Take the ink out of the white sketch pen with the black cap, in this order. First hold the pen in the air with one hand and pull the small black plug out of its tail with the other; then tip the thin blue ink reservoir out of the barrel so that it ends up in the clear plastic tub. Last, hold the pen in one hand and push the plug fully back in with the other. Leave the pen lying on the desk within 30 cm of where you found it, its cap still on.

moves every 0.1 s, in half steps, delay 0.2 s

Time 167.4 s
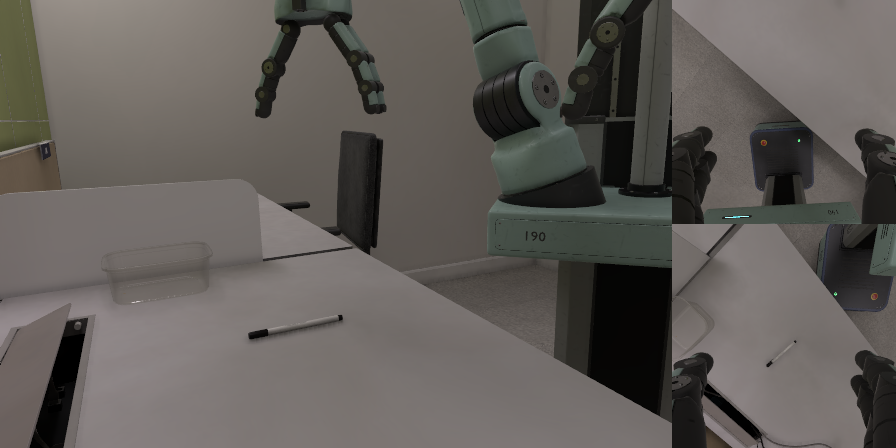C513 R493499447500600500592500461152t500408677i515590678m485590678e555406507 L577502364500600500408500539152t500592677i515409678m485409678e653414407

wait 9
L498500501
R498508494500504500500t500504500i500497500m500497500 L493504503500502504500t500496500i500504500m500504500
R497516486500508500500t500507500i500493500m500493500 L486508508500504511500t500493500i500508500m500508500
R495524481500510500500t500510500i500490500m500490500 L477512511500506515500t500490500i500510500m500510500
R493530477500512500500t500510500i500490500m500490500 L473514513500508517500t500490500i500510500m500510500
R493534477500514500500t500509500i500490500m500490500 L469516514501508519500t500491500i500510500m500510500
R494534479500514500500t500507499i500490499m500490499 L469518514500508522500t500493500i500510500m500510500
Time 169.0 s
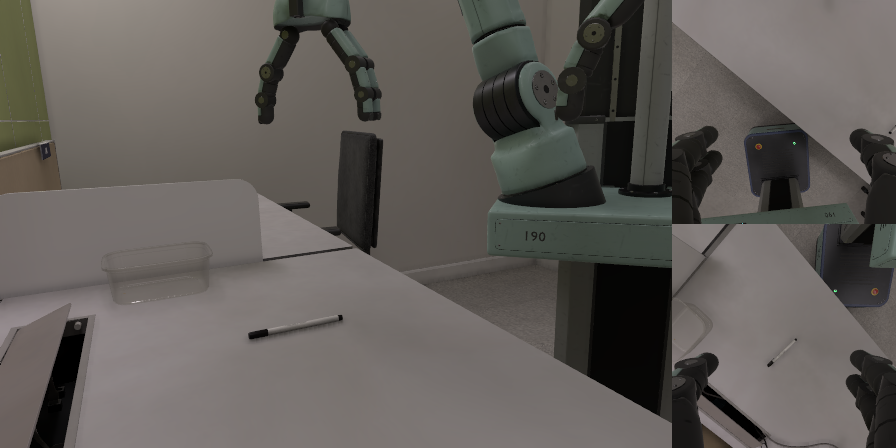C513 R492503444500600500590500456141t500417677i515581679m485581679e551406504 L573504366492600500410493542141t500583677i515419678m485419678e655414407

R494534479500514500500t500506499i500490499m500490499 L469516514500508522500t500494500i500510500m500510500
R495534481498514501500t500506500i500490500m500490500 L470514516499508520500t500494500i500511500m500511500
R495536481498514501500t500507500i500490500m500490500 L469516514499508520500t500493500i500511500m500511500
R495536483500514500500t500508500i500489500m500489500 L469518514499508520500t500493500i500511500m500511500
R495536483500514500500t500508500i500488500m500488500 L469516514500508522500t500492500i500511500m500511500
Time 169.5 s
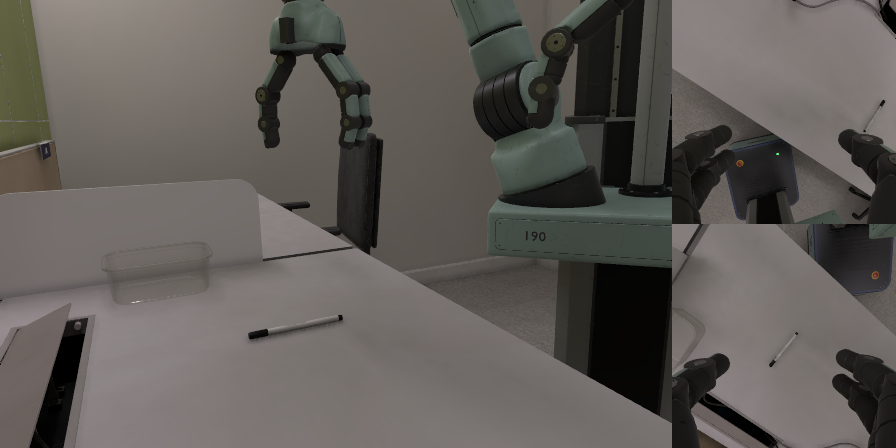C513 R490512438500600500583500444114t500429677i515565678m485565678e544408499 L564508370475597501416478549114t500571677i515435678m485435678e658413405

R495538483501514502500t500508500i500488500m500488500 L469516514502508521500t500492500i500511500m500511500
R496538484501514502500t500508500i500488498m500488498 L469516514501508519500t500491500i500511500m500511500
R496536484498514501500t500509500i500489493m500489493 L469518514499508520500t500491500i500512500m500512500
R495536487498514501500t500509500i500489488m500489488 L469518514500508522500t500491500i500512500m500512500
R496538489500514500500t500509500i500490485m500490485 L471518514500508522500t500491500i500512500m500512500
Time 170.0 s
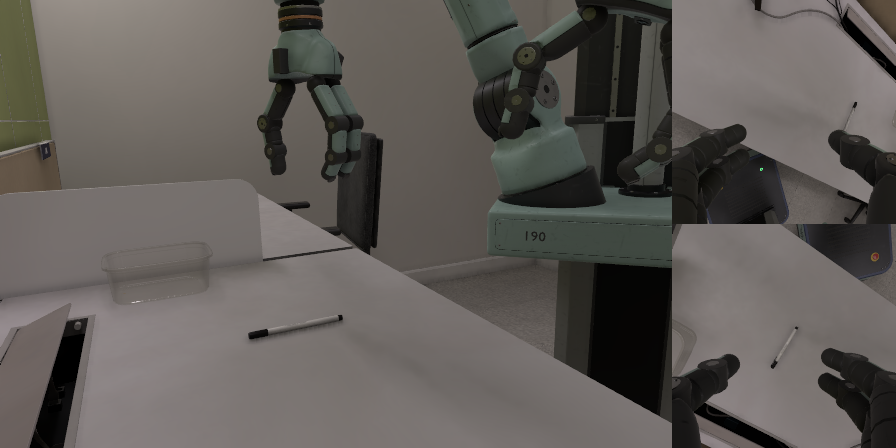C513 R489522434500600501575500434084t500441677i515547677m485547677e538411494 L555513374459591503425464555085t500559677i515452678m485452678e660415402

R497538486500514500500t500509496i500490489m500490489 L470516512499508520500t500491500i500512500m500512500
R497540488500514500500t500510491i500490494m500490494 L469518514501508519500t500490500i500512500m500512500
R496540491498514501500t500511486i500490498m500490498 L467518515502508521500t500489500i500512500m500512500
R498540490498514501500t500511486i500494499m500494499 L469518514500508522500t500489500i500511500m500511500
R498538490500514500500t500510491i500495500m500495500 L468518512499508520500t500489500i500506500m500506500
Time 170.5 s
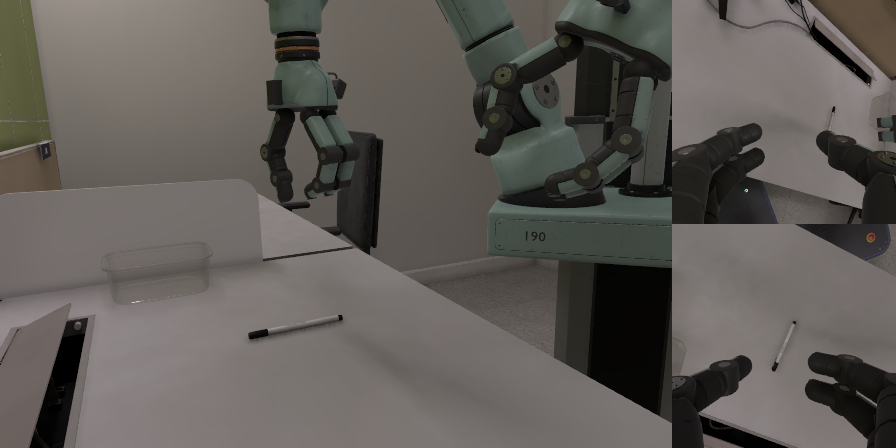C513 R488532431500600500566500425051t500457671i515530660m485530660e532414489 L546517378444582507436451560053t500545677i515470678m485470678e661418395

R497540493500514500500t500508496i500495500m500495500 L469518514499508520500t500489499i500506499m500506499
R498540494500512500500t500506499i500496500m500496500 L469518514502508521500t500489500
R498540494500512500500t500505500 L469516514502508521500t500489500
R500540494501512502500t500506500 L469518514500508522500t500497499i500503499m500503499
R498540494499514503500t500503499i500499499m500499499 L467518515499508520500t500487495i500512497m500512497
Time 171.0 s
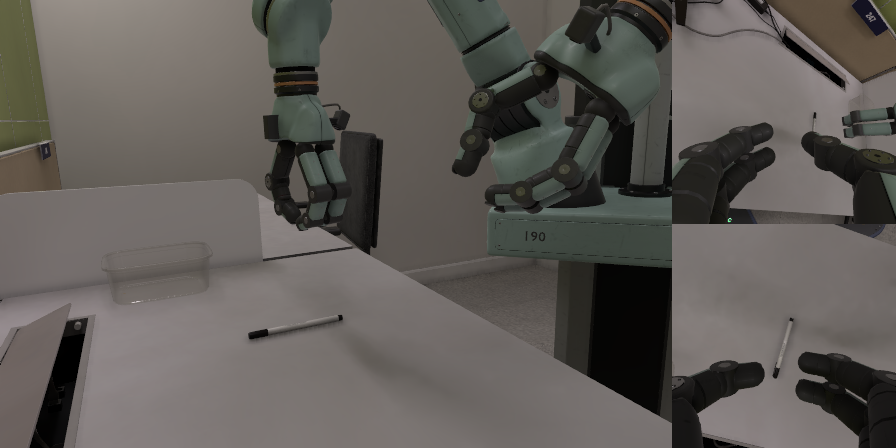C513 R487543429501600500556500417029t500471659i515522660m485522660e526417484 L538522381431571511451441564025t500528677i515480678m485480678e661427383

R500540496498514501500t500507497i500494498m500494498 L468518512499508520500t500497500i500501501m500501501
R499540498500512500500t500502500i500500501m500500501 L468518512502508521500t500494498i500502499m500502499
R499540498500512500500t500503499i500498499m500498499 L469520514502508521500t500484494i500510496m500510496
R501538497500512500500t500499502i500503501m500503501 L468518512499508520500t500501501i500497501m500497501
R500532500500510500500 L475514512500508517500i500494502m500494502
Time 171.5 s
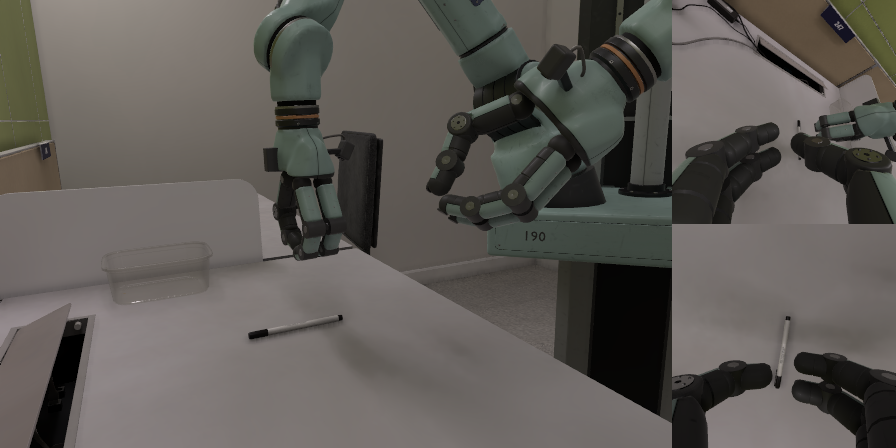C513 R487554427500600500546500411019t500477657i515519660m485519660e521421479 L529526385420558517466434567010t500518675i515485677m485485677e661443368

R500524500500508500500 L482510509501506513500
R500512500
hold
hold
L498500501
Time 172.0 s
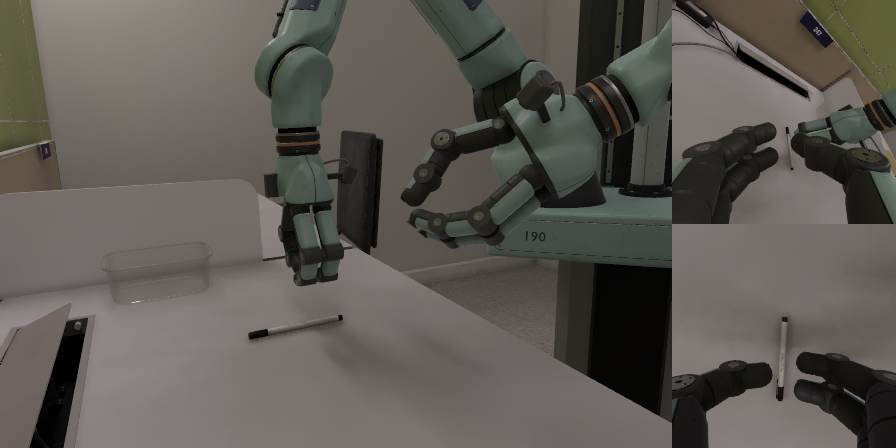C513 R487560427500600501539500408022t500477659i515521660m485521660e519424476 L524529387415549520477431569015t500520676i515482678m485482678e661453361

hold
R500506500 L500500500
R501518502
R503532501
R500542500
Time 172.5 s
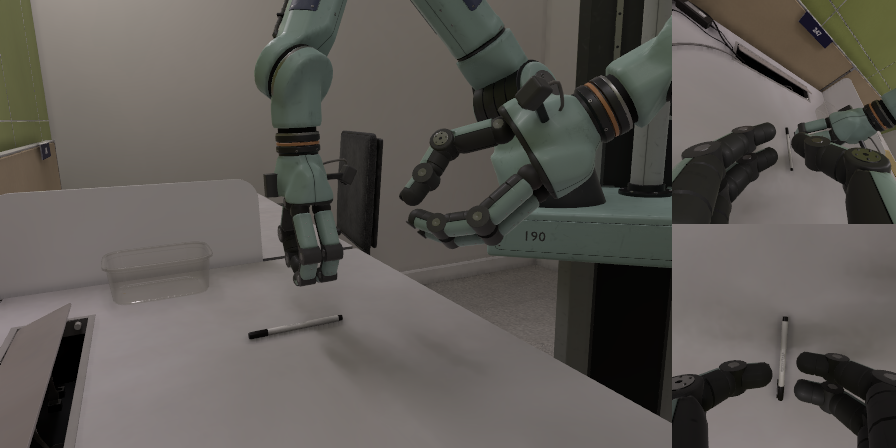C513 R487561427500600500539500408022t500477659i515521660m485521660e518424475 L524529387415549520477431569016t500520676i515482678m485482678e661453361

R500546500
R500548500
R503542501
R503534501
R500524500
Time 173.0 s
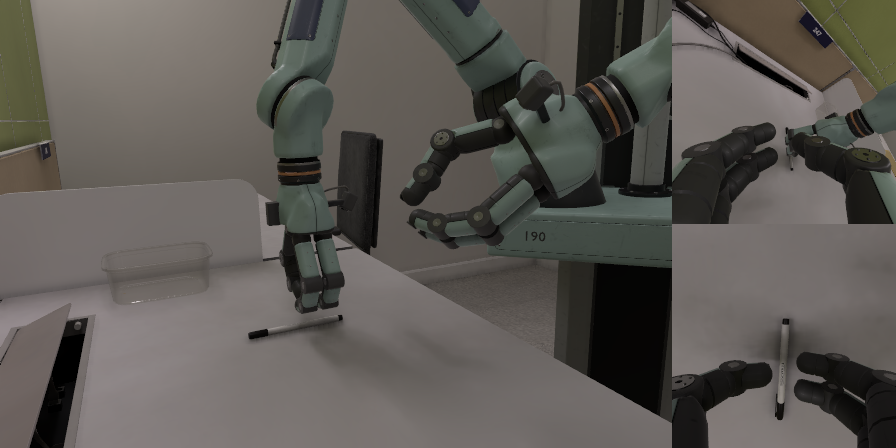C513 R487572427501600501539500408022t500477659i515521660m485521660e513430470 L524529387415549520477431569016t500520676i515482678m485482678e661453361

R500518500
R500514500
R500512500
R500508500
hold
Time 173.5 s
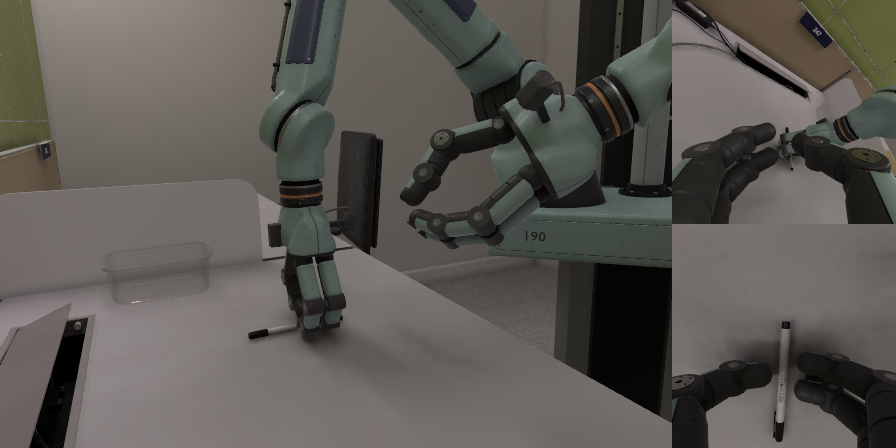C513 R487578427500600501539500408022t500477659i515521660m485521660e511433467 L524529387415549520477431569016t500520676i515482678m485482678e661453361

hold
R500504500
R500506500
hold
R500506500
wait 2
R500500500
R500496500t500503500i500499501m500499501
Rt500506500i500495500m500496500
Rm500495500
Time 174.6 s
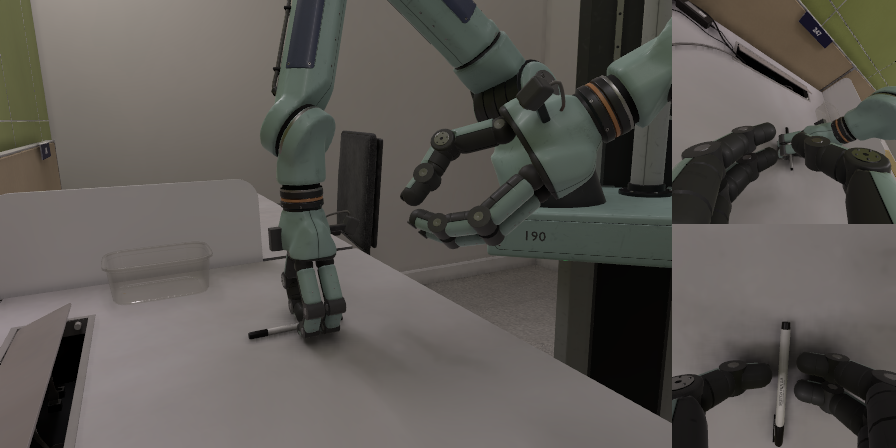C513 R487579427500600500539500408022t500477659i515521660m485521660e511433467 L524529387415549520477431569016t500520676i515482678m485482678e661453361

R500498500t500504500i500495500m500495500
Rt500503500i500495500m500495500
Rt500503500i500495500m500495500
Rt500503500i500495500m500495500
Rt500504500i500495500m500495500
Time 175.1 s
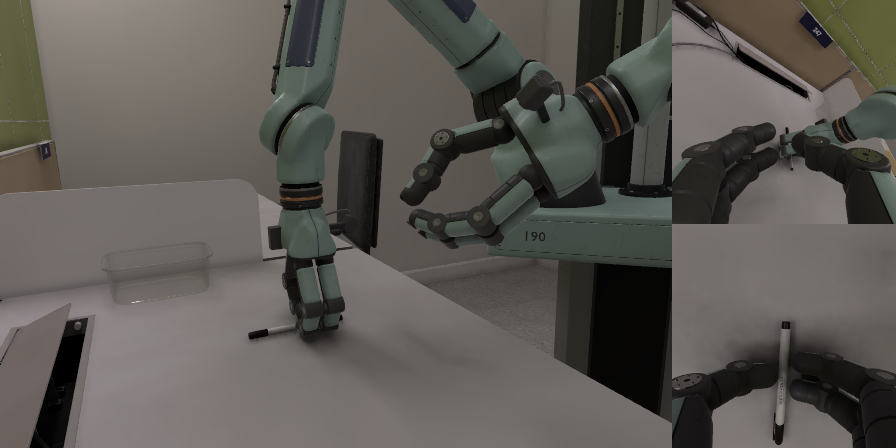C513 R487578427500600500539500408009t500484659i515515660m485515660e511433467 L524528387415549520477431569016t500520676i515482678m485482678e661453361

Rt500504500i500495500m500495500
Rt500502498i500498498m500498498
Ri500498498m500498498
Rt500504497i500497498m500497498
hold
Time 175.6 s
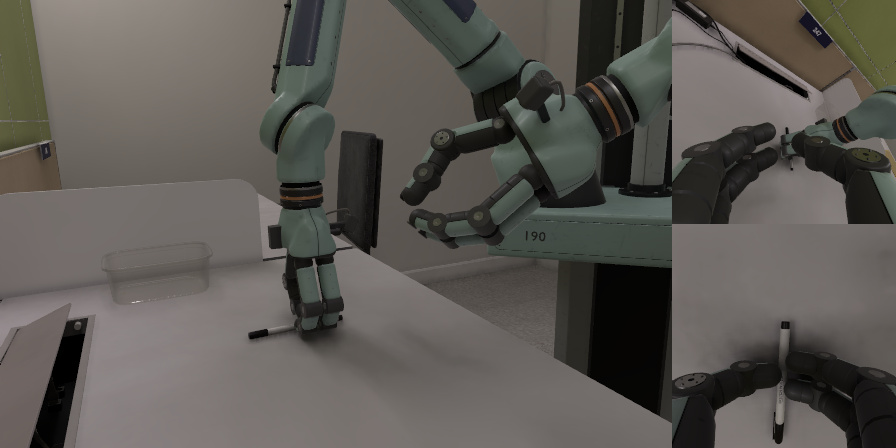C513 R487578427500600500539500408002t500486659i515511660m485511660e511433467 L524529387415549520477431569016t500520676i515482678m485482678e661453361

hold
R500492500
R500484500t500505497i500495498m500496498
R500476500
R500470500498500501500
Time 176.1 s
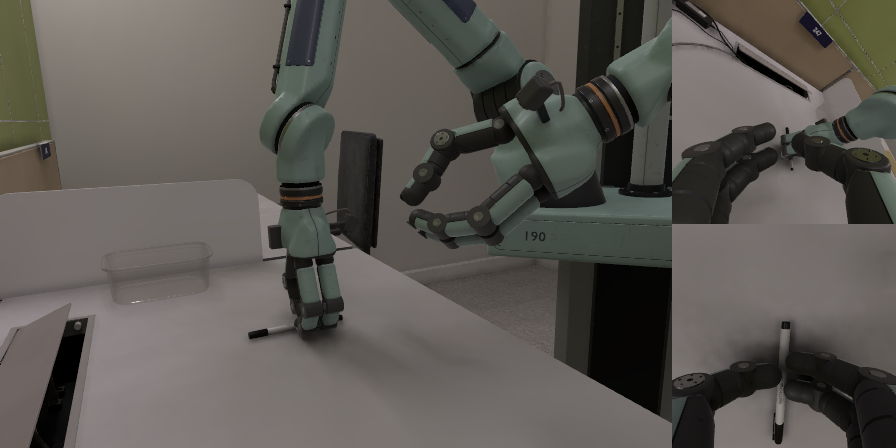C513 R487577427500600500539500408002t500486658i515511660m485511660e511432468 L524529387415549520477431569016t500520676i515482678m485482678e661453361

R500460500495504498500t500507497i500494498m500495498
R500454500491508495500
R499448496486516491500t500508496i500493497m500494498
R496446495478522487500
R494446491473524487500t500508494i500492495m500493496
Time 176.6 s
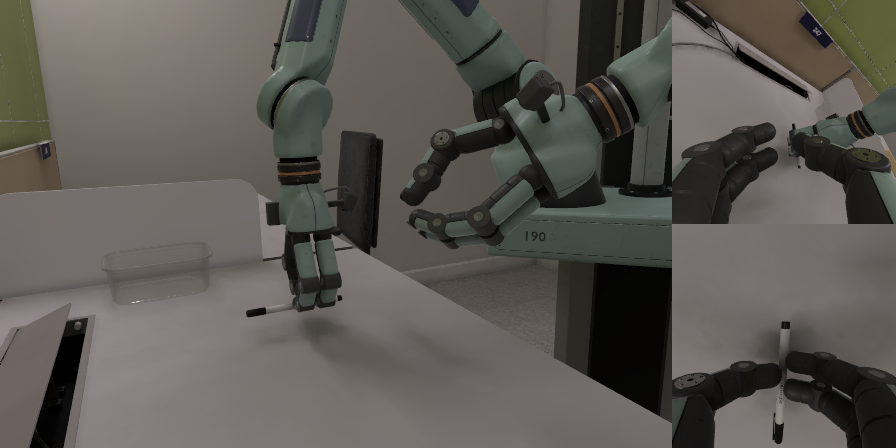C513 R487567427502600496536495407002t500486659i515510661m485511660e515426477 L524528387415549520477431569016t500520676i515482678m485482678e661453361

R495448487473524487500
R495452481471524488500t500509494m500492496
R493458477470524490500 L500500500
R493462472471524492500t500510494i500491495
R492466469471526492500t500511493m500491495
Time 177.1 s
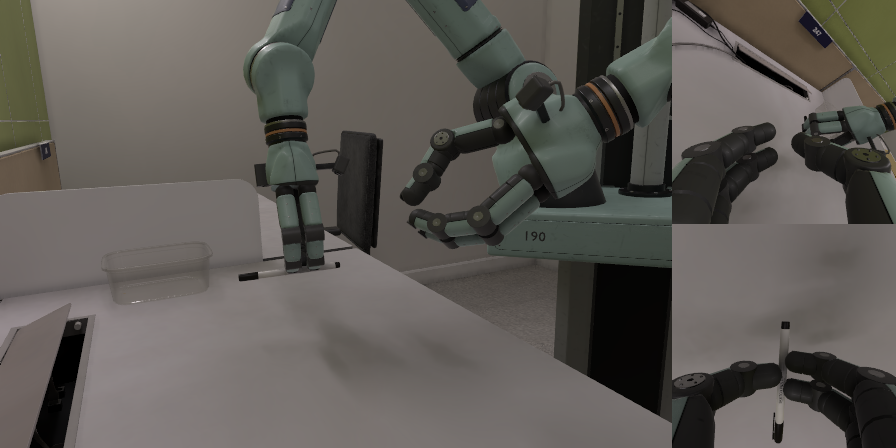C513 R486554423509595471513470405001t500486659i515510661m485510660e519422490 L524529387415549520477431569016t500520676i515482678m485482678e661453361

R490470465472526494500
R491474461470524495500t500512492i500490494
R491480454469524497500
R488484453471524497500t500513492i500489494m500490494 L500502500
R489488455473522498500e473528541 L493510503
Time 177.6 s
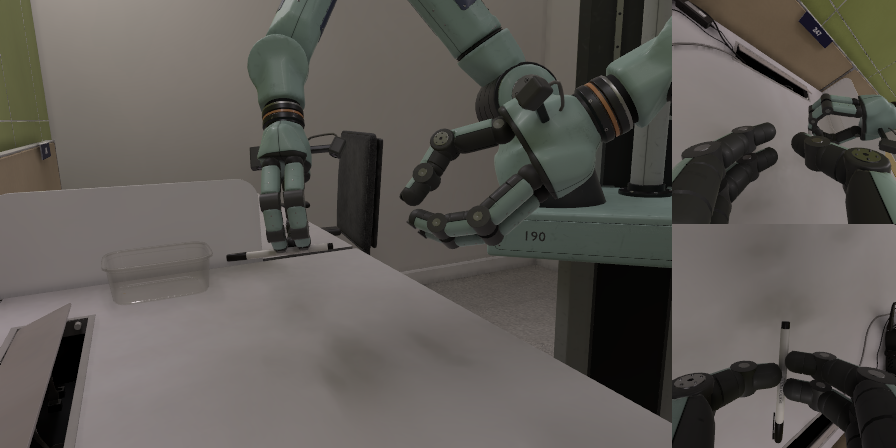C513 R484545413505584446490447416001t500486659i515510661m485510661e519422497 L524528387415549520477431569016t500520676i515482678m485482678e660453361

R492492458477520501500e463538549 L483522505
R491496461479518502500t500514491i500488493m500489494e456550558 L472528507
R492498462481514501500e448566566 L459532510
R492498464483514500500t500515490i500487492m500488493 L446536515
R494496479487510501500 L433532520
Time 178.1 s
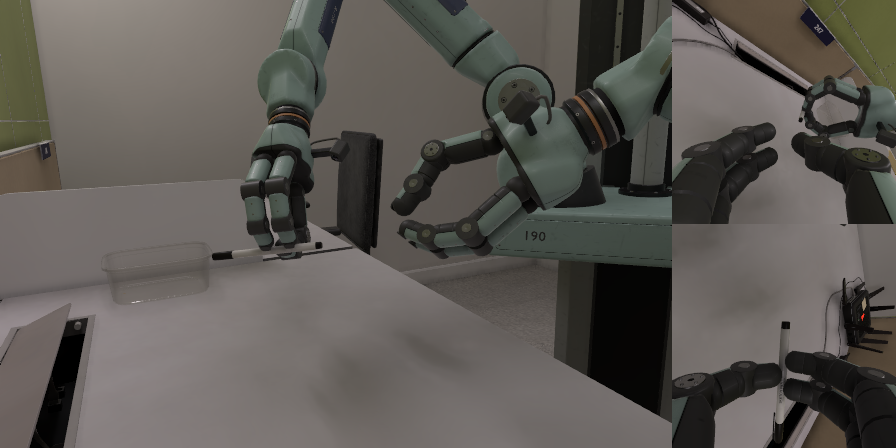C513 R481543401494571430476431432001t500486659i515510661m485510661e510433509 L519533388415549521477431569016t500520676i515482678m485482678e654458361

R497498493 L428526520
Rt500516489i500486491m500487492 L442516516
L461508511
L483502505
Rt500517488i500485490m500486491 L494500500
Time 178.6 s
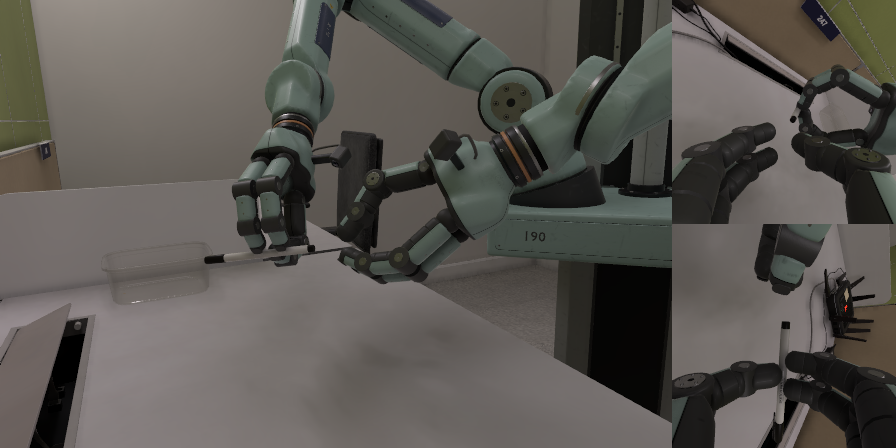C513 R480542397490566426473427438001t500486659i515510661m485510661e505440516 L503540393416549521477431569016t500520676i515482678m485482678e638464365

hold
hold
Rt500518487i500484490m500485491
L498498501
Rt500519486i500483489m500484490 L494500502
L487502505
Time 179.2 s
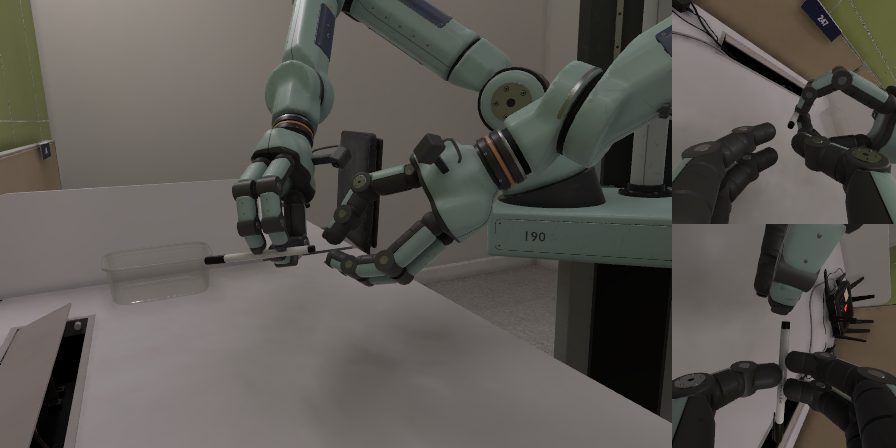C513 R480542397490566426473426438001t500486659i515510661m485510661e505441516 L501540393415549520477431569016t500520676i515482678m485482678e638464365

L481504505501500502500
Rt500520485i500482488m500483489 L479504506
L479504506
L481502505
Rt500521484m500482488 L484502504
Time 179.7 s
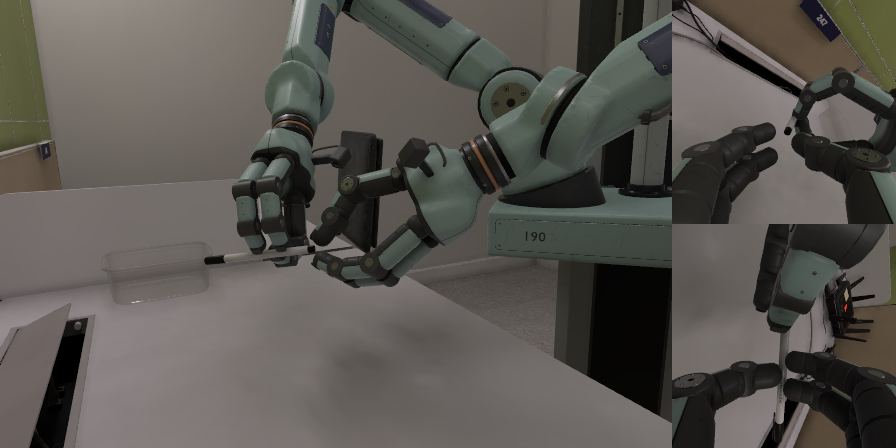C513 R480542397490566426473426438001t500487659i515510661m485510661e505441516 L497541395415549521477431569016t500520676i515482678m485482678e634466366

L490502502
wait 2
L500500500
hold
Li500501500m500501500
Lt500496500i500504500m500504500
hold
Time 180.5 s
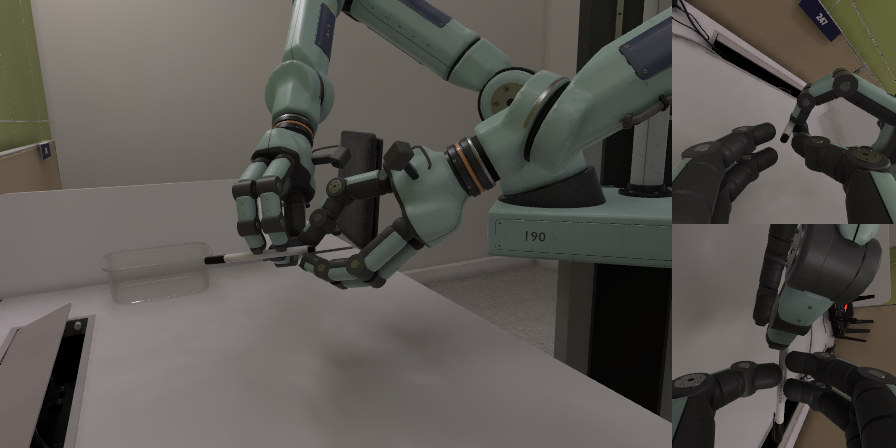C513 R480542397490566426473426438001t500487659i515510661m485510661e505441516 L494541395415548521477431569015t500520676i515482678m485482678e631467368

Lt500496500i500504500m500504500
Lt500496500i500504500m500504500
Lt500496500i500504500m500504500
Lt500501500i500504500m500504500
Li500504500m500504500
Li500499500m500504500
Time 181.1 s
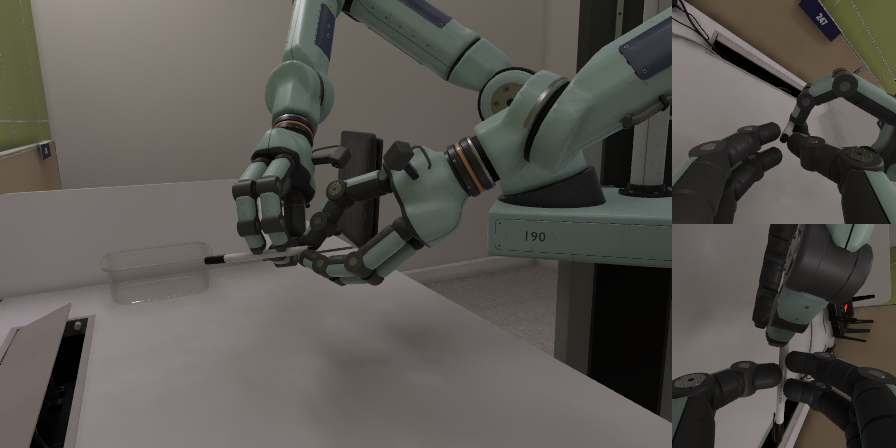C513 R480542397490566426473426438001t500487659i515510661m485510661e505441516 L494541395415548521477431569004t500514677i515488678m485488678e631467368

Lt500494498i500503499m500503499
Lt500480492i500513494m500511494
Lt500470484i500523489m500520489
Lt500469481i500526486m500521488
Lt500471483i500528485m500517491
hold
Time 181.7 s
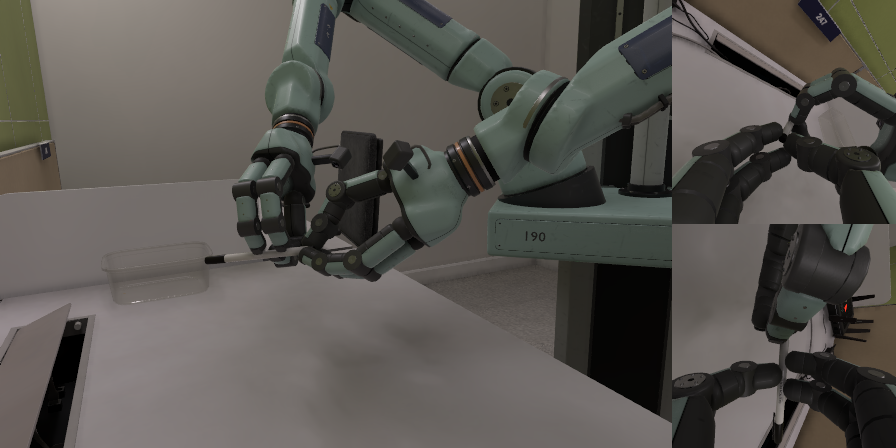C513 R480542397490566426473426438001t500486659i515510661m485510660e505441516 L494541395415548521477431569000t500510674i515490678m485500673e631467368

L504500499t500473484
L506498498i500529485
L507498497t500472483i500527486
L509498496
L509498496t500472483
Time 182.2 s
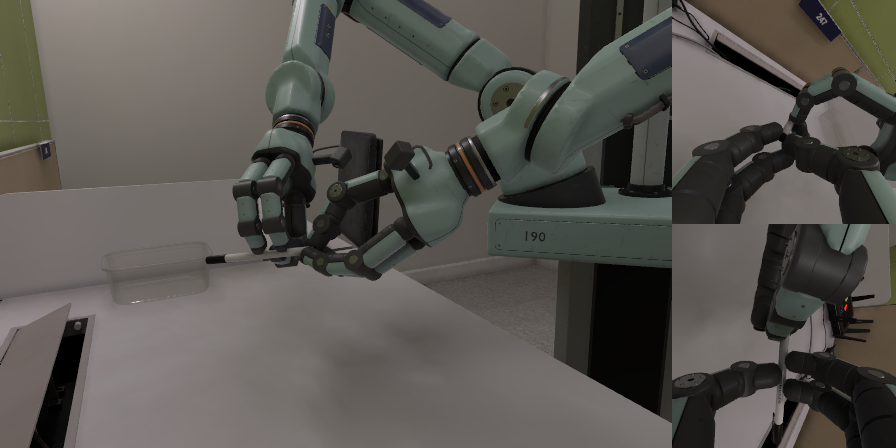C513 R480542397490566426473426438001t500486659i515510661m485510660e505441516 L495541395415548521477431569000t500509674i515490678m485501673e632467367

L507498497
L507498497t500473484i500526486m500514492
Rm500483490 L507500497t500478488i500522489m500511495
L508500499t500483492i500518492m500507497
L508498499t500488495i500514494m500503499
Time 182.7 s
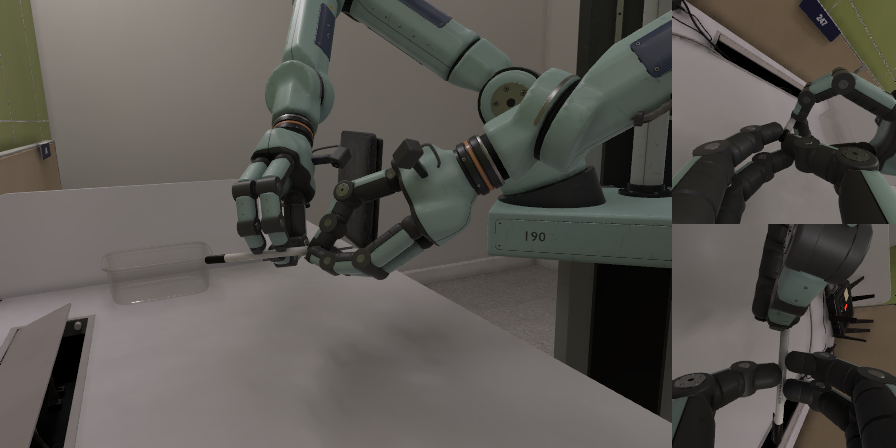C513 R480542397490566426473426438001t500486659i515510661m485510660e505441516 L497541395415548521477431569000t500508674i515490678m485500673e634466366

L508498499t500489495m500502499
L509498496i500514494
hold
hold
hold
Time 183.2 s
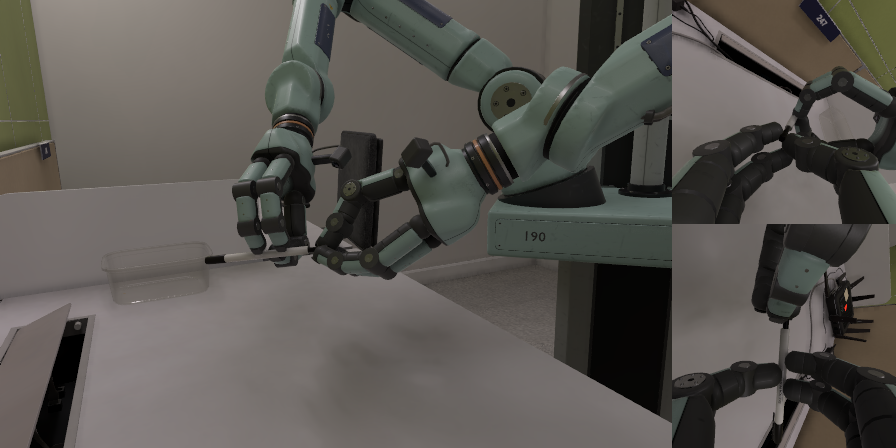C513 R480542397490566426473426438001t500486659i515510661m485510660e505441516 L499541394415548521477431569000t500509675i515489678m485499674e636466365

L508500499
L516498496
L521496494
L521496494
L517498495
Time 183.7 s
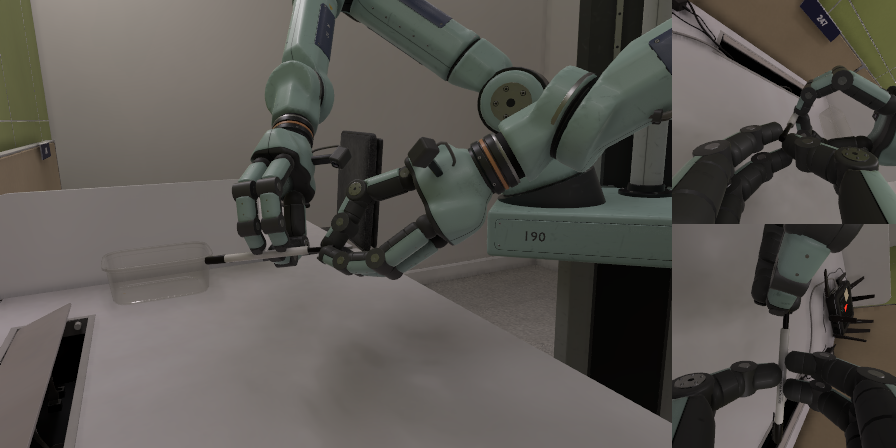C513 R480542397490566426473426438001t500486659i515510661m485510660e505441516 L501540393415548520477431569000t500509675i515489678m485499674e638465364

L514498497
hold
hold
hold
R484500515503496501500
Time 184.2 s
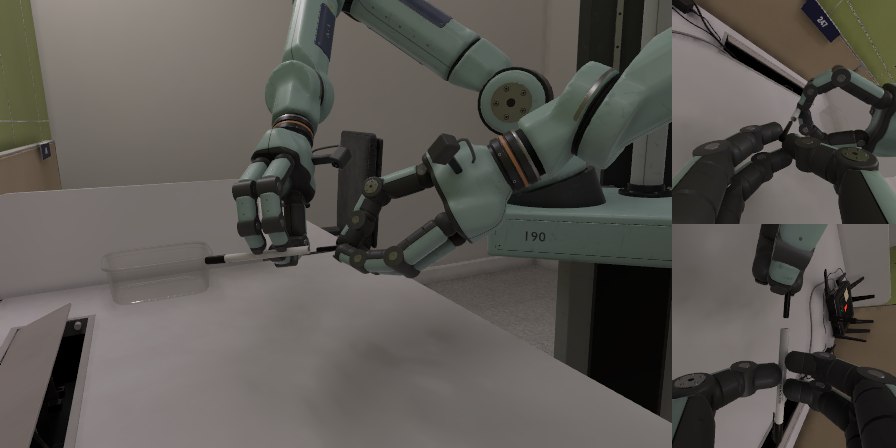C513 R480542397490566426473426438001t500486659i515510661m485510660e505441516 L505540393415548521477431569000t500509675i515489678m485499674e641465363

R465498531507494502500e532448455
R449496544509492501500
R438494550512490502500
R431496560512488502500
R424496569514488503500
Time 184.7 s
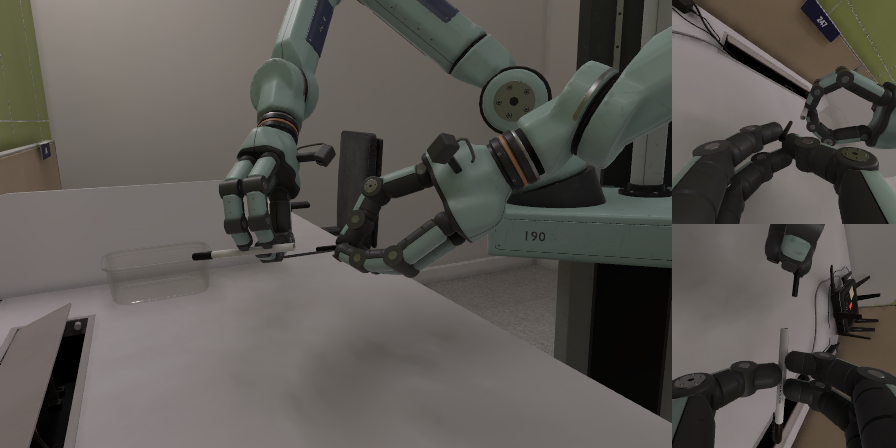C513 R472542404493570429476429433001t500486659i515510661m485510660e511431507 L505540392415548521477431569000t500509675i515489678m485499674e641465363

R420500575516486502500
R417500574517486504500
R415504574517486504500
R417506572517486504500
R417510572517486506500
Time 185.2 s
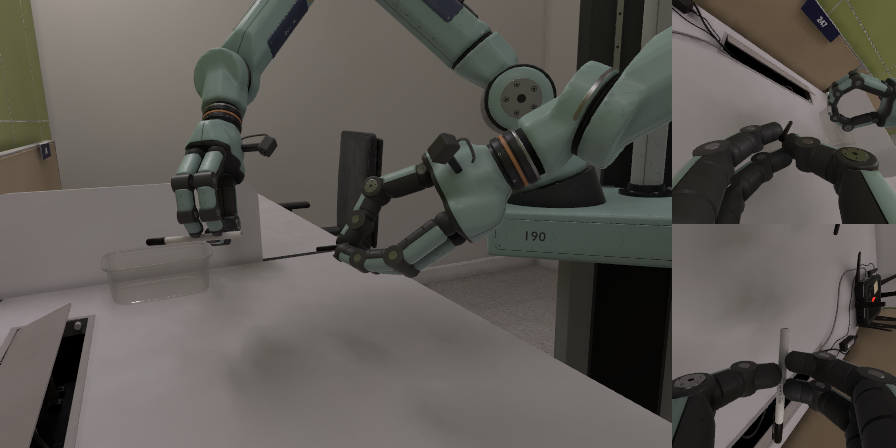C513 R451542423499578438487438423001t500486659i515510661m485510660e509432504 L504540393415548521477431569000t500509675i515489678m485499674e641465363

R417512572517484506500
R417514574520484507500
R418518571520484507500
R419522568521484509500
R419524568521482511500
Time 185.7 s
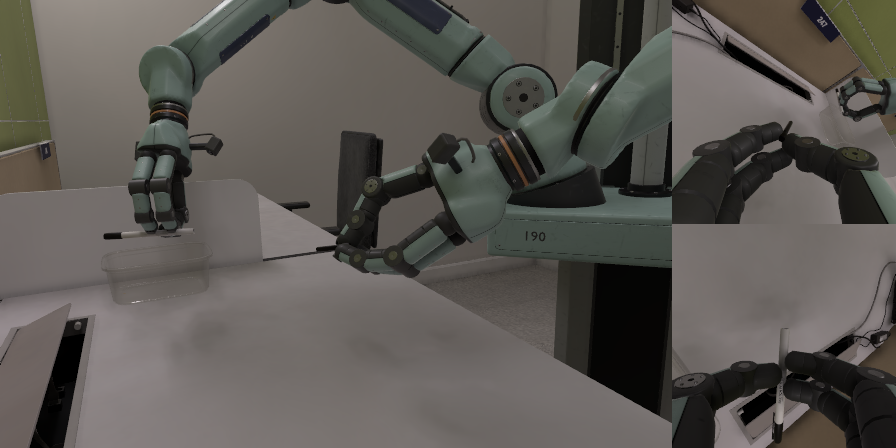C513 R429545442503587451502451413001t500486659i515510661m485510660e500443503 L504540393415548520477431569000t500509675i515489678m485499674e641465363

R422526565523480515500
R427528561526478516500
R439528548526478518500
R455526533525478520500
R474522517525478525500
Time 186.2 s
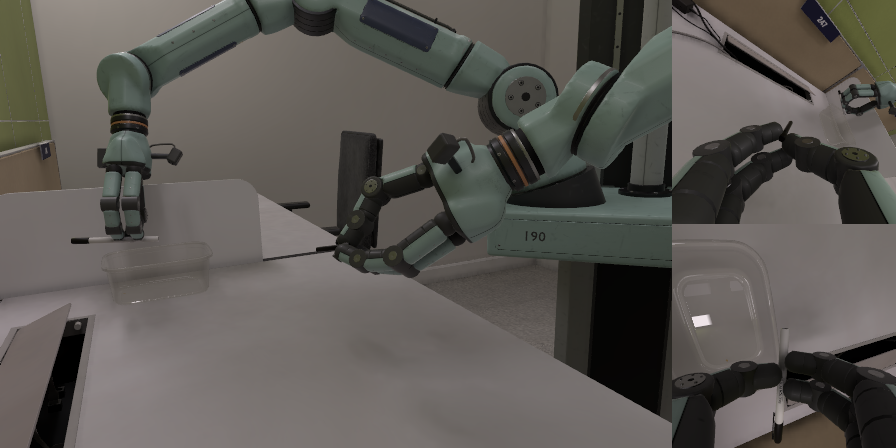C513 R409552460500595470522471407001t500486659i515510661m485510660e491457498 L504540393415548520477431569000t500509675i515489678m485499674e641465363

R493518503522480528500
R504516494515484533500
R509514494508486536500e533446517
R511510496499490535500e534450532
R511504500489496537500e533458545
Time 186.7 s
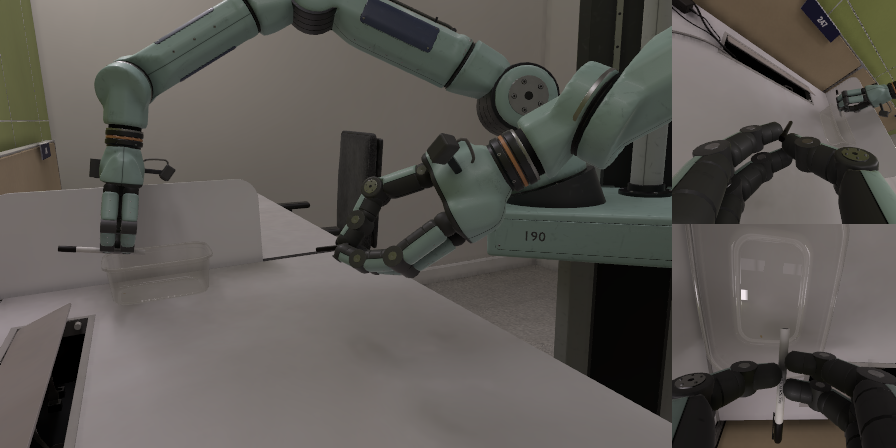C513 R404558463481597486542496409001t500486659i515510661m485510660e495449496 L504540392415548521477431569000t500509675i515489678m485499674e641465363

R510496503484500536500e531464552
R510490505482500535500e530472548
R512488502481500533500e526474533
R512492504482500531500
R510492503486500525500
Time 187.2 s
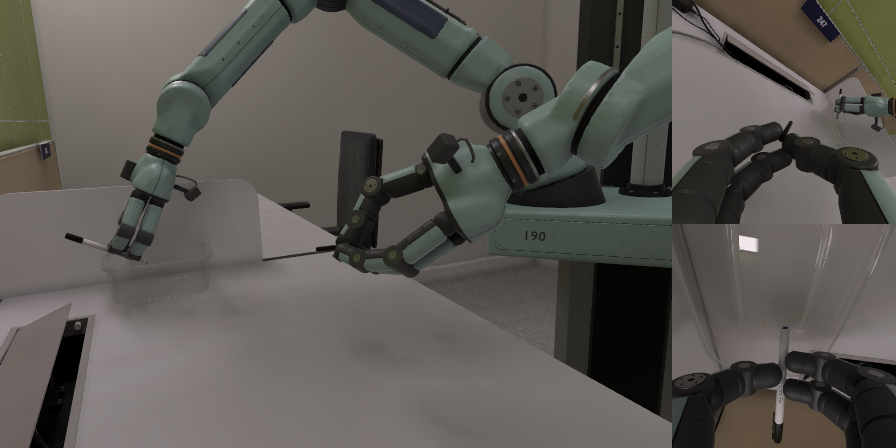C513 R406557464452584476545501411001t500486659i515510661m485510660e503440507 L504540393415548521477431569000t500509675i515489678m485499674e641465363

R505494502493500514500
hold
hold
hold
R499488498496502495500
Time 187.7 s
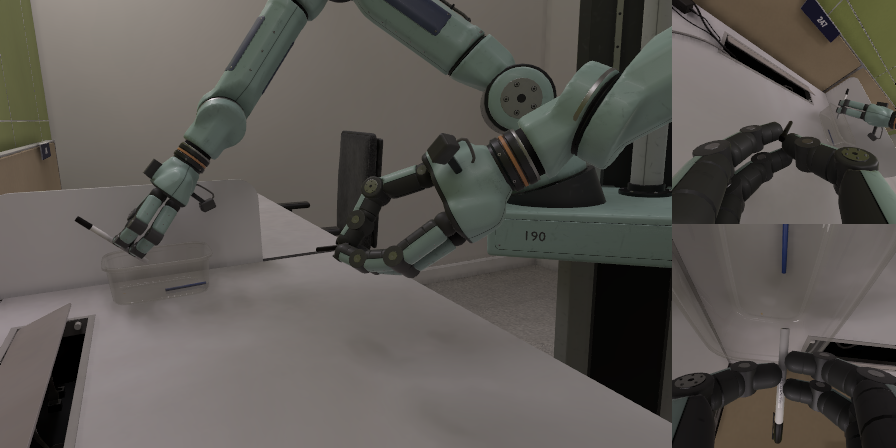C513 R407556464440574470545500411001t500486659i515510661m485510660e504438507 L504540393415548521477431569000t500509675i515489678m485499674e641465363

R499472498491504488500
R505460496487508484500
R514456486483510479500
R524454469480510476500
R537458457477510475500
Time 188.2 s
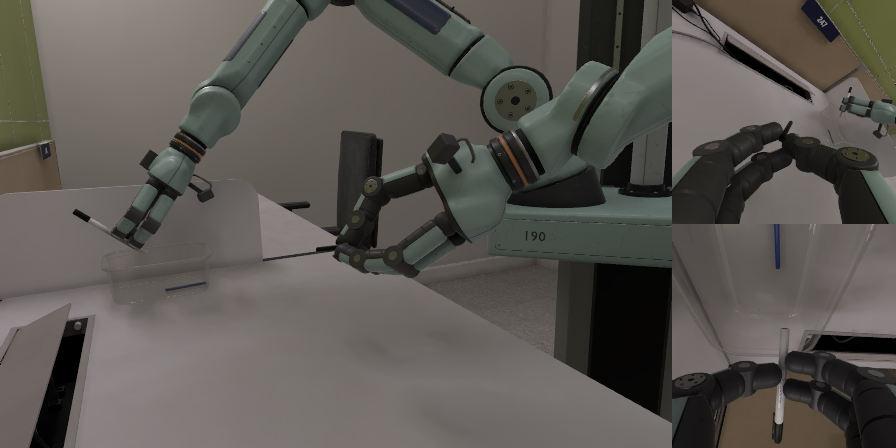C513 R408550463446577467540490409001t500486659i515510661m485510660e507438517 L504540393415548521477431569000t500509675i515489678m485499674e641465363

R548466447477512475500
R559474436477512475500
R565480429479512474500
R568486428479510474500
R572492426480510476500
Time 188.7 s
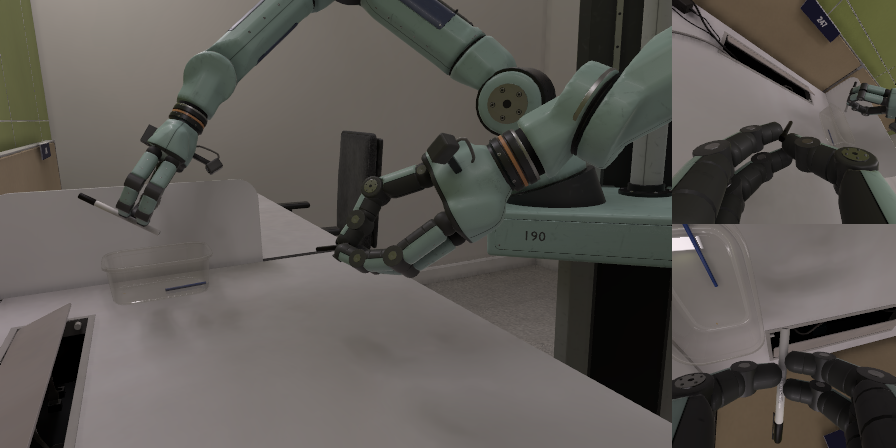C513 R420541450460581457525464410001t500486659i515510661m485510660e511435520 L504540393415548521477431569000t500509675i515489678m485499674e641465363

R570496427480510478500
R572498426480508478500
R573502428482508477500
R573504430482508477500
R575506429481510479500
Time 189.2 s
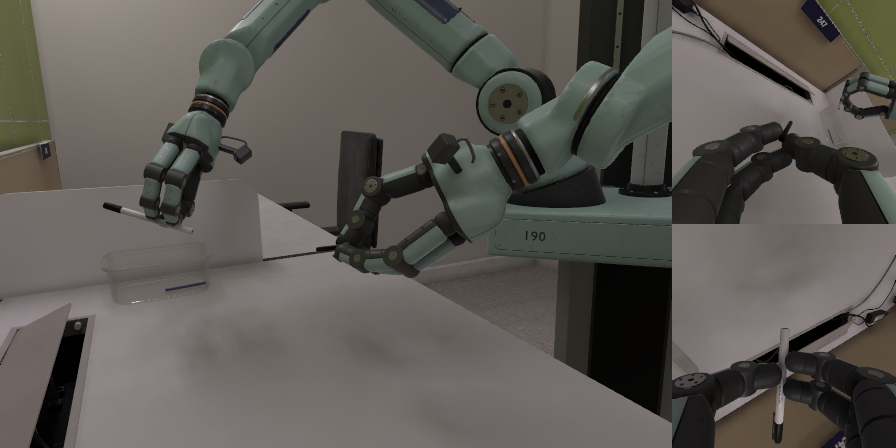C513 R439539430472579446507445417001t500486659i515510661m485510660e512433518 L504540393415548521477431569000t500509675i515489678m485499674e641465363

R576508431481510479500
R576508431480510478500
R578510435480510476500
R578510437480510476500
R580510441480510478500
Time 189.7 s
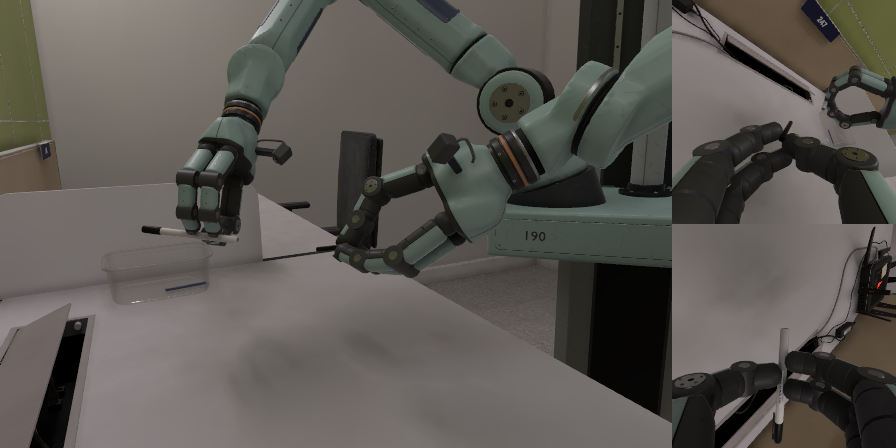C513 R460541412482574435487433427001t500486659i515510661m485510660e509436516 L504540393415548521477431569000t500509675i515489678m485499674e641465363

R579508445483508479500
R567504458488506485500t500522483i500481487m500484490
R546498475
R525498488
hold
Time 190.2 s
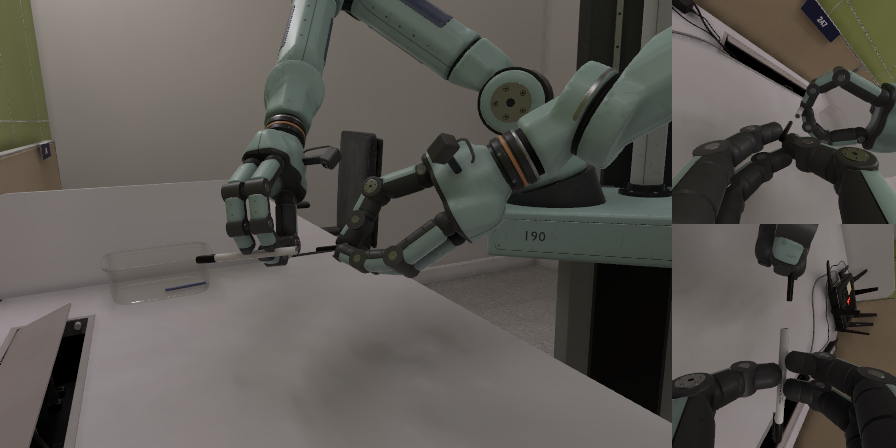C513 R479543398488567426470427439001t500487659i515510661m485510660e505440516 L504540393415548521477431569000t500509675i515489678m485499674e641465363

R502500499
hold
hold
L500500500
L496502501
hold
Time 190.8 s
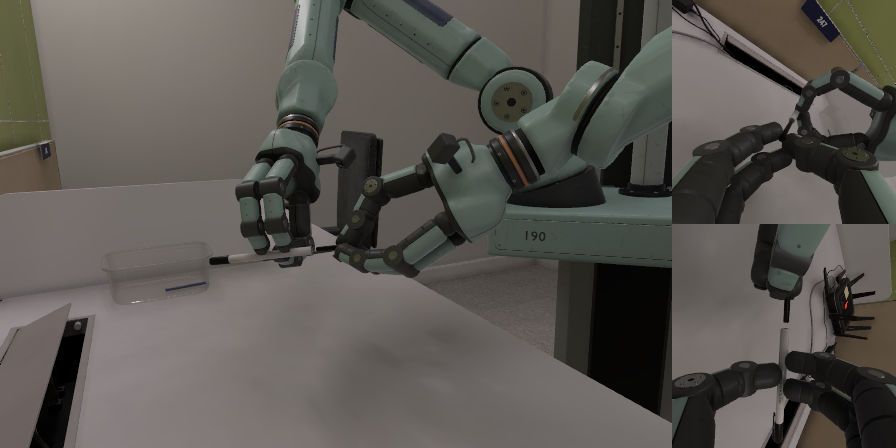C513 R481543397489567426470427439001t500487659i515510661m485510660e505440515 L504540393415548521477431569000t500509675i515489678m485499674e641465363

L496500501
L498500501
Lt500488494i500513495
hold
hold
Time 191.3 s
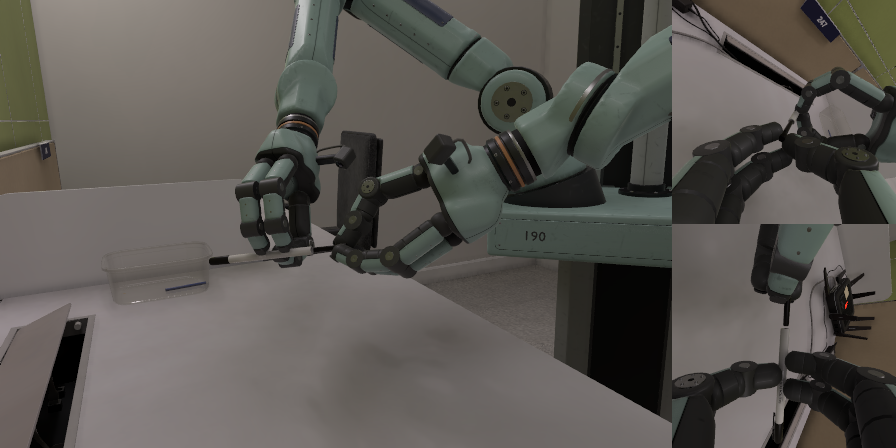C513 R481543397489567426470427439001t500487659i515510661m485510660e505440515 L504540393415548521477431569000t500509675i515489678m485499674e640465363

L498500501
L496500501
L494500502
L494500502
L493502503
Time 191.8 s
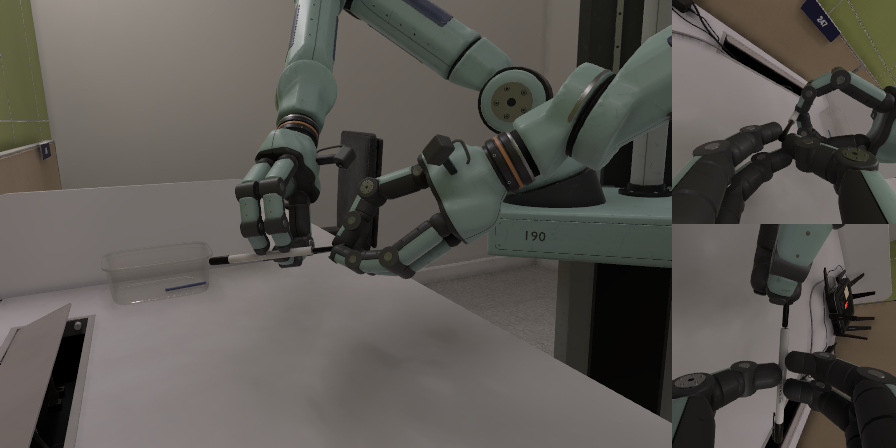C513 R481543397489567426470427439001t500487659i515510661m485510660e505440515 L503540393415548521477431569000t500509675i515489679m485499674e639465364

L490502502
L486502503t500487494i500514494m500504498
L484502504
L483502507
L483502507
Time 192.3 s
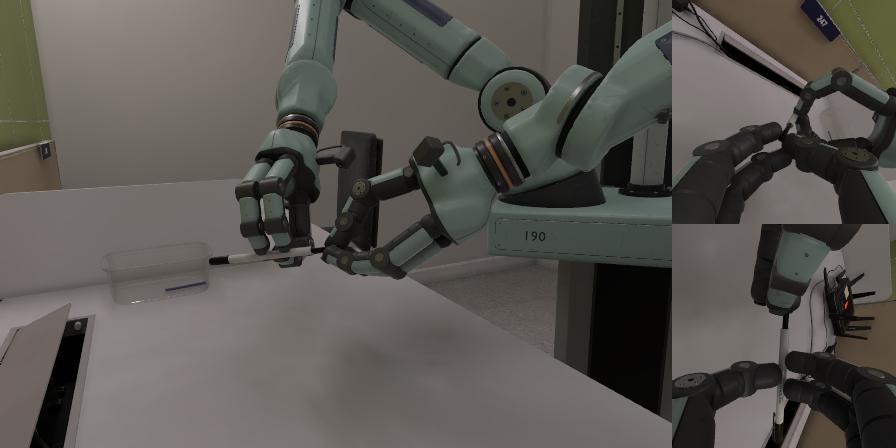C513 R481543397489567426470427439001t500487659i515510661m485510660e505440515 L500541394415548521477431569000t500509675i515489679m485499674e636466365

L485502506
L491500504
L494500502
hold
L500500500
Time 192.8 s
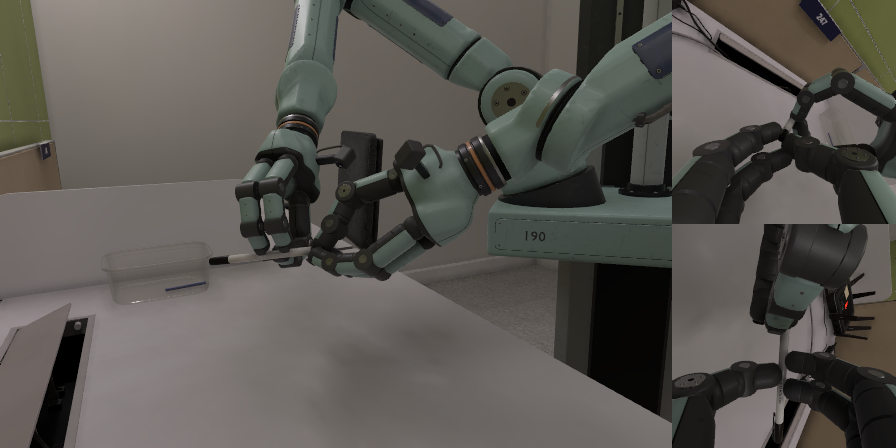C513 R481543397489567426470427439001t500487659i515510661m485510660e505440515 L497541395415548521477431569000t500509675i515489679m485499674e633467367

hold
hold
Lt500494497i500508497m500502499
Lt500500499i500501500m500501500
Lt500501500i500499500m500499500
hold
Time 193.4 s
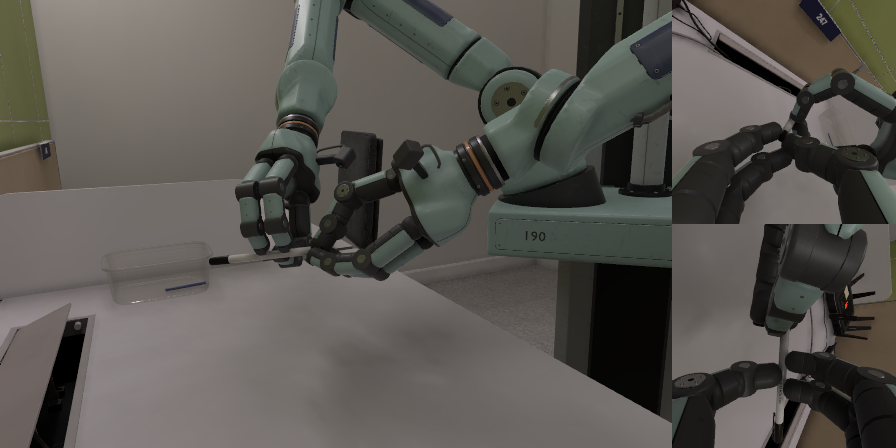C513 R481543397489567426470427439001t500487659i515510661m485510660e505440515 L497541395415548521477431569000t500509675i515489679m485498674e633467367

Lt500500499i500500499m500498500
Lt500501500i500499499m500498500
Lt500504500i500495499m500494501
Lt500507501i500493499m500488502
Lt500507502i500495500m500488503
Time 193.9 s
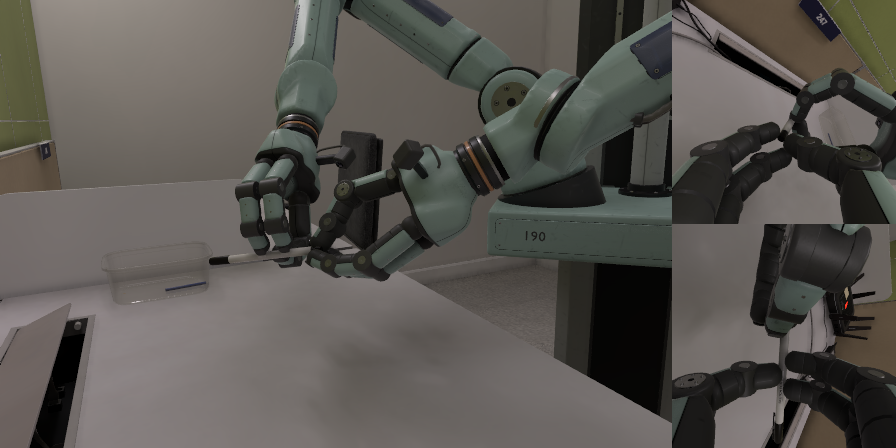C513 R481543397489567426470427439001t500487659i515510661m485510660e505440515 L497541395415548521477431569000t500511675i515486679m485497674e633467367

Li500498500m500490502
Lt500503501m500494502
hold
L504498499i500501500
L509492496
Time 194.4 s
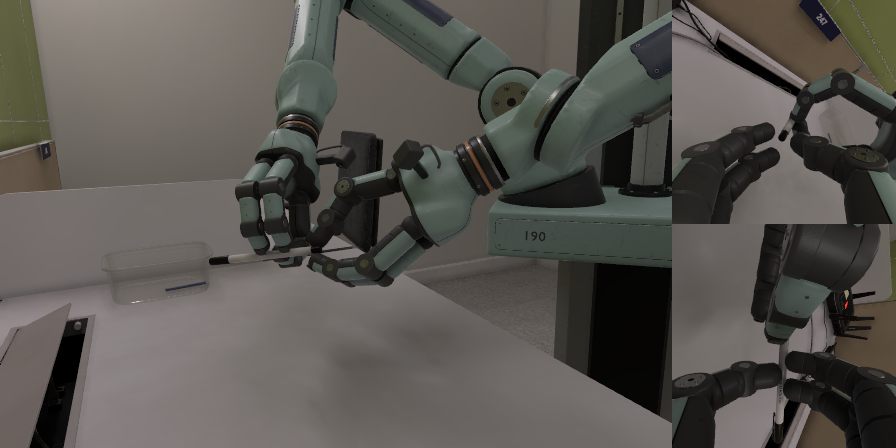C513 R481543397489567426470427439001t500487659i515510661m485510660e505440515 L497541395415548521477431569015t500519677i515481678m485483678e633467366

R500502500498500494500 L515488494498500494500m500499500
R500506500495500487500 L519484493497502488500
R498512501493500477500 L517482493497502482500
R500518500492500469500 L514484492497502477500
R504518499489500466500 L512484491497500477500
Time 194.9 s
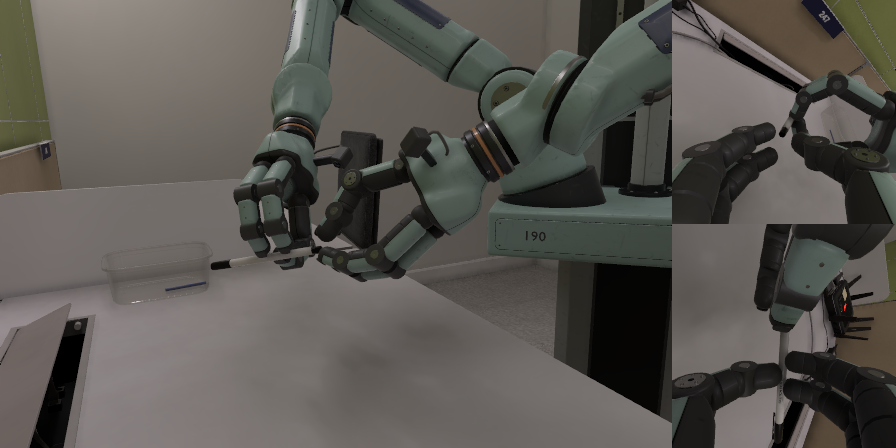C513 R481544397494565424463428441001t500487659i515510661m485510660e503445518 L500539394419555521473434570016t500520677i515482678m485482678e634458371

R504518500488500464500 L507484491496500478500e480448553
R504516500488500464500 L505486491496502478500e476460553
R504516499488500464500e475564518 L503490490496502478500e472468554
R506516498488500464500e477562513 L499492492496500478500e467476552
R507514497490500463500e479562513 L498494494497500475500
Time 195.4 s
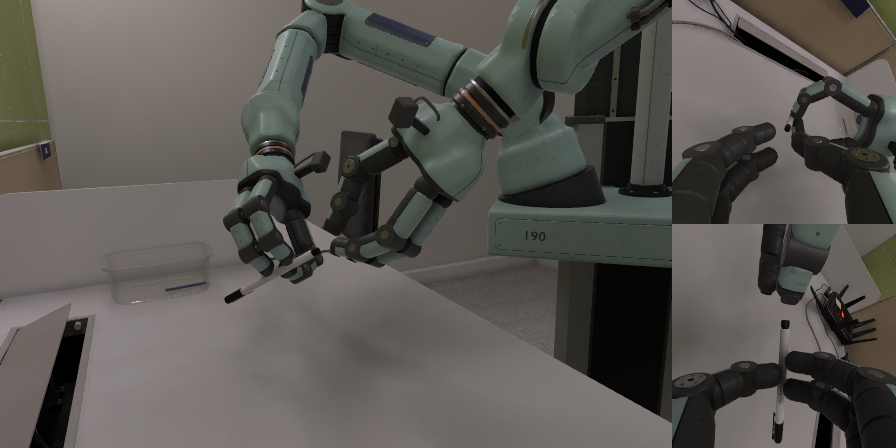C513 R482548397514556418442438448001t500487659i515510661m485510660e495462526 L503535391431570520462442572016t500520677i515482678m485482678e629445384

R507514497490498463500 L496496495497502475500
R507514497488498464500 L491498495496502478500
R510514498489500466500 L491502495496500478500
R512516497489500466500 L490504495496500478500
R512518497488500464500 L488506496496502478500
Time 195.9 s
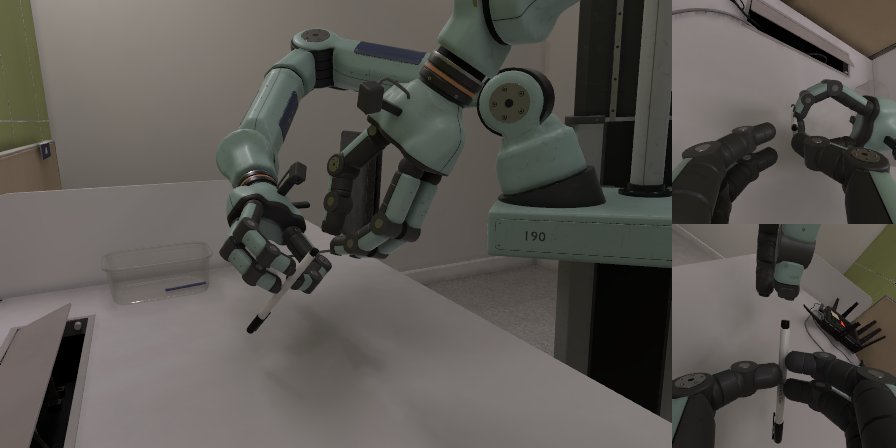C513 R485552396531540414424456452001t500487659i515510661m485510660e490479528 L501535390447583518451453574016t500520677i515482678m485482678e619444395

R511522496490500463500 L488508496496502478500
R509524496490500470500 L488512498497500482500
R507522497495500481500 L490516502497500488500
R504518499 L490520502
R504508499499500498500 L492518501
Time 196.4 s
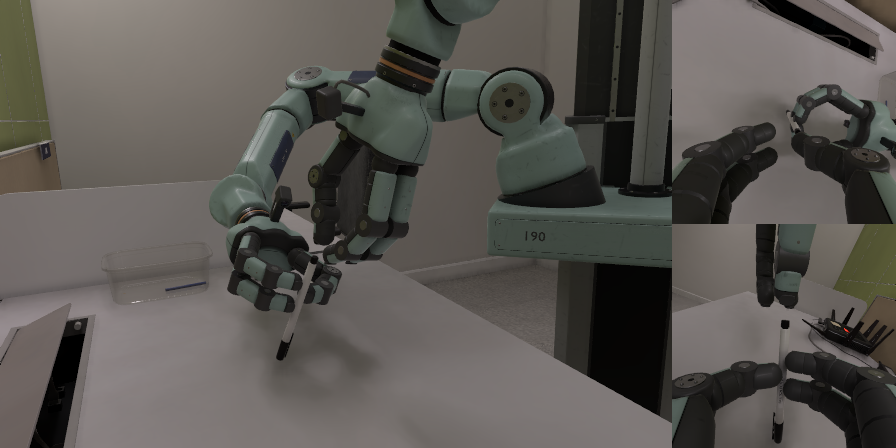C513 R488557395539523411414474455001t500487659i515510661m485510660e488496529 L499538389462591516445464575016t500520677i515482678m485481678e608452402

L495514498500500500500
L496512500
L496512501
L496510501
L496510501
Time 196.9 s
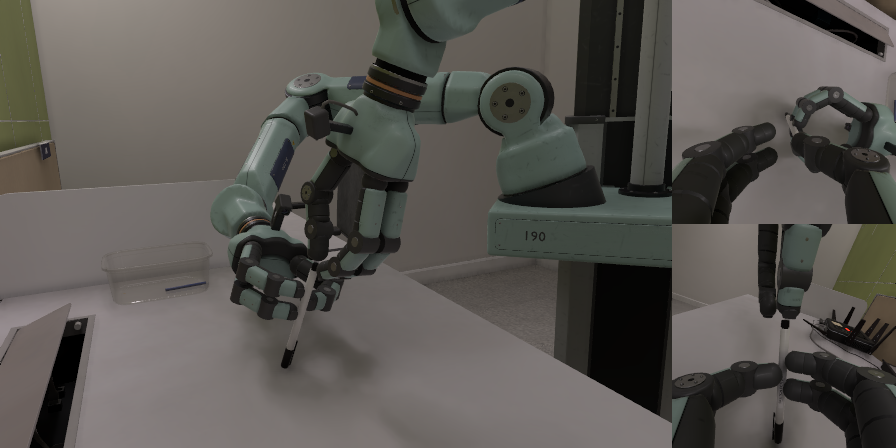C513 R488558395540522411414475456001t500487659i515510661m485510660e488497529 L497542389463591516445465576016t500520677i515482678m485481678e606456403

L496512500
R500500500 L496516501
L496518501t500502501
L498520501
L498520501
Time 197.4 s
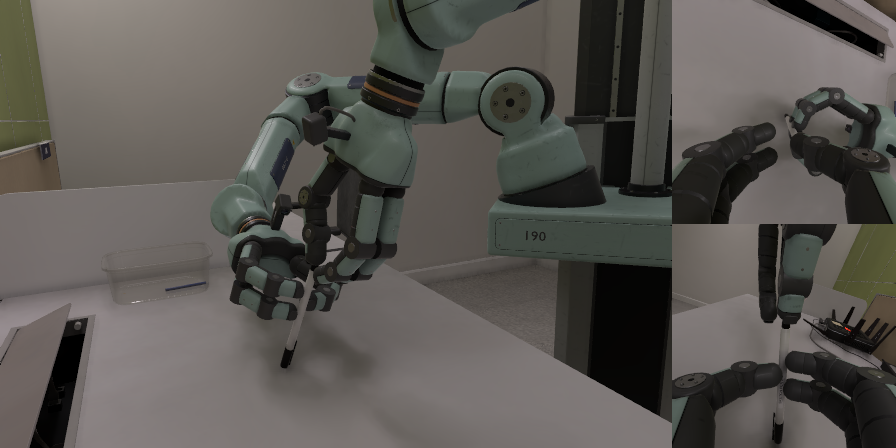C513 R488558395539523411414475456001t500487659i515510661m485510660e488497529 L496543390462591516445464576014t500518675i515482678m485481678e605457403

Lt500503502
Lt500503502
hold
L498516501t500504502
L502508499t500504503
Rm500484491 L506496500
L508486499
L513474499t500502501
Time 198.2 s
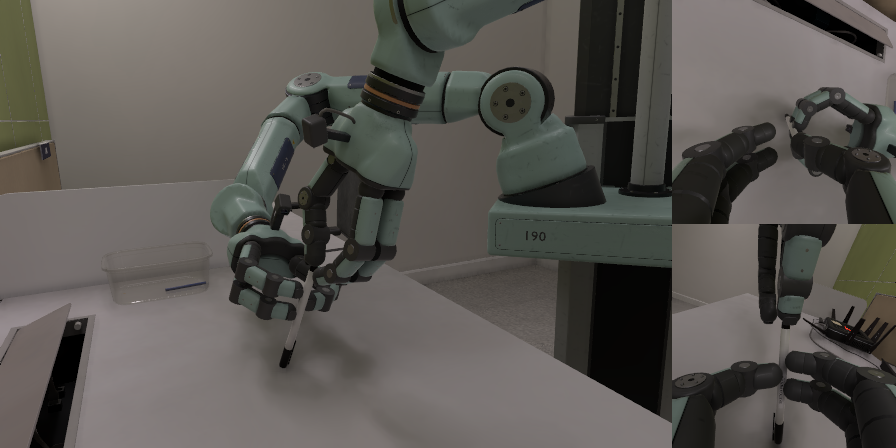C513 R488558395539523411414475456001t500487659i515510661m485510660e488497529 L497543389462591516445464576016t500520677i515482678m485481678e606456402

R503494497506496504500 L535464490t500499499
R508490493513494510500 L560460483t500498498
R512490487519490516500 L583466476
R514494486523488521500 L595476473t500499499
R512498487525486525500 L601486473
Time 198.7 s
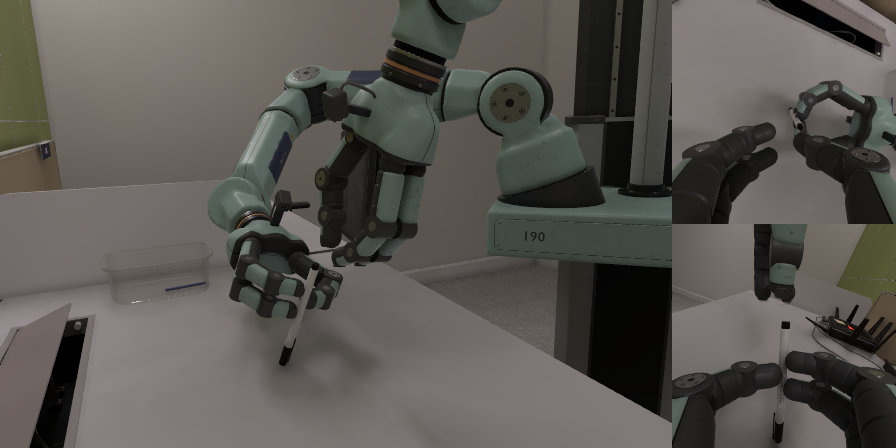C513 R489557394541529414417474451001t500487659i515510661m485510661e487488524 L506535387462591516445464576017t500521677i515482678m485481678e616444400

R513502489527486524500 L603490472
R513506489526488522500 L603494472
R513508489526488522500 L599496474
R513510490527486524500 L586498479e567470480
R512512491527486524500 L566498482
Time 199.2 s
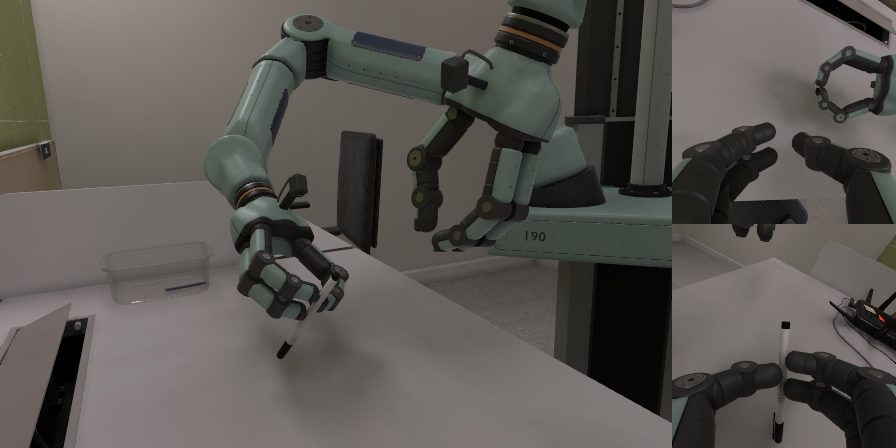C513 R492558391542556428429470436001t500487659i515510661m485510661e488466508 L532532380462591515445464576017t500520676i515482678m485481678e637429395

R512514493527486524500 L537500490
R510516494526486522500 L512500497
R509518496526488522500
R509518496527488524500
R510518498527486524500
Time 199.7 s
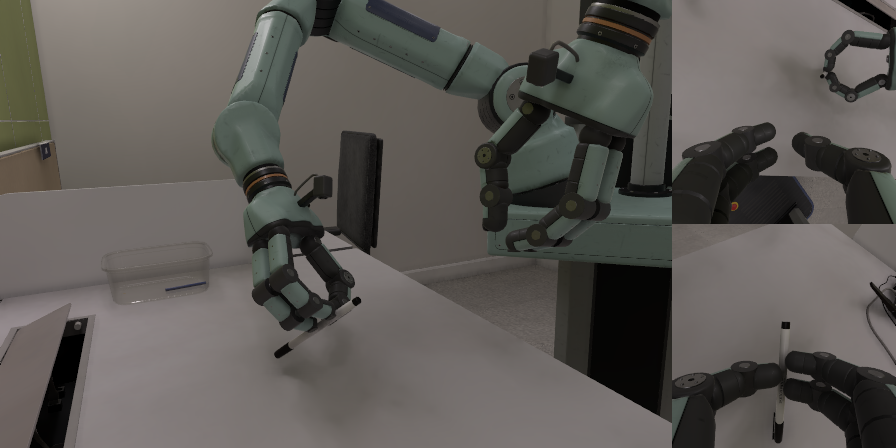C513 R495563390536578448444474421001t500487659i515510661m485510661e494451489 L544532377462591516445464576017t500520676i515482678m485481678e644426392

R510520498527486524500
R506522500527486524500
R506522500527486524500
R507522502527488524500
R506524504527488524500
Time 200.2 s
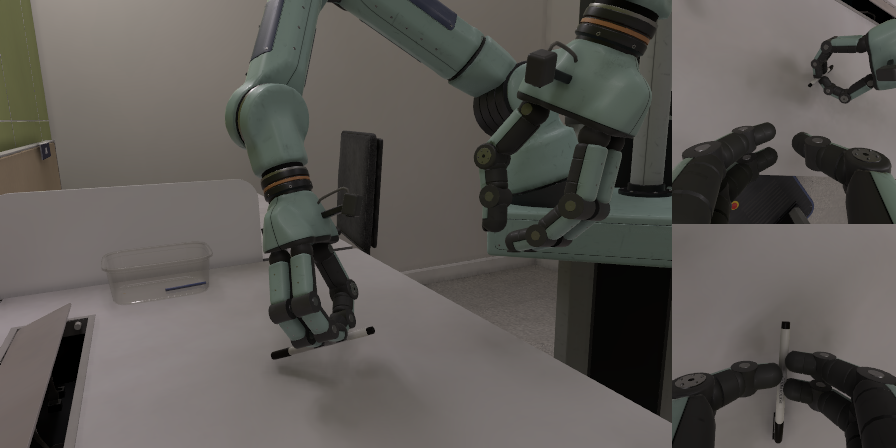C513 R497569390523593472459483410001t500487659i515510661m485510661e502442469 L544532377463591516445465576017t500520676i515482678m485481678e644427393

R505524507527486524500
R504524505524486523500
R502520506520490518500
R500516504516494513500
R499512503510496509500
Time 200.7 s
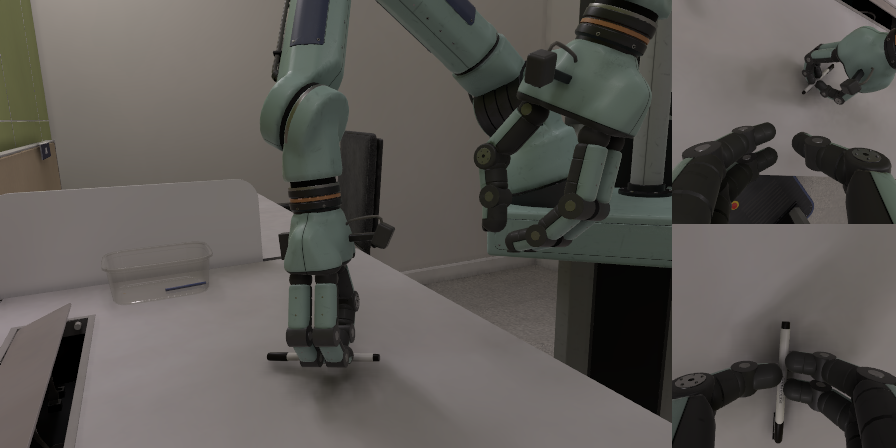C513 R498575392505600494472496404001t500487659i515510661m485510661e511440452 L544532377463591516445465576017t500520676i515482678m485481678e644427393

R503512501
R503510501
R501506502
hold
hold
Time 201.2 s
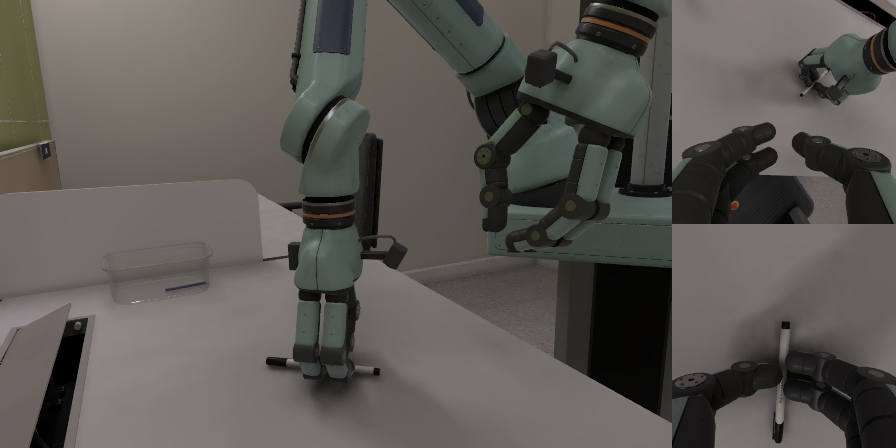C513 R497578393500600500474500403001t500487659i515510661m485510661e513440448 L544532377463591516445465576017t500520676i515482678m485481678e644427393

R500502500t500512492i500490494m500492496
Rt500499500i500499500m500499500
Ri500501500m500501500
Rt500499500
Rt500499500i500502500m500502500
Rt500498500i500502500m500502500
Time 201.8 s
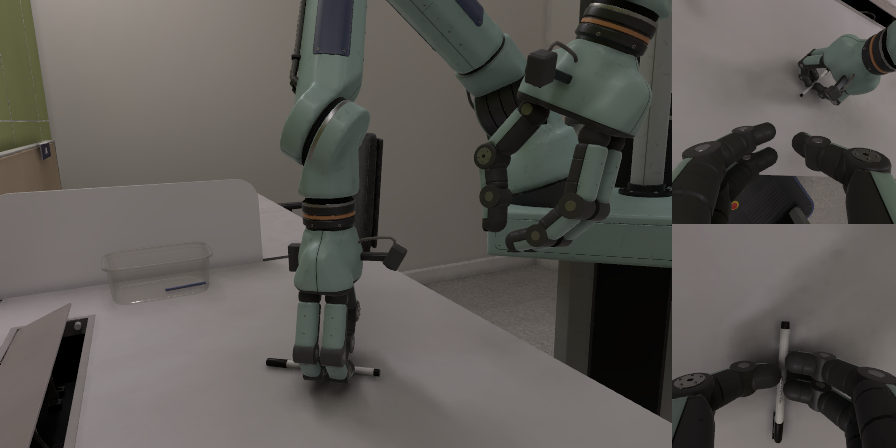C513 R497578393500600500474500403002t500486659i515511661m485511661e513441448 L544532377463591516445465576017t500520676i515482678m485481678e644427392

R500500500t500494500i500506500m500506500
Rt500491500i500508500m500508500
Ri500509500m500509500
Rt500496499
Ri500503499
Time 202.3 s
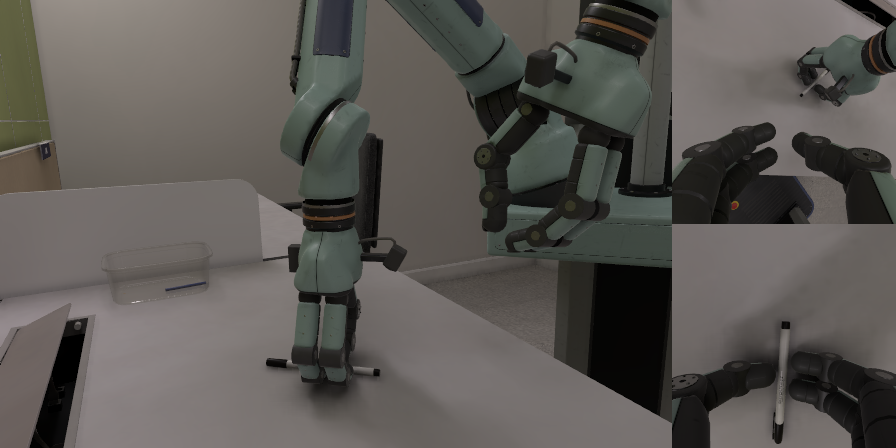C513 R497578393500600500474500403019t500477659i515519661m485519661e513441448 L544532377463591516445465576017t500520676i515482678m485481678e644427393

Rm500501499
hold
Rt500501500
R500494500
R500482500
R500464500t500496500i500504500m500504500
R502448499t500493500i500507500m500507500
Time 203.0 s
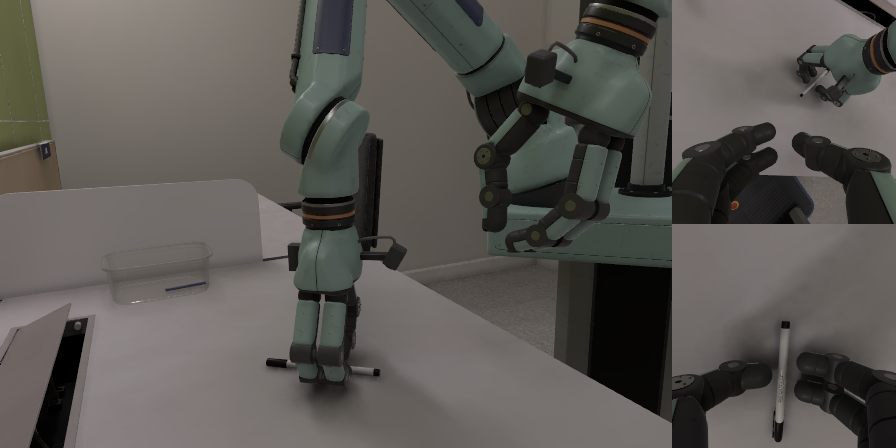C513 R497576393500600500474500403022t500477658i515521660m485522660e513440448 L544532377463591516445465576017t500520676i515482678m485481678e644427392

R502432499t500497500i500503500m500503500
R500416500t500496500i500504500m500504500
R500410500t500494500i500506500m500506500
R500412500t500491502i500509502m500509502
R500426500
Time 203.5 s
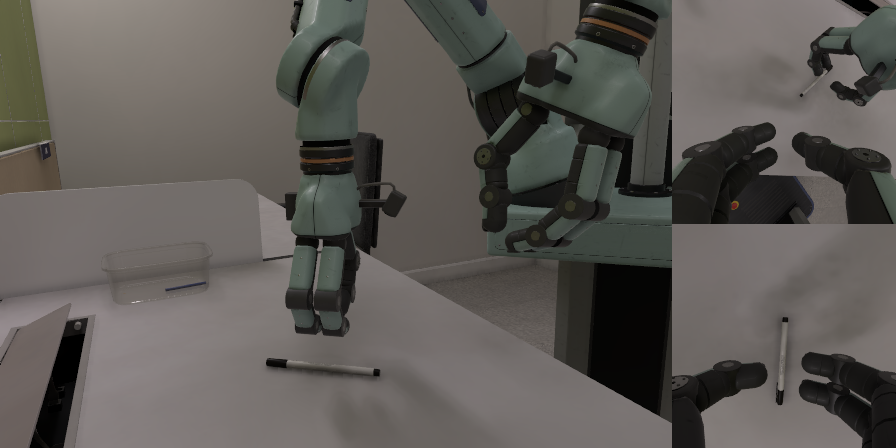C513 R497558393500600500474500403036t500470658i515528660m485528660e518430457 L544532377463591516445464576017t500520676i515482678m485481678e644427392

R499446498e510484524
R499468498
hold
R500498500
hold
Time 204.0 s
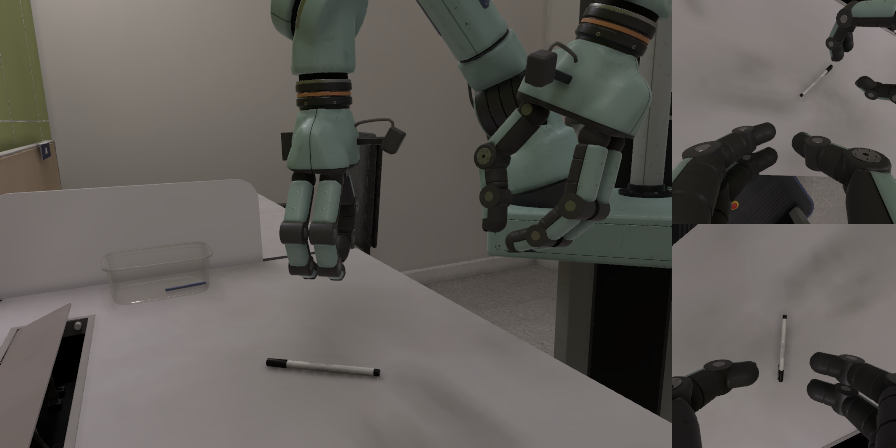C513 R497545393500600500474500403050t500463660i515535662m485535662e521426462 L544532377463591516445465576017t500520676i515482678m485481678e644427393

hold
hold
hold
hold
hold
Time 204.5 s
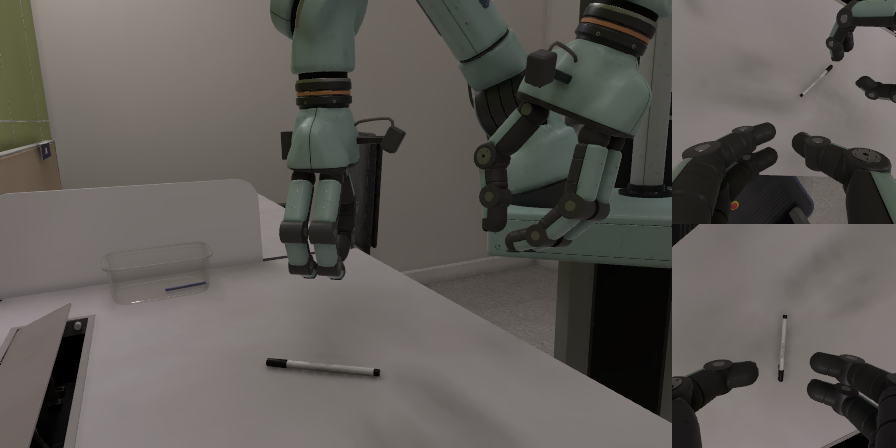C513 R497546393500600500474500403050t500463660i515535662m485535662e521426462 L544532377463591516445465576017t500520676i515482678m485481678e644427393

hold
hold
hold
hold
hold
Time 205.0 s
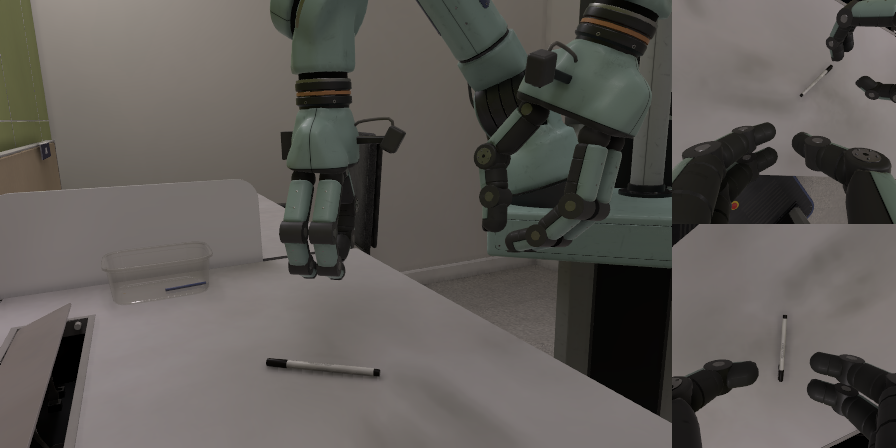C513 R497546393500600500474500403050t500463660i515535662m485535662e521426462 L544532377463591516445465576017t500520676i515482678m485481678e644427393

done
